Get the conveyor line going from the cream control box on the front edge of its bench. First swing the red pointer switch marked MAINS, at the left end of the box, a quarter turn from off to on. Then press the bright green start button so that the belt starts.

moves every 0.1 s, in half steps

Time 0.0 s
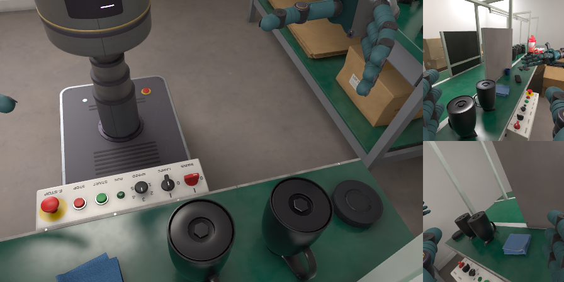C551 R405624332587507451453544423202t500381732i537616735m500616735r463616735e291516399 L563599393432507427427504568202t500620732i537383734m500383734r463383734e583496500

R498496501 L498496501
Li500497499r500497499
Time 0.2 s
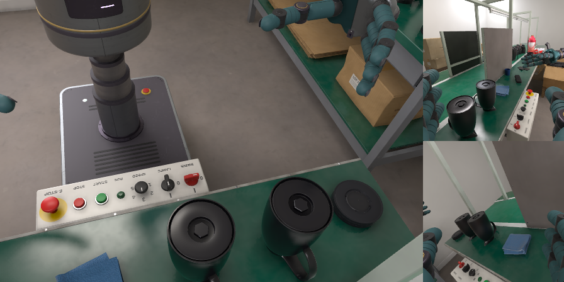C551 R405624332587507451453544423202t500381732i537616735m500616735r463616735e291516399 L563599393432507427427504568202t500620732i537383734m500383734r463383734e583496500

Li500483493r500483493
R499498503 Li500472487r500472487
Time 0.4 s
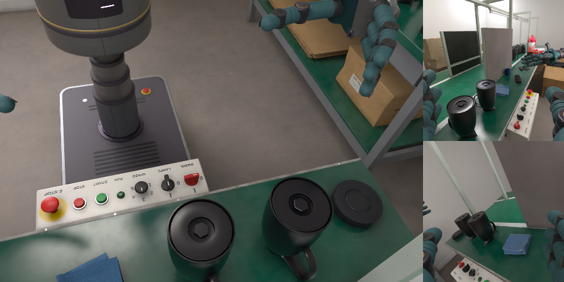C551 R405624332587507451453544423202t500381732i537616735m500616735r463616735e291515399 L563599393432507427427504568202t500620732i537373731m500383734r463373731e583496500

Li500463478r500463478
hold
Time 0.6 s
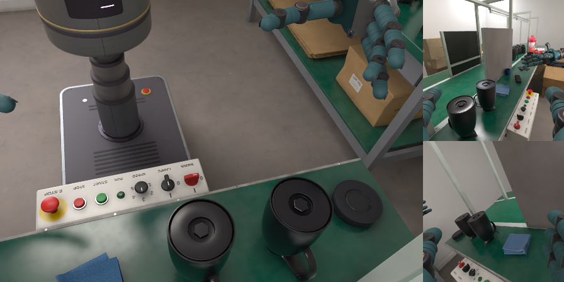C551 R405624332587507451453544423202t500381732i537616735m500616735r463616735e291516399 L563599393432507427427504568202t500620732i537350718m500383734r463350718e583496500

Li500480485r500480485
hold
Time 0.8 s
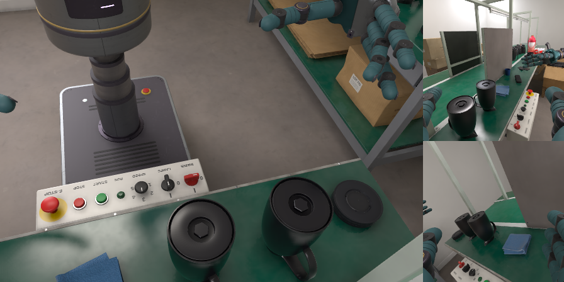C551 R405624332587507451453544423202t500381732i537616735m500616735r463616735e291516399 L563599393432507427427504568202t500620732i537339709m500383734r463339709e583496500

hold
Lt500499500m500501500
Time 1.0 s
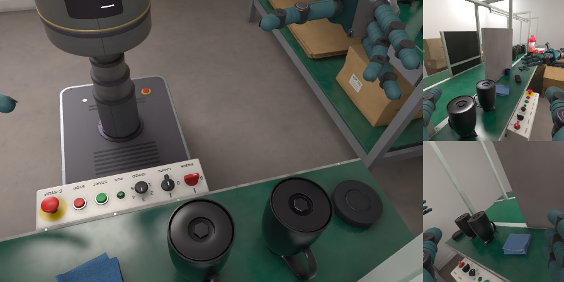C551 R405624332587507451453544423202t500381732i537616735m500616735r463616735e291516399 L563599393432507427427504568202t500620732i537336707m500383734r463336707e583496500

L497498502502498499500t500494500m500506500
L491500501504496500500t500489500m500512500
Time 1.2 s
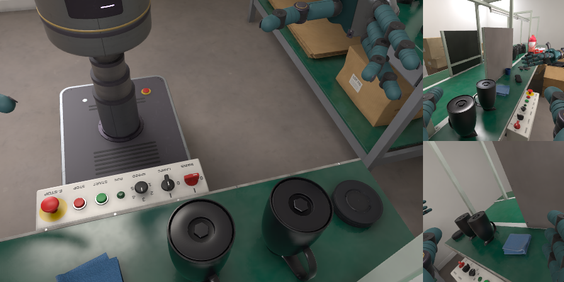C551 R405624332587507451453544423202t500381732i537616735m500616735r463616735e291516399 L563599393433508426426504567200t500616732i537336707m500388735r463336707e583496500

L486502500510492501500t500489500m500512500
L480504498515490502500t500490500m500511500
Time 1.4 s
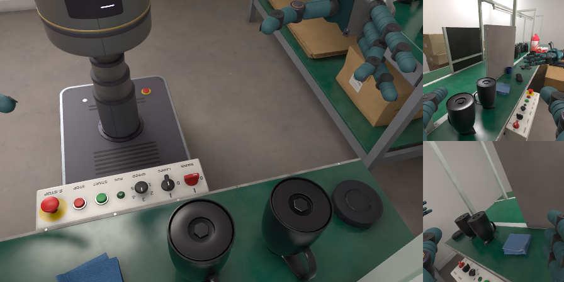C551 R405624332587507451453544423202t500381732i537616735m500616735r463616735e291516399 L562600393435510424424500565183t500608732i537336707m500396735r463336707e583494501

L475506494522486501500t500493500m500511500
L469510491525482498500t500494500m500511500
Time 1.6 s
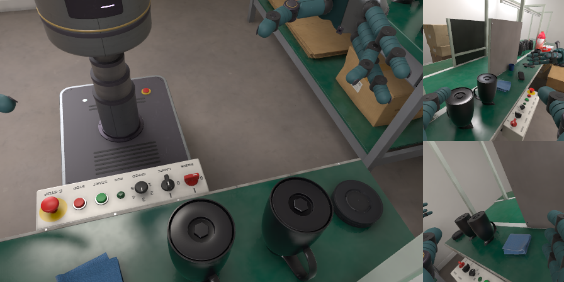C551 R405624332587507451453544423202t500381732i537616735m500616735r463616735e291516399 L559601392440516422420494560172t500604733i537336707m500403735r463336707e581489501

L466512491528478499500t500494500m500511500
L466514491531478500500t500493499m500511500
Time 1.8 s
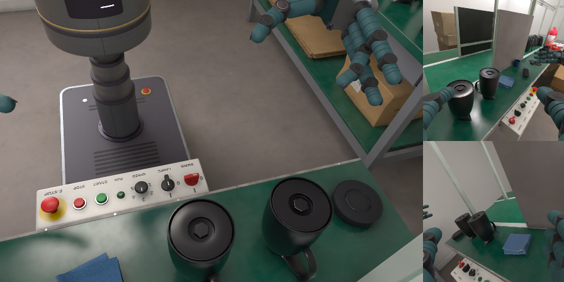C551 R405624332587507451453544423202t500381732i537616735m500616735r463616735e291516399 L556603390447524419415488552162t500600733i537336707m500410735r463336707e579482501

L465514489532478501500t500492499m500511500
L465514486532478501500t500492499m500511500
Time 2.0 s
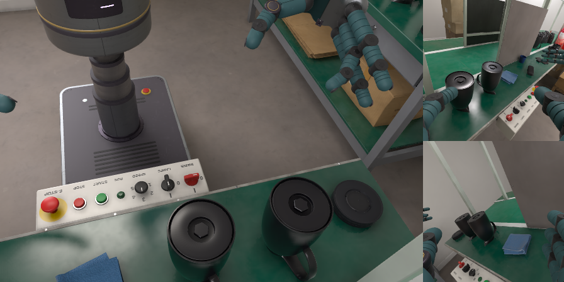C551 R405624332587507451453544423202t500381732i537616735m500616735r463616735e291516399 L552606388453533418412481543150t500595732i537336707m500417735r463336707e577476501

L467516485530476502500t500491500m500511500
L469516484530476502500t500491500m500512500
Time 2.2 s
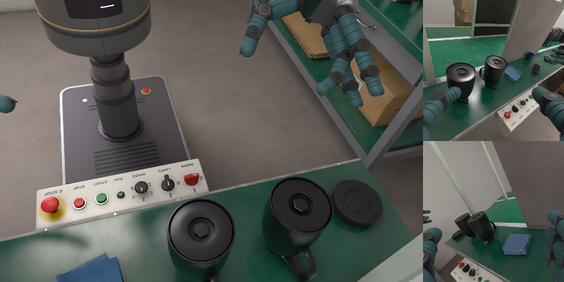C551 R405624332587507451453544423202t500381732i537616735m500616735r463616735e291516399 L549608386461541418408476532138t500590732i537336706m500424735r463336707e574471500

L471516483531478504500t500491500m500512500
L474514481531480504500t500490500m500512500
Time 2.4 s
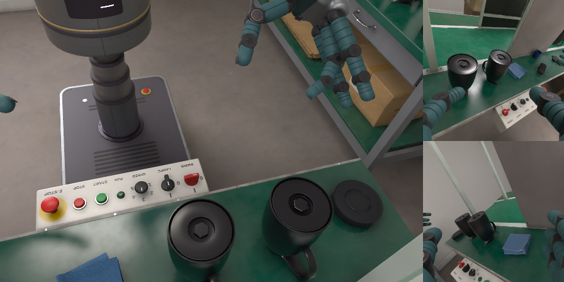C551 R405624332587507451453544423202t500381732i537616735m500616735r463616735e291516399 L547611384467549419407470521126t500585732i537336706m500431735r463336706e571466498

L477514479530480507500t500490500m500512500
L481516477530480507500t500490500m500512500
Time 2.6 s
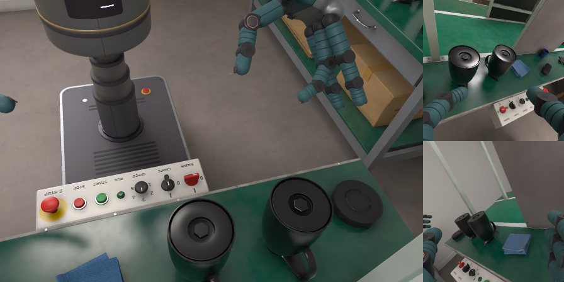C551 R405624332587507451453544424202t500381732i537616735m500616735r463616735e291516399 L545613382471557423407465510113t500580732i537336706m500439735r463336706e569462495

L482516476530480510500t500490500m500512500
L486516474530480510500t500490500m500512500
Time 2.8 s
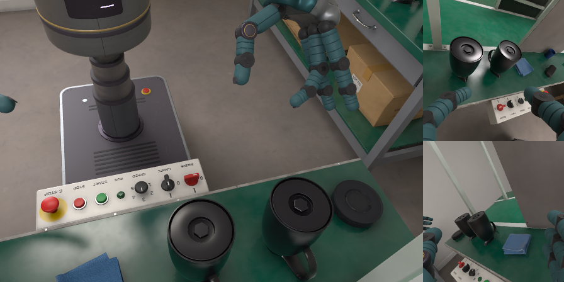C551 R405624332587507451453544424202t500381732i537616735m500616735r463616735e291516399 L543616379474563427408461498100t500574732i537336706m500446735r463336706e566460492

L489518474531480511500t500491500m500512500
L489520474531480511500t500488500m500512500
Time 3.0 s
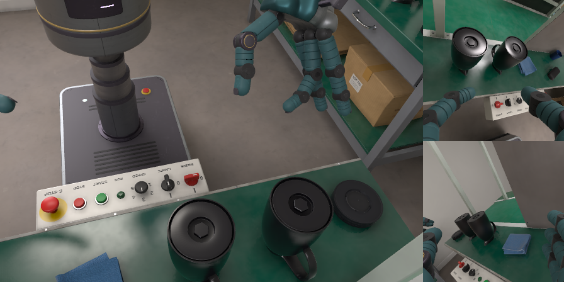C551 R405624332587507451453544424202t500381732i537616735m500616735r463616735e291516399 L542618376476570433411457487087t500569732i537336706m500453735r463336706e564458487

L489522474530480510500t500488500m500513500
L485522476529480508500t500488500m500513500e477498444
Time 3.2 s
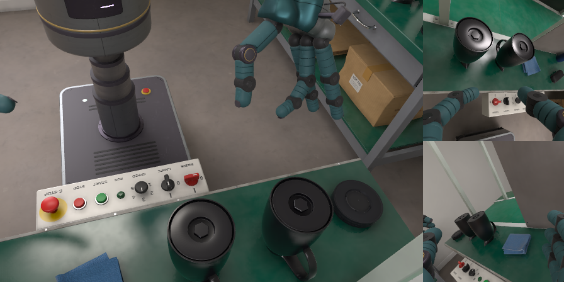C551 R405624332587507451453544424202t500381732i537616735m500616735r463616735e291516399 L541622374477576439414455475072t500561732i537336707m500461735r463336707e562458483

L485524476528480506500t500488500m500513500e468494430
L482526478525478506500t500488500m500513500e463496426
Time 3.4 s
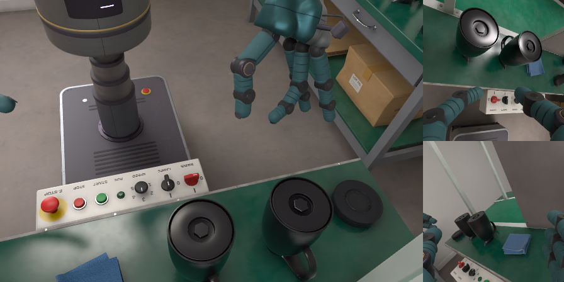C551 R405624332587507450453544424202t500381732i537616735m500616735r463616735e291516399 L539625371479581445418455464057t500555732i537336706m500469735r463336706e559457476

L482526483523478502500t500488500m500506500e472502437
L481526488521480499500t500488500m500505500e477506448
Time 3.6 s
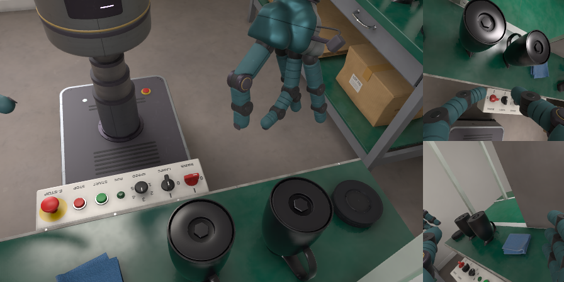C551 R405624332587507451453544424202t500381732i537616735m500616735r463616735e291516399 L537629370482585451422457454046t500548732i537336706m500474735r463336706e556457470

L480522491518480498500t500487500e464500440
L478522495515482498500t500487500e442490423
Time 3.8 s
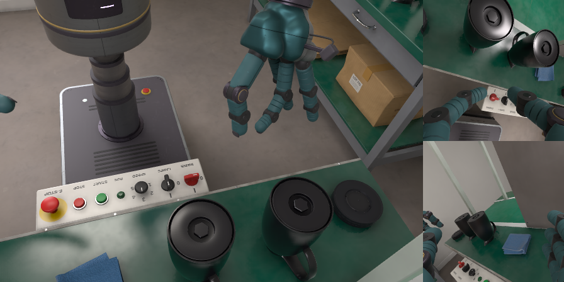C551 R405624332587507451453544424202t500381732i537616735m500616735r463616735e291516399 L534632369485588455426460446037t500540732i537336707m500475735r463336707e553458464

L487514494510486496500t500487500e427480418
L490510495510488496500t500492500m500501500e423480423
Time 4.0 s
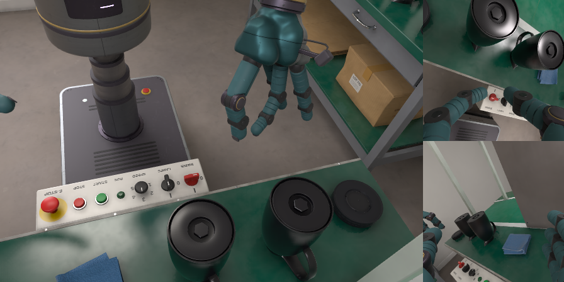C551 R405624332587507450453544424202t500381732i537616735m500616735r463616735e291516399 L533634369488590457429462441029t500533732i537336706m500476735r463336706e547456457

L489510497510488496500t500495498i500502502m500510497r500502502e427486428
L486512497508488495500t500498500i500501500m500501500r500501500e432492434
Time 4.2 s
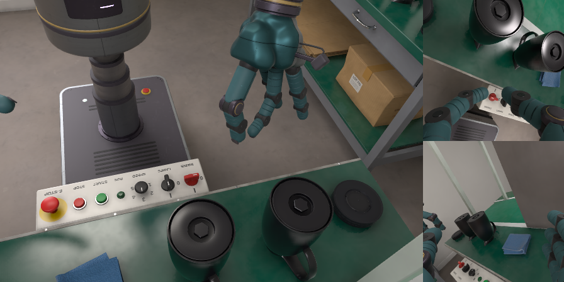C551 R405624332587507450453544424202t500381732i537616735m500616735r463616735e291516399 L532635368490591460432464436021t500530731i537336707m500480734r463336707e540454451

L485516498508488495500t500497499m500502499e422494428
L482518497510484494500t500490497i500503503m500511495r500503503e405496420
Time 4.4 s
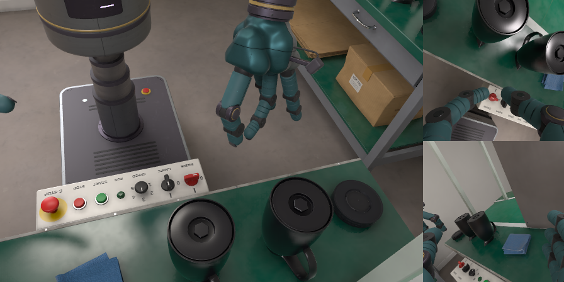C551 R405624332587507451453544424202t500381732i537616735m500616735r463616735e291516399 L530638368493592462434467432021t500529731i537342712m500480734r463342712e534453444

L479520497512482493500t500498501i500495496m500497501r500495496e396500421
L477520498511482491500t500499500i500494495m500501500r500494495e393504423
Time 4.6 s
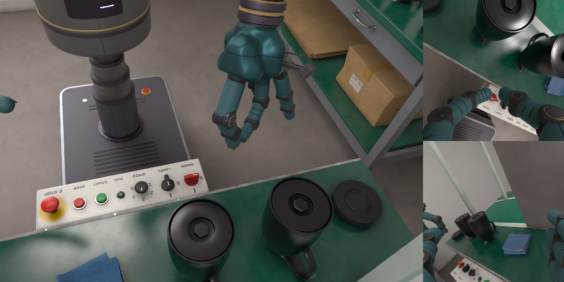C551 R405624332587507451453544424202t500381732i537616735m500616735r463616735e291516399 L528640367497594466439471426014t500525731i537339710m500483733r463339710e525453437

L474524500512480490500t500502502i500495495m500491503r500495495e378510418
L472528501512476490500i500498498r500498498e364516415
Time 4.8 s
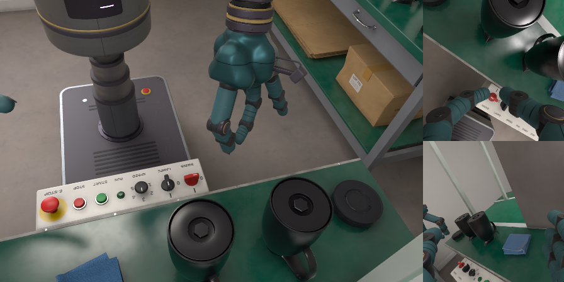C551 R405624332587507451453544424202t500381732i537616735m500616735r463616735e291516399 L525643367502595470444476421018t500526731i537339709m500480734r463339709e515454430

L467532500513472487500i500498498r500498498e351528417
L462538500514468484500i500495495r500495495e336538419
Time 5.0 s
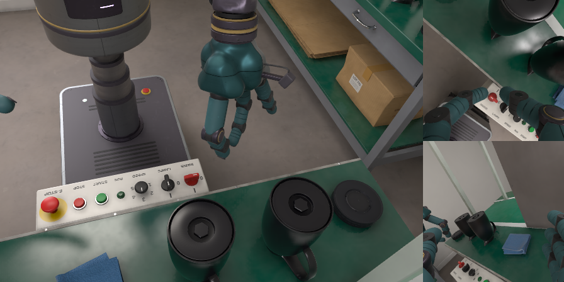C551 R405624332587507451453544424202t500381732i537616735m500616735r463616735e291516399 L522647367508596475452481414021t500527732i537339710m500477734r463339710e503456423

L458540500513468483500e326548425
L457540503513468483500
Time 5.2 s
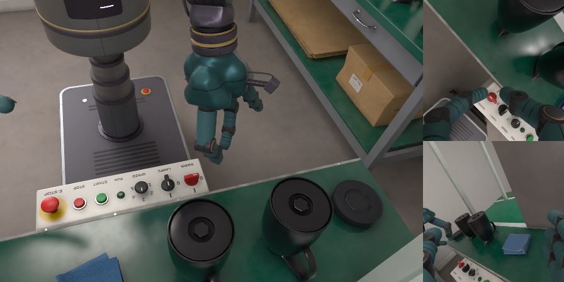C551 R405624332587507451453544424202t500381732i537616735m500616735r463616735e291516399 L518652367515597481462488408021t500527732i537339710m500477734r463339710e488460416

L458540505512466481500i500495495r500495495
L460540504512466481500e372564458
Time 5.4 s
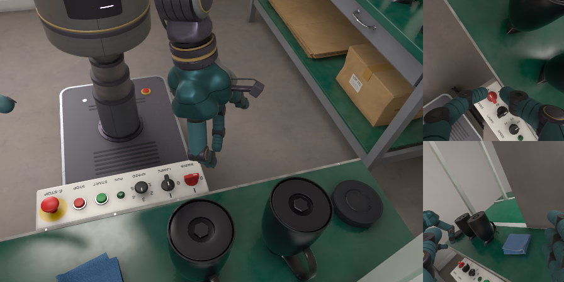C551 R405624332587507451453544424202t500381732i537616735m500616735r463616735e291516399 L514656368523597488474494404021t500527732i537340710m500477734r463340710e474465411

L460540504510466482500e403564466
L464540503510468482500e430564471
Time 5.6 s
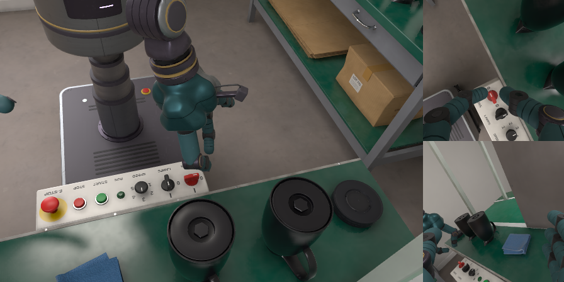C551 R405624332587507450453544424202t500381732i537616735m500616735r463616735e291515399 L510660368530595495487499401021t500527732i537340710m500477734r463340710e465471408

L465538505508472483500e449562475
L471532506507474484500e468554480
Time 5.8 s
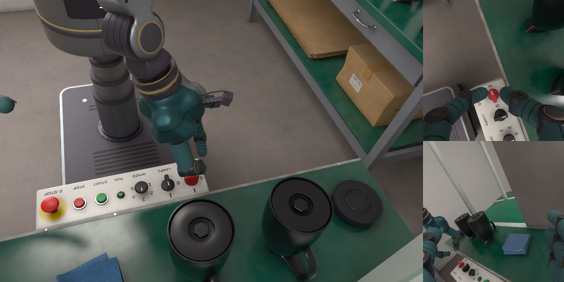C551 R405624332587507450453544424202t500381732i537616735m500616735r463616735e291515399 L507664369536593502498503400021t500527732i537340710m500477734r463340710e460477405

L475526506504478488500e482548483
L479522504504480491500e495542484
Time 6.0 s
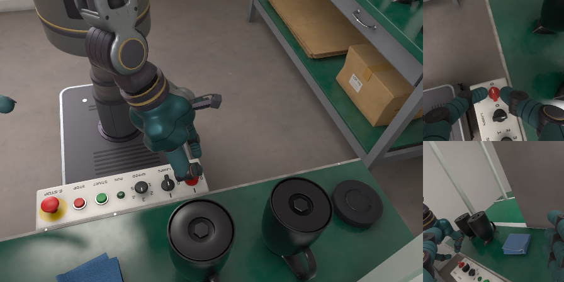C551 R405624332587507451453544424202t500381732i537616735m500616735r463616735e291515399 L505667369540592507506505400021t500527732i537340710m500477734r463340710e458482403

L484518505503484493500e501536487
L489512502501488494500e501530490
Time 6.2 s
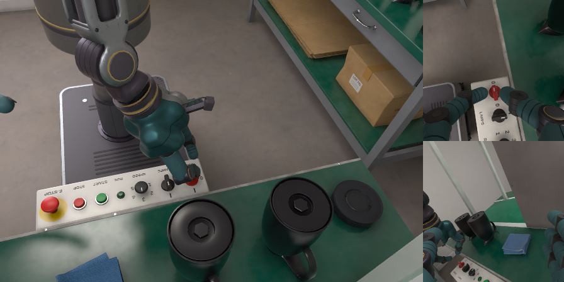C551 R405624332587507451453544424202t500381732i537616735m500616735r463616735e291515399 L503669369542590511513506401021t500527732i537340710m500477734r463340710e458485402

L492510503501492497500e497526492
L494504501499494498500e497518495
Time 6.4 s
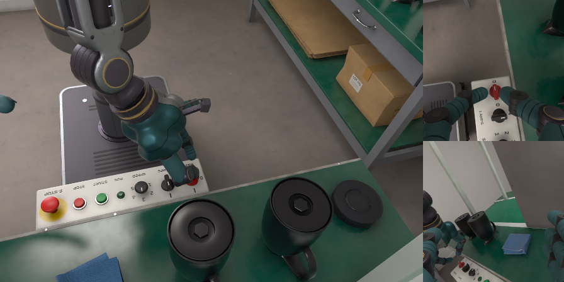C551 R405624332587507451453544424202t500381732i537616735m500616735r463616735e291515399 L502670369542590513516506401021t500527732i537340710m500477734r463340710e457488401

L497500502e498512497
L499498503500500500500
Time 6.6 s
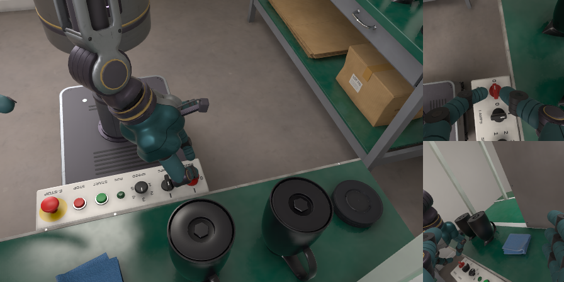C551 R405624332587507451453544424202t500381732i537616735m500616735r463616735e291515399 L502670369543590513517506402021t500527732i537340710m500477734r463340710e457488401

hold
hold
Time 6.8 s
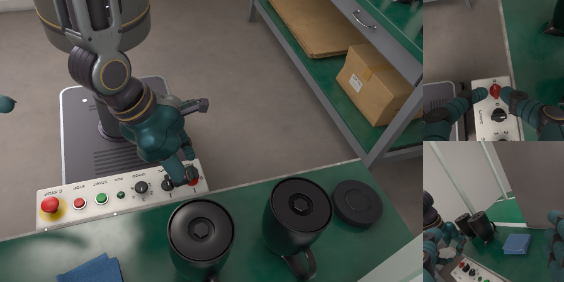C551 R405624332587507451453544424202t500381732i537616735m500616735r463616735e291515399 L502670369543590513516506402021t500527732i537340710m500477734r463340710e457488401

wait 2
L502496503
L503494505
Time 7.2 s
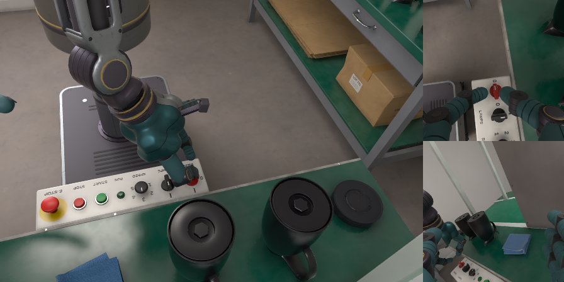C551 R405624332587507451453544423202t500381732i537616735m500616735r463616735e291515399 L502670370543590513516506402021t500527732i537340710m500477734r463340710e457488401

hold
hold
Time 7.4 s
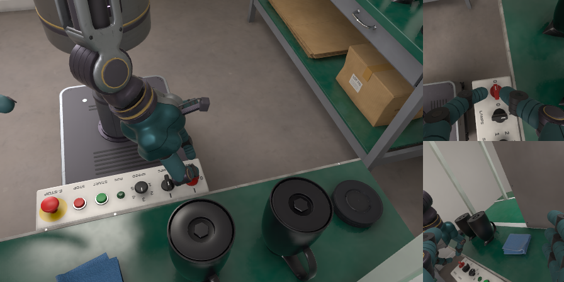C551 R405624332587507451453544423202t500381732i537616735m500616735r463616735e291515399 L502670370543590513516506402021t500527732i537340710m500477734r463340710e457488401

hold
L501500502
L501504502
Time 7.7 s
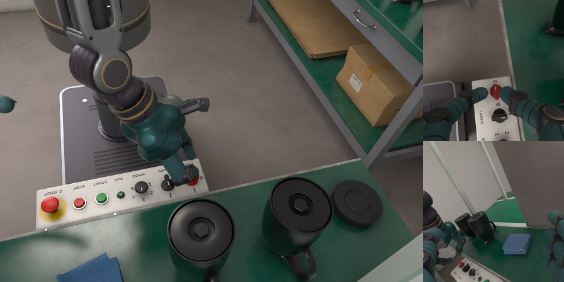C551 R405624332587507451453544424202t500381732i537616735m500616735r463616735e291515399 L502670370543590513516506402021t500527732i537340710m500477734r463340710e457488401

L500508500
L500508500
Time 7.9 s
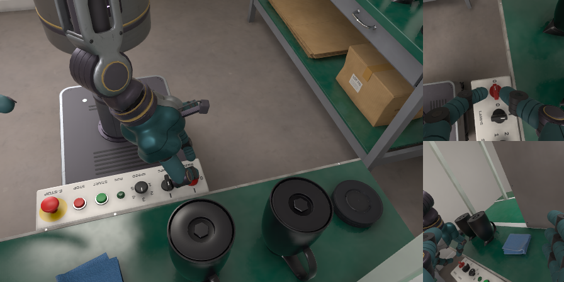C551 R405624332587507451453544424202t500381732i537616735m500616735r463616735e291515399 L502671369543590513516506402021t500527732i537340710m500477734r463340710e457489401

L501508502
L501506502
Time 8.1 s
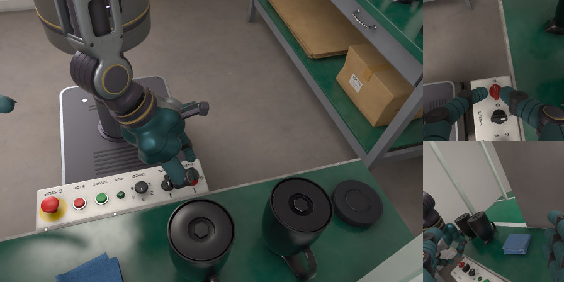C551 R405624332587507451453544424202t500381732i537616735m500616735r463616735e291515399 L502672370543589513516507402021t500527732i537340710m500477734r463340710e457490400

L500506500
L500506500
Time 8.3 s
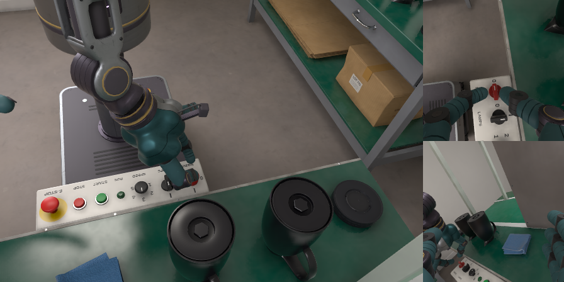C551 R405624332587507451453544424202t500381732i537616735m500616735r463616735e291515399 L502673369543590513516507402021t500527732i537340710m500477734r463340710e457491400

L501508502500502500500
L501508502
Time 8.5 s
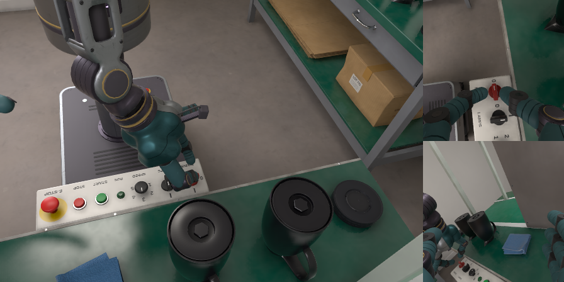C551 R405624332587507451453544424202t500381732i537616735m500616735r463616735e291515399 L502675369543589513516507401021t500527732i537340710m500477734r463340710e457492400

L500508500
L500508500
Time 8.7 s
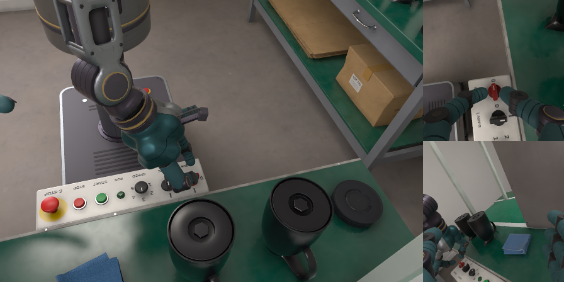C551 R405624332587507451453544424202t500381732i537616735m500616735r463616735e291515399 L502676369543589513516507401021t500527732i537340710m500477734r463340710e457494400

L501508502
L501508502
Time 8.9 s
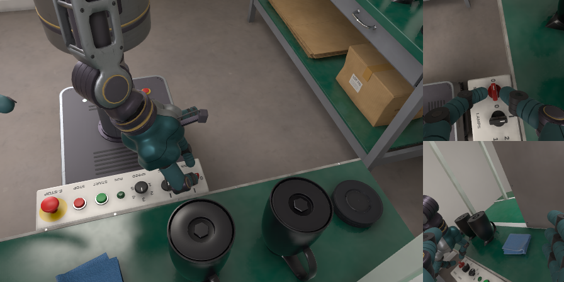C551 R405624332587507451453544424202t500381732i537616735m500616735r463616735e291515399 L502677369543589513516507401021t500527732i537340710m500477734r463340710e457495399

L501506502
L501506502
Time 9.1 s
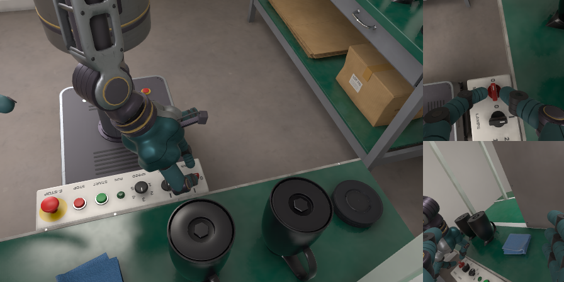C551 R405624332587507451453544424202t500381732i537616735m500616735r463616735e291515399 L502678369543589513516507401021t500527732i537340710m500477734r463340710e457496399

L501508502
L501508502
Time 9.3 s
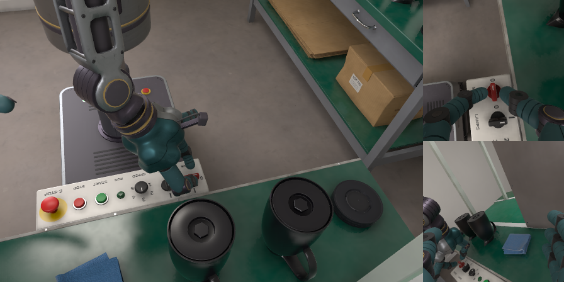C551 R405624332587507451453544424202t500381732i537616735m500616735r463616735e291515399 L502679369543589513516507401021t500527732i537340710m500477734r463340710e457497399

L501508502
L501508502
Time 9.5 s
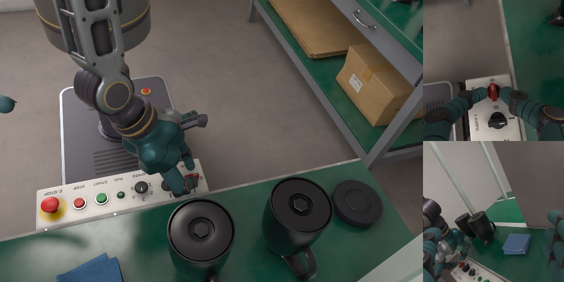C551 R405624332587507451453544424202t500381732i537616735m500616735r463616735e291515399 L502680369543589513516507401021t500527732i537340710m500477734r463340710e457498399

L499508503
L499506503
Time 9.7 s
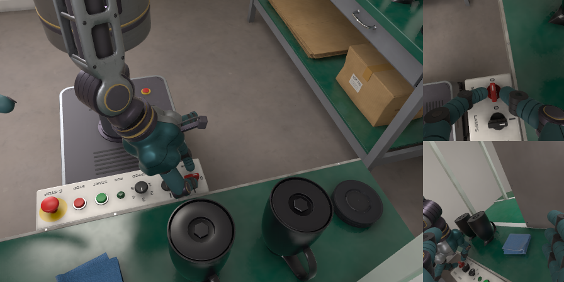C551 R405624332587507451453544424202t500381732i537616735m500616735r463616735e291515399 L502681369543589513516507401021t500527732i537340710m500477734r463340710e457499398

L501506502
L501506502
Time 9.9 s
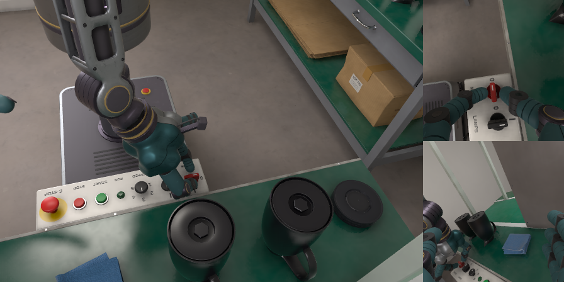C551 R405624332587507451453544424202t500381732i537616735m500616735r463616735e291515399 L502682369543589513516507401021t500527732i537340710m500477734r463340710e457500398

L501506502
L501506502
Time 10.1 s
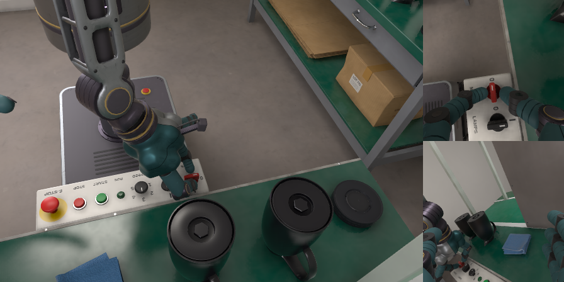C551 R405624332587507451453544424202t500381732i537616735m500616735r463616735e291515399 L502683369543589513516507401021t500526732i537340710m500477734r463340710e457501398

L501506502
L500496504
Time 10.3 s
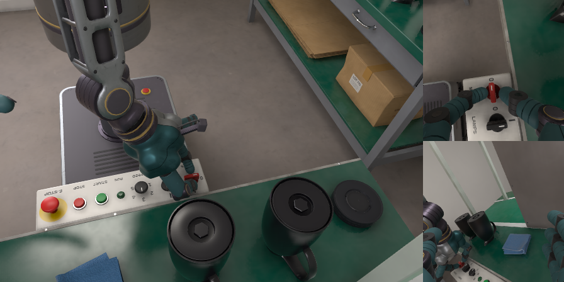C551 R405624332587507451453544423202t500381732i537616735m500616735r463616735e291515399 L502683368543589512516506401020t500526732i537340710m500477734r463340710e457501398

L500496504
hold
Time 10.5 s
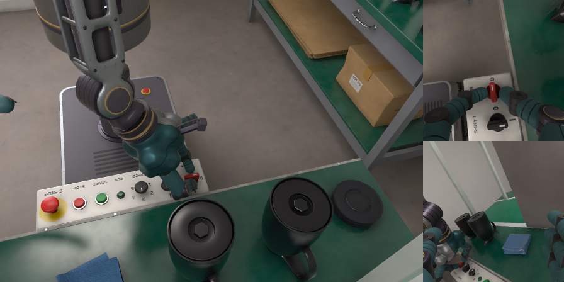C551 R405624332587507451453544423202t500381732i537616735m500616735r463616735e291516399 L502683369543590512516506401021t500526732i537340710m500477734r463340710e456501398

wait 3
Lt500497500i500496496m500503500r500496496
L504496502t500495500m500504500
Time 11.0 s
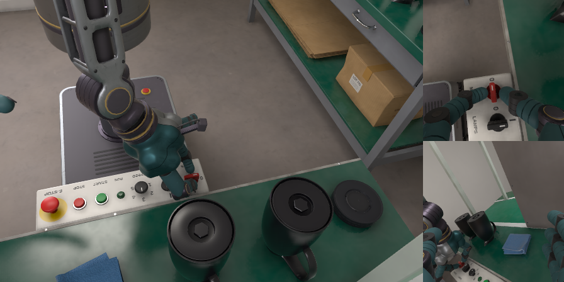C551 R405624332587507451453544424202t500381732i537616735m500616735r463616735e291515399 L502683369543589513516507401020t500526732i537340710m500477734r463340710e457501398

Lt500495500m500504500r500496496
Lt500495500m500504500
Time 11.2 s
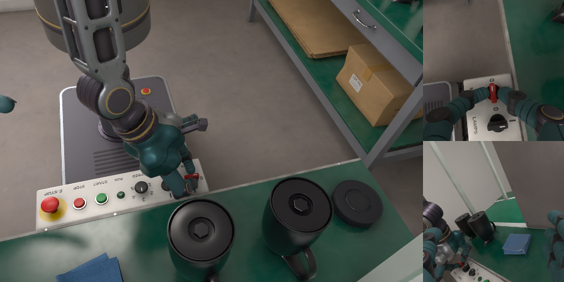C551 R405624332587507451453544424202t500381732i537616735m500616735r463616735e291515399 L502683369543589513516507401014t500522732i537341711m500480734r463341711e457501398

Lt500495500m500504500
Lt500495500m500499500
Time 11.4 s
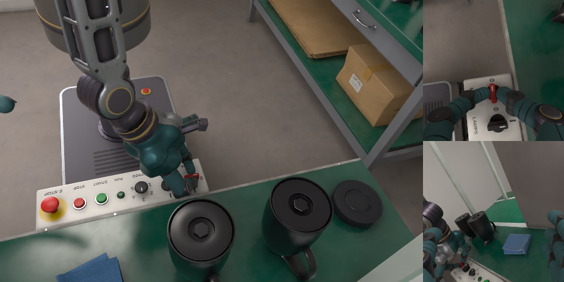C551 R405624332587507451453544423202t500381732i537616735m500616735r463616735e291515399 L502683369543589513516507401010t500520732i537341711m500481735r463341711e457501398

L501498502498502501500t500499500m500499500
L502498503498506501500t500495497i500497497m500510496r500497497
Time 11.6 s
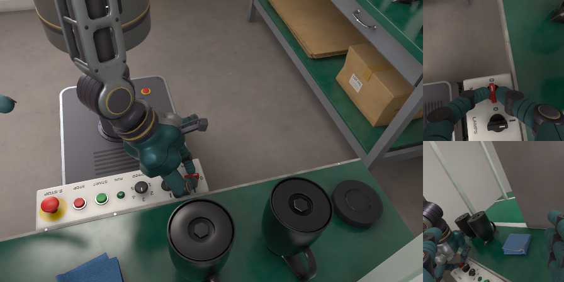C551 R405624332587507451453544424202t500381732i537616735m500616735r463616735e291515399 L502683369543590512515506401010t500519732i537341711m500480735r463341711e457500398

L502498503500512500500t500489495i500502501m500520492r500502501
L502498503500520500500t500484492i500507505m500528488r500507505
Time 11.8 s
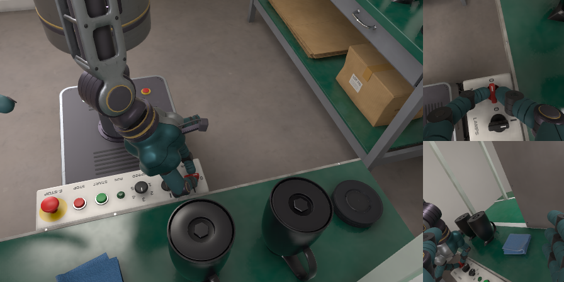C551 R405624332587507451453544423202t500381732i537616735m500616735r463616735e291515399 L502683369543590511511507401009t500518731i537344713m500481734r463344714e456500398

L502496503499530498500t500484493i500508506r500508506
L502496503499536498500i500506504r500505504
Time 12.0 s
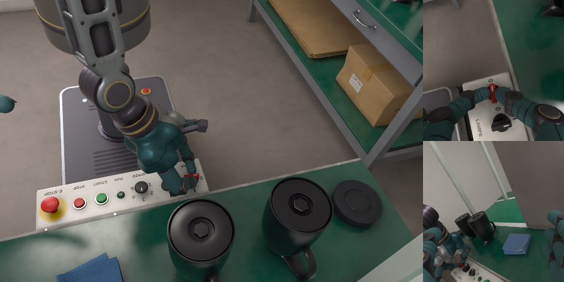C551 R405624332587507451453544423202t500381732i537616735m500616735r463616735e291516399 L502683369544590507501507400008t500518731i537354721m500481734r463354721e452499399

L502496503497538499500i500502502r500502501
L502496503497538499500i500500499r500501500
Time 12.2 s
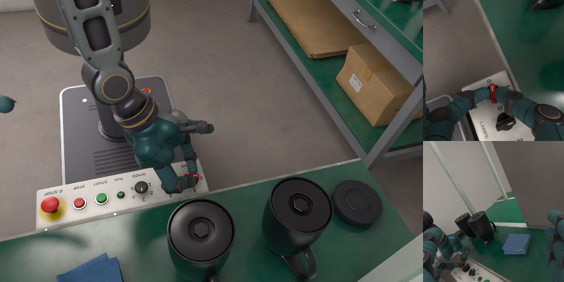C551 R405624332587507451453544423202t500381732i537616735m500616735r463616735e291516399 L502683369544590500486507401008t500517731i537359725m500481734r463357723e446499400

L502498503497538499500i500498499r500501500
L502498503498536497500i500501501r500497498
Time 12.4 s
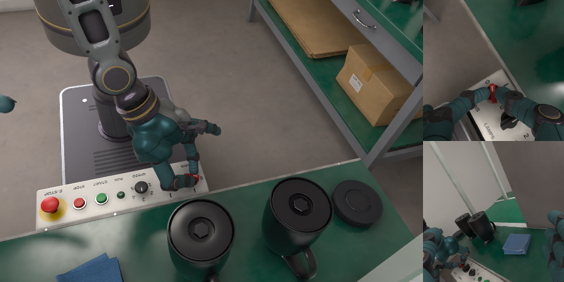C551 R405624332587507451453544423202t500381732i537616735m500616735r463616735e291516399 L502683370543590494472507404008t500517731i537358724m500481734r463364728e438500402

L502498503496536498500i500507504r500494496
L502500503496538498500i500502501e346584552
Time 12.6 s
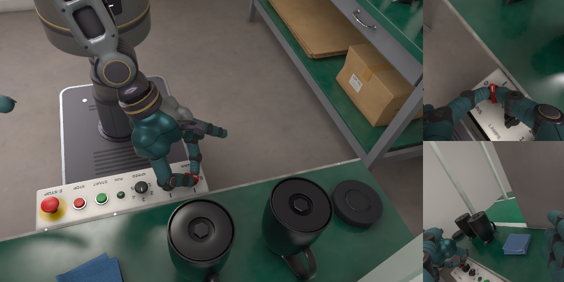C551 R405624332587507451453544423202t500381732i537616735m500616735r463616735e291516399 L502683370542590488460507409008t500517731i537360725m500481734r463363728e425504405

L502500503496538498500e346606563
L504500502498536497500
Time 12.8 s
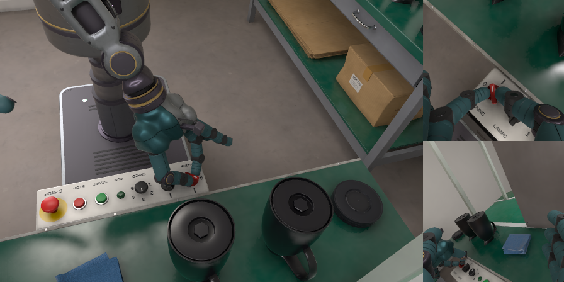C551 R405624332587507451453544424202t500381732i537616735m500616735r463616735e291516399 L502683370539590483447507415008t500517731i537366729m500481734r463363728e411512410

L504500502498536497500e382624572
L504498502496538498500e405616567
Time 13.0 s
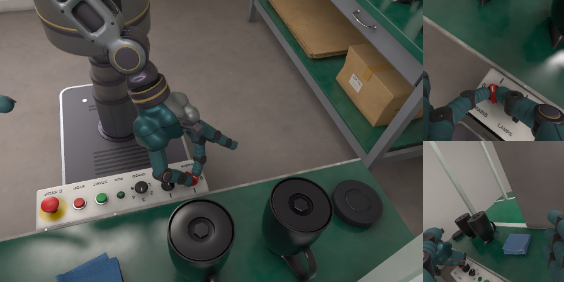C551 R405624332587507451453544423202t500381732i537616735m500616735r463616735e291516399 L502683370536591478436507423008t500517731i537365729m500481734r463363728e400523416

L504498502493538497500e448592545
L504498500494538499500e479560523
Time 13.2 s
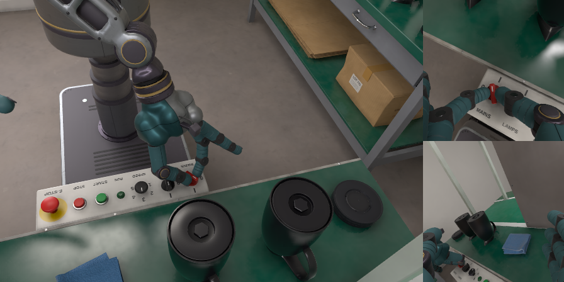C551 R404624332587507451453544424202t500381732i537616735m500616735r463616735e291516399 L502683370533590473426507433008t500517731i537365729m500481735r463363728e394532421

L506498499494538499500e500538504
L506498499496538500500e515524490
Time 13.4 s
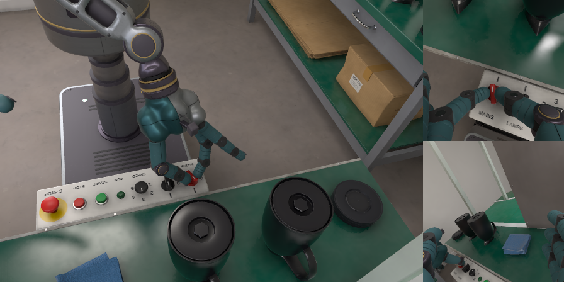C551 R405624332587507451453544423202t500381732i537616735m500616735r463616735e291515399 L503683370529590468417507445007t500517731i537365729m500481735r463363728e393536422

L506498501497536499500e528510480
L507498500498536501500e540500470
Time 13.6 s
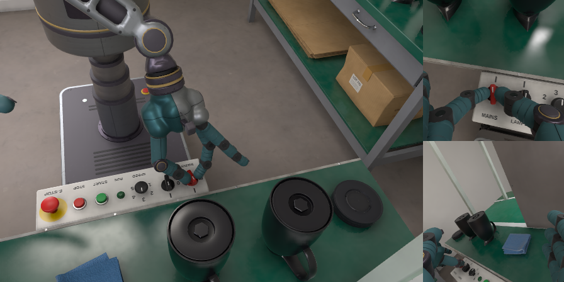C551 R404624332587507451453544424202t500381732i537616735m500616735r463616735e291516399 L503683370525590463410508457007t500516731i537365729m500481735r463363728e395537421

L507498500499536503500e549490462
L507498500499534503500e554492462
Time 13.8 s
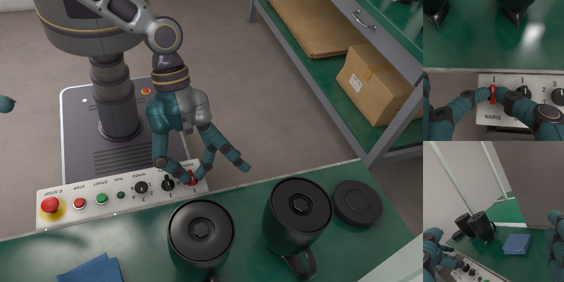C551 R405624332587507451453544423202t500381732i537616735m500616735r463616735e291515399 L503684371520590460405508471007t500516731i537365729m500481735r463363728e399537418

L506498499498532504500e552490463
L506498499498524504500e546492469
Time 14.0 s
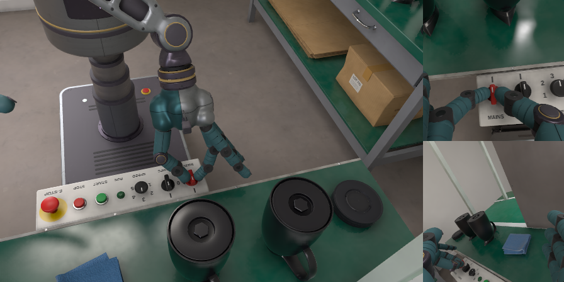C551 R405624332587507451453544424202t500381732i537616735m500616735r463616735e291516399 L503683371515590458402508483007t500517731i537365729m500482735r463363728e403537415

L506498499499514503500t500489495i500495497m500520491r500496498e539490476
L505496497499506503500t500496498i500498499m500507497r500498499e536482478
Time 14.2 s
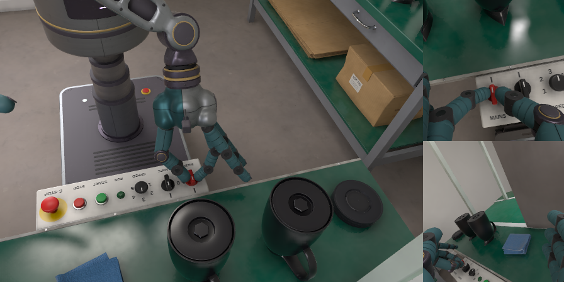C551 R405624332587507451453544424202t500381732i537616735m500616735r463616735e291515399 L503683371512590457401508489006t500517731i537365728m500483734r463363727e406536413

L503494498t500500499i500499500m500498501r500501500e528472480
Lt500501500i500501501m500497501r500502501
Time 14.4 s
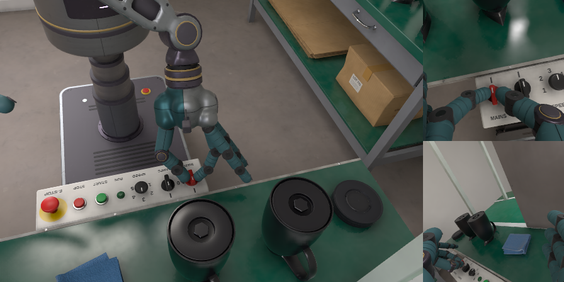C551 R405624332587507451453544424202t500381732i537616735m500616735r463616735e291516399 L503683371511590457401507490008t500519731i537364728m500482734r463362727e408534411

Lt500501500m500496501
Lt500502500i500502501m500497500r500503502
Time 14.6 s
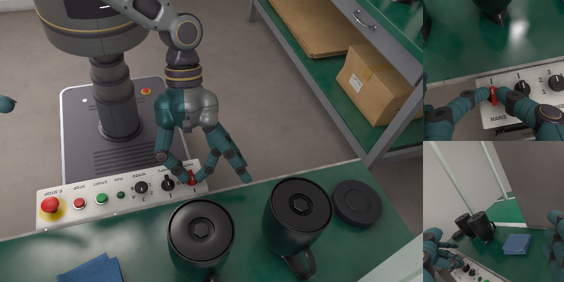C551 R405624332587507451453544423202t500381732i537616735m500616735r463616735e291516399 L503683370511590457401507490011t500519731i537364728m500480735r463363727e409533411

L502498503t500506500i500492495m500495500r500493496
Lt500507500i500482488m500497499r500482488
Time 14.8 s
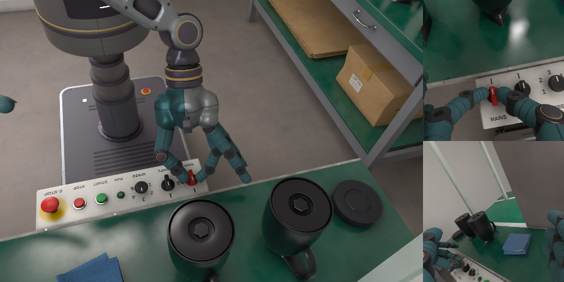C551 R405624332587507451453544423202t500381732i537616735m500616735r463616735e291516399 L503683370511590457401507489015t500521731i537364728m500478735r463363727e409533411

Li500484489m500498500r500486491
L501492502i500489492r500484487
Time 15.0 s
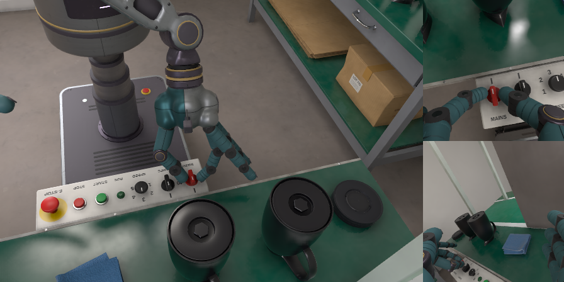C551 R405624332587507451453544424202t500381732i537616735m500616735r463616735e291516399 L503683370511590457401507489021t500525731i537351719m500476734r463351720e409533411

L501480502t500501501i500493495r500488490
L499464503499504498500r500488490
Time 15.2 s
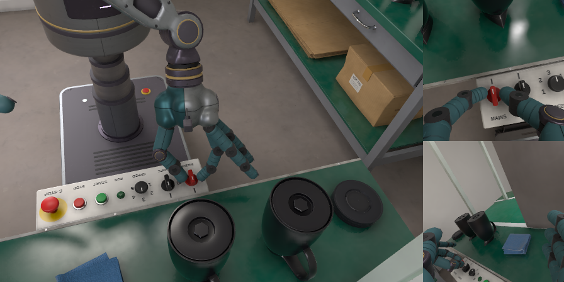C551 R405624332587507451453544424202t500381732i537616735m500616735r463616735e291516399 L503681370511590457401507489022t500526731i537348717m500476735r463343713e409531411

L493450504501512497500i500494495r500493494
L481442503501518494500i500494495
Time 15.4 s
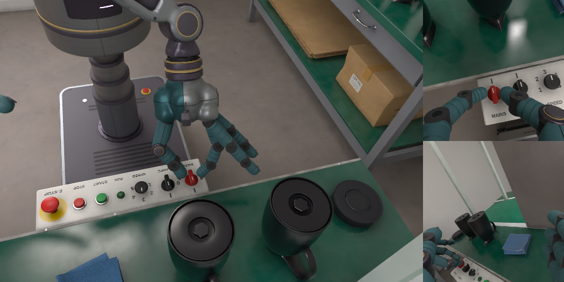C551 R405624332587507451453544423202t500381732i537616735m500616735r463616735e291516399 L503677370510589456401508493022t500527732i537347716m500476735r463338708e407528411

L458440498500522493500i500494495r500498498
L435452494502524492500i500494494e433480544
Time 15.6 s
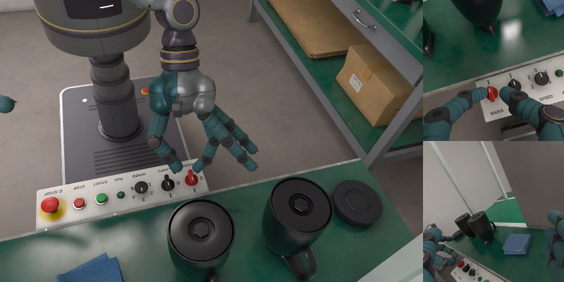C551 R405624332587507451453544423202t500381732i537616735m500616735r463616735e291516399 L499670370509589456401511501022t500527732i537345714m500476735r463337707e403525414

L420472489501526490500i500494494e429490552
L415490480501528490500i500494494e435500550
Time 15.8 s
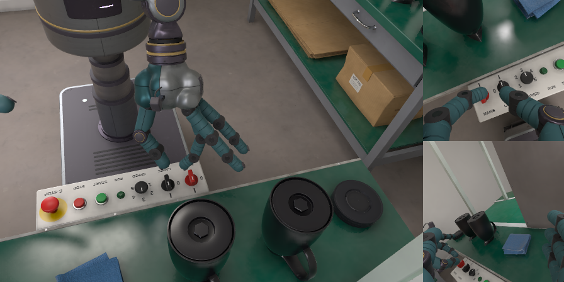C551 R405624332587507451453544423202t500381732i537616735m500616735r463616735e291516399 L490667369508589455402514511022t500527732i537345715m500476735r463336707e394523420

L415500478500528493500i500496496e441508549
L417506474500526493500i500495496e459496535
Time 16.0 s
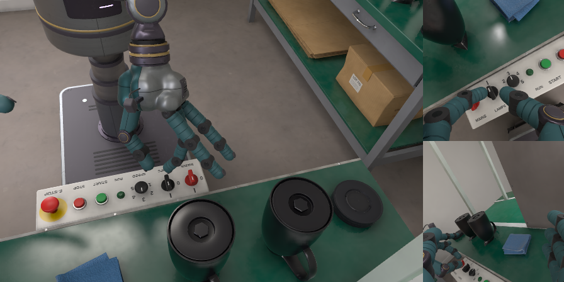C551 R405624332587507451453544423202t500381732i537616735m500616735r463616735e291516399 L481667366507589455404518521022t500527732i537346715m500476735r463336707e388524426

L419510473500526493500e474476523
L420508470499528491500e477488524
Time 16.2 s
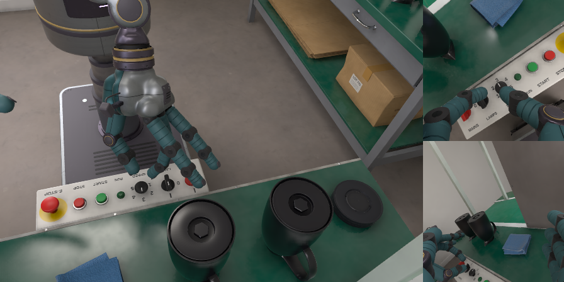C551 R405624332587507451453544423202t500381732i537616735m500616735r463616735e291515399 L473668362506589454407521530022t500527732i537344714m500476735r463336707e384522429

L423514471500528493500i500494494e470508528
L431512473500524493500i500494494
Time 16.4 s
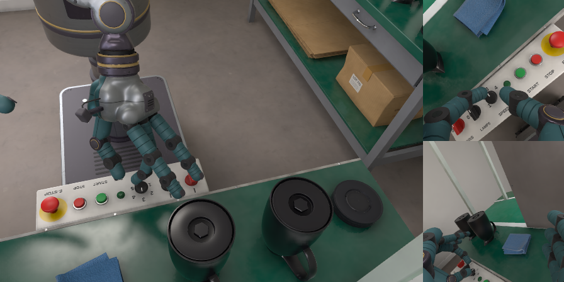C551 R405624332587507451453544424202t500381732i537616735m500616735r463616735e291516399 L464670359504589454411524540022t500527732i537342712m500476735r463336707e381523432

L447514479501518494500i500494494
L469510489501512497500i500493494
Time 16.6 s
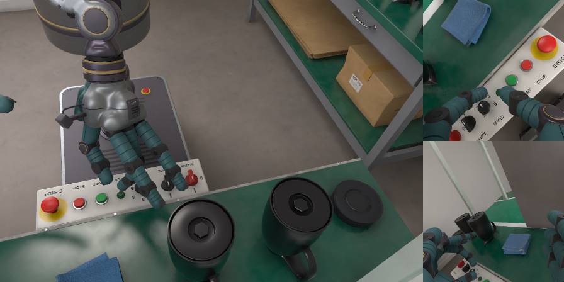C551 R404624332587507451453544423202t500381732i537616735m500616735r463616735e291516399 L458672356503589455415526546022t500527732i537343713m500476735r463336707e378524435

L488502496
L498496501498502501500i500494494
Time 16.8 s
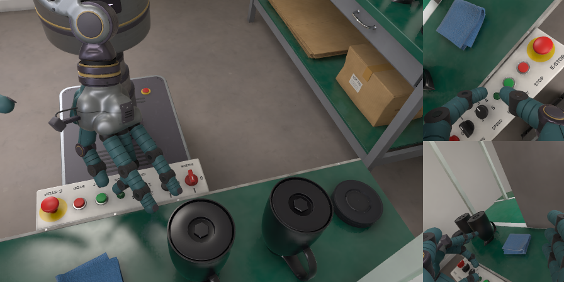C551 R405624332587507451453544424202t500381732i537616735m500616735r463616735e291516399 L456673355503589455416527548022t500527732i537339709m500476735r463336707e378524435

hold
Li500498498
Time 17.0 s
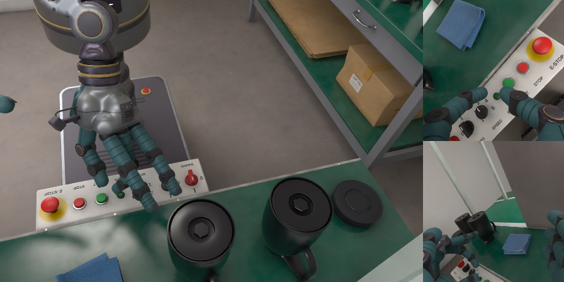C551 R405624332587507451453544424202t500381732i537616735m500616735r463616735e291515399 L456673356502589454417527548022t500527732i537340711m500476735r463336707e378525436

L499500498i500494494
L496504493i500494494
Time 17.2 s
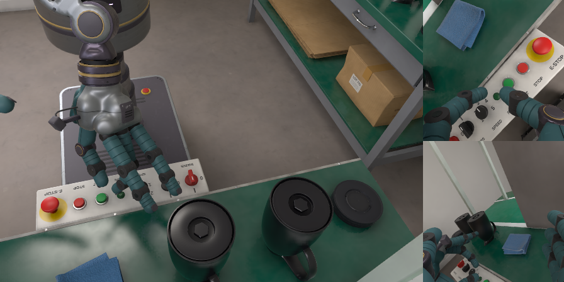C551 R404624332587507451453544424202t500381732i537616735m500616735r463616735e291515399 L456673355502589454417527548022t500527732i537340711m500476735r463336707e378525435

L493508488i500494494
L491510486
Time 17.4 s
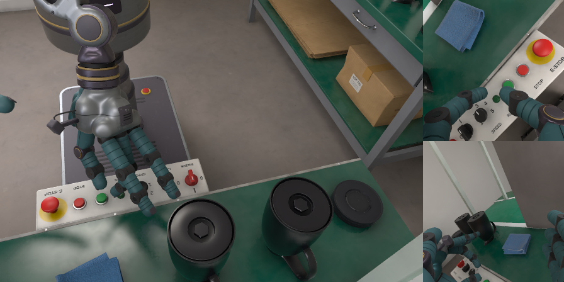C551 R405624332587507451453544424202t500381732i537616735m500616735r463616735e291515399 L455674354502589454417527548022t500527732i537341711m500476735r463336707e378525435

L493514488i500494494
L495516492i500494494e511508488
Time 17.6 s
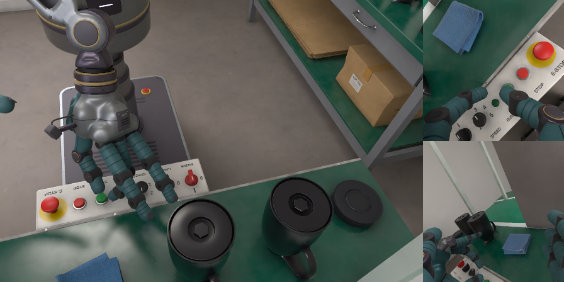C551 R405624332587507451453544424202t500381732i537616735m500616735r463616735e291515399 L454676352502589454416527548022t500527732i537340711m500476735r463336707e379526434

L498516497e515500483
L500516500e515498483
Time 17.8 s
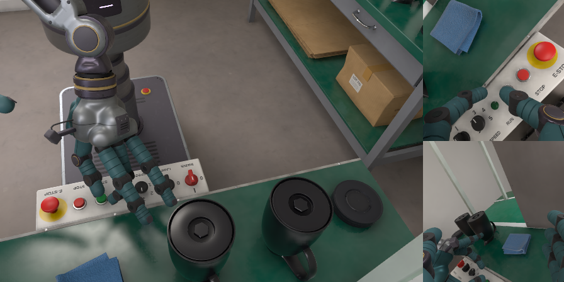C551 R405624332587507451453544424202t500381732i537616735m500616735r463616735e291515399 L454678351502589454417527548022t500527732i537341711m500476735r463336707e380526433

L501512502e513502487
L502510503e508506490
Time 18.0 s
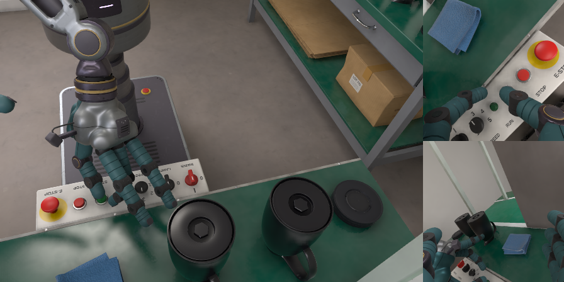C551 R405624332587507451453544424202t500381732i537616735m500616735r463616735e291515399 L454680351502589454417527548022t500526732i537341711m500476735r463336707e381526432

L502508503
L500510504
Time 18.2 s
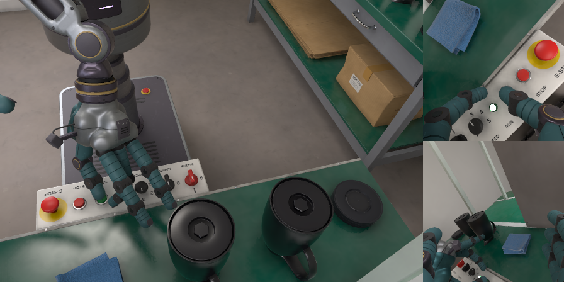C551 R405625333587507451453544424202t500381732i537616735m500616735r463616735e291516399 L454681351502589454417527548020t500525731i537341711m500476735r463336707e382527431

L504502502
Lt500503501
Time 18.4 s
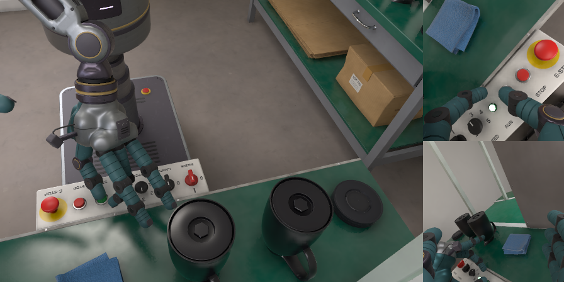C551 R405624332587507451453544424202t500381732i537616735m500616735r463616735e291515399 L454681351502589454416527548020t500525731i537341711m500476735r463336707e382527431

hold
hold
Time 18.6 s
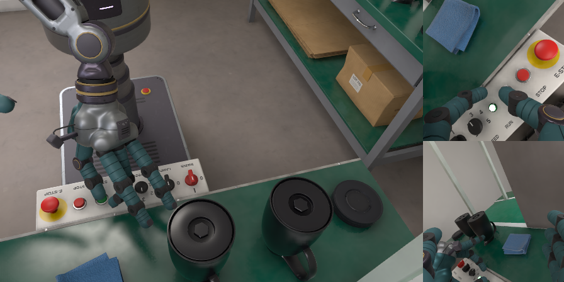C551 R405624332587507451453544423202t500381732i537616735m500616735r463616735e291516399 L454681351502589454416526548021t500525731i537341711m500476735r463336707e382527431

Lt500503501
L502500503t500504501
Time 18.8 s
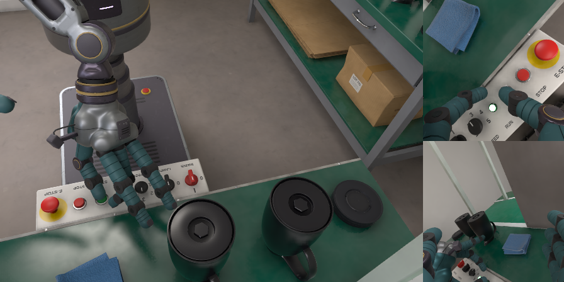C551 R405624332587507451453544423202t500381732i537616735m500616735r463616735e291516399 L454681351502589454416526548021t500525731i537341711m500476735r463336707e382527431

L502488503498498501500
L503470508498496504500t500507501m500497500
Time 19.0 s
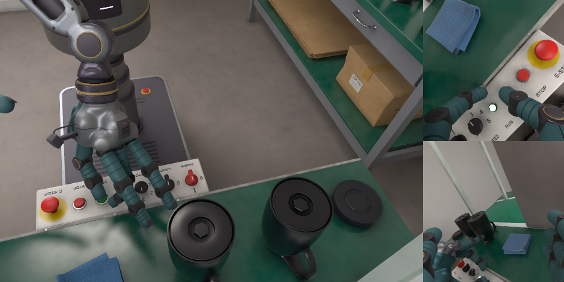C551 R405624332587507451453544424202t500381732i537616735m500616735r463616735e291516399 L454680351502589454416526548021t500525731i537341711m500476735r463336707e382526431

L503446517500492507500t500514501m500492500
L504426526499488510500t500515500m500487500
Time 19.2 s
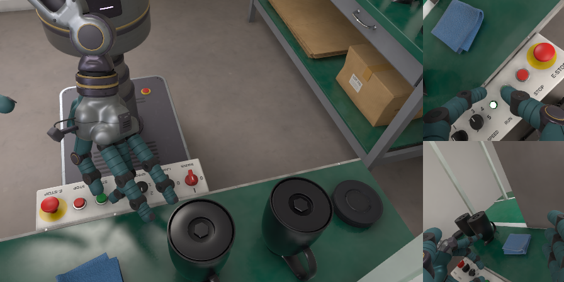C551 R405624332587507451453544423202t500381732i537616735m500616735r463616735e291516399 L454675353501588453414524545030t500532732i537341711m500473735r463336707e382521431

L505418542497486511500t500515500m500483500
L507424557499486513500t500515500m500482500
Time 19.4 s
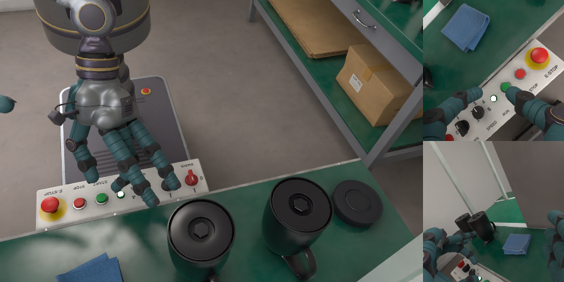C551 R405624332587507451453544423202t500381732i537616735m500616735r463616735e291516399 L454667356500588452411522540049t500541732i537341711m500464735r463336707e382513432

L509434570499486513500t500517500m500482500
L510444576499486513500t500518500m500482500
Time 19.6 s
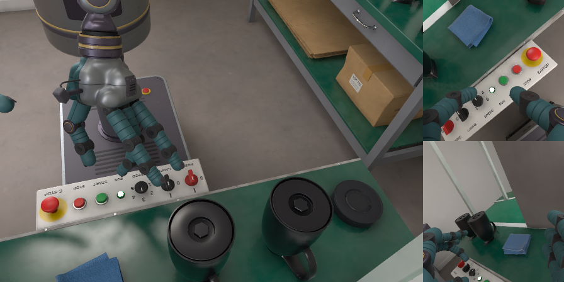C551 R405624332587507451453544423202t500381732i537616735m500616735r463616735e291516399 L455660363499587451408518535069t500550732i537341711m500452735r463336707e381506434

L508456577499486513500t500519499m500482499e496468512
L508464568500488512500t500519500m500482500
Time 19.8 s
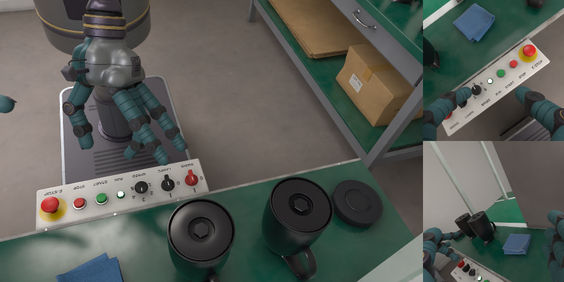C551 R405624332587507451453544423202t500381732i537616735m500616735r463616735e291516399 L456655371498587450406515530091t500561732i537341711m500441735r463336707e380502436

L506478551501492509500t500519500m500482500
L504488533t500519500m500482500
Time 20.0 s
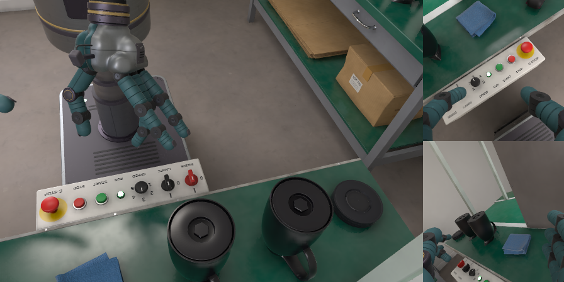C551 R405624332587507451453544423202t500381732i537616735m500616735r463616735e291516399 L456652377497586450404512526114t500572732i537341711m500430735r463336707e380500437

L502494515t500519500m500482500
L500496507501500502500t500519500m500482500
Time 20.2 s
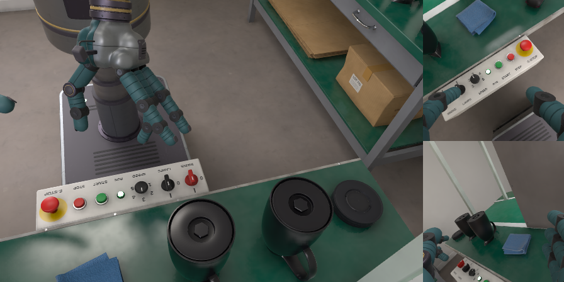C551 R405624332587507451453544423202t500381732i537616735m500616735r463616735e291516399 L456652379496586450404511526136t500583732i537341711m500419735r463336707e380500437

Lt500520500m500482500
Lt500517500m500482500
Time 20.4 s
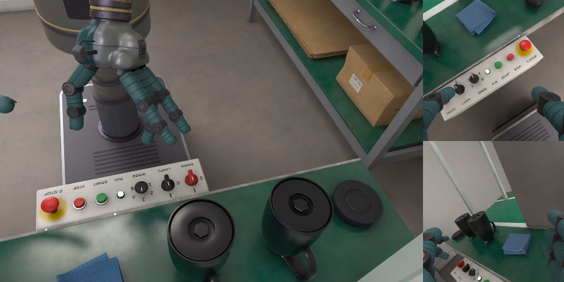C551 R405624332587507451453544423202t500381732i537616735m500616735r463616735e291516399 L456652379496587450404511526159t500595733i537341711m500407735r463336707e380500437

Lt500519499m500482499
Lt500519499m500483499
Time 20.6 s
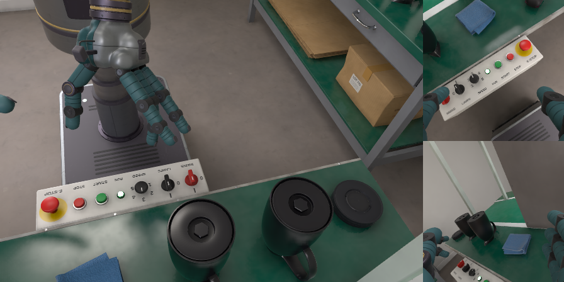C551 R405624332587507451453544423202t500381732i537616735m500616735r463616735e291516399 L456652379496587450404511526182t500605733i537341711m500395735r463336707e380500437

Lt500513500m500488499
Lm500494500
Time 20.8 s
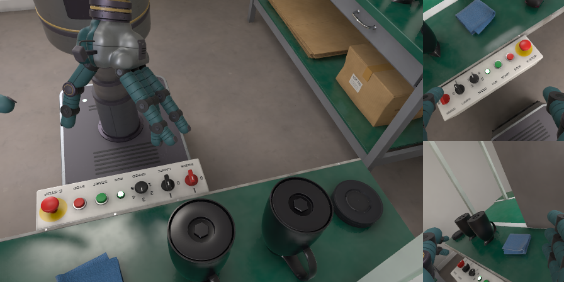C551 R405624332587507451453544424202t500381732i537616735m500616735r463616735e291516399 L456652379496587450404511526202t500617732i537341711m500385734r463336707e380500437

Lt500504500
Lt500502500
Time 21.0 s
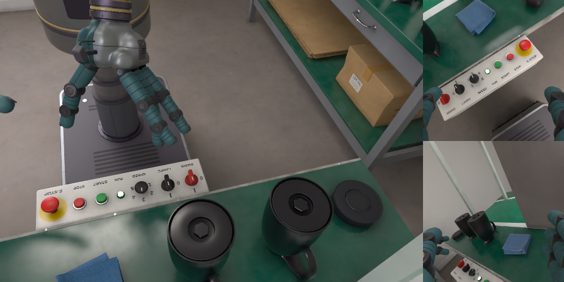C551 R405624332587507451453544423202t500381732i537616735m500616735r463616735e291516399 L456652379496587450404511526202t500618732i537341711m500383734r463336707e380500437

hold
hold
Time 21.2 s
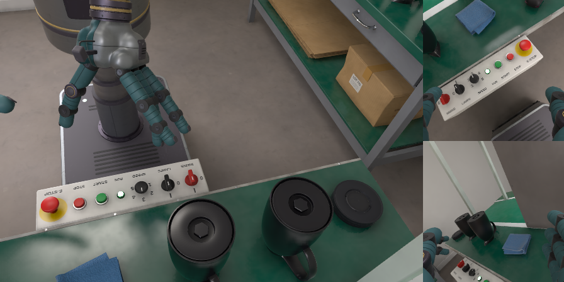C551 R405624332587507451453544423202t500381732i537616735m500616735r463616735e291516399 L456652379496587450404511526202t500620732i537341711m500383734r463336707e380500437

hold
hold
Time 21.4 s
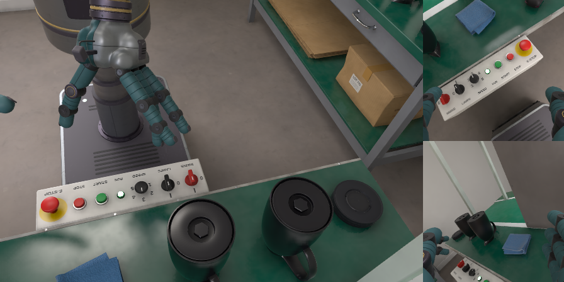C551 R405624332587507451453544423202t500381732i537616735m500616735r463616735e291516399 L456652379496587450404511526202t500620732i537341711m500383734r463336707e380500437

hold
hold
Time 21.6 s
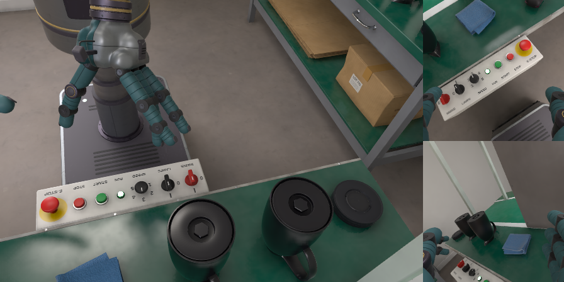C551 R405624332587507451453544423202t500381732i537616735m500616735r463616735e291516399 L456652379496587450404511526202t500620732i537341711m500383735r463336707e380500437

hold
hold
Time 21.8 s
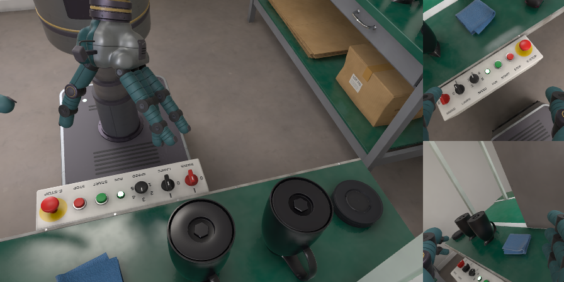C551 R405624332587507451453544423202t500381732i537616735m500616735r463616735e291516399 L456652379496587450404511526202t500620732i537341711m500383735r463336707e380500437

hold
hold
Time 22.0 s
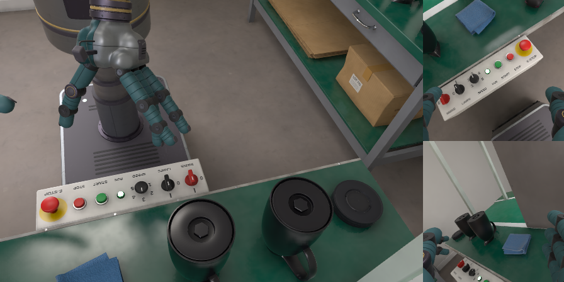C551 R405624332587507451453544423202t500381732i537616735m500616735r463616735e291516399 L456652379496587450404511526202t500620732i537341711m500383735r463336707e380500437

done
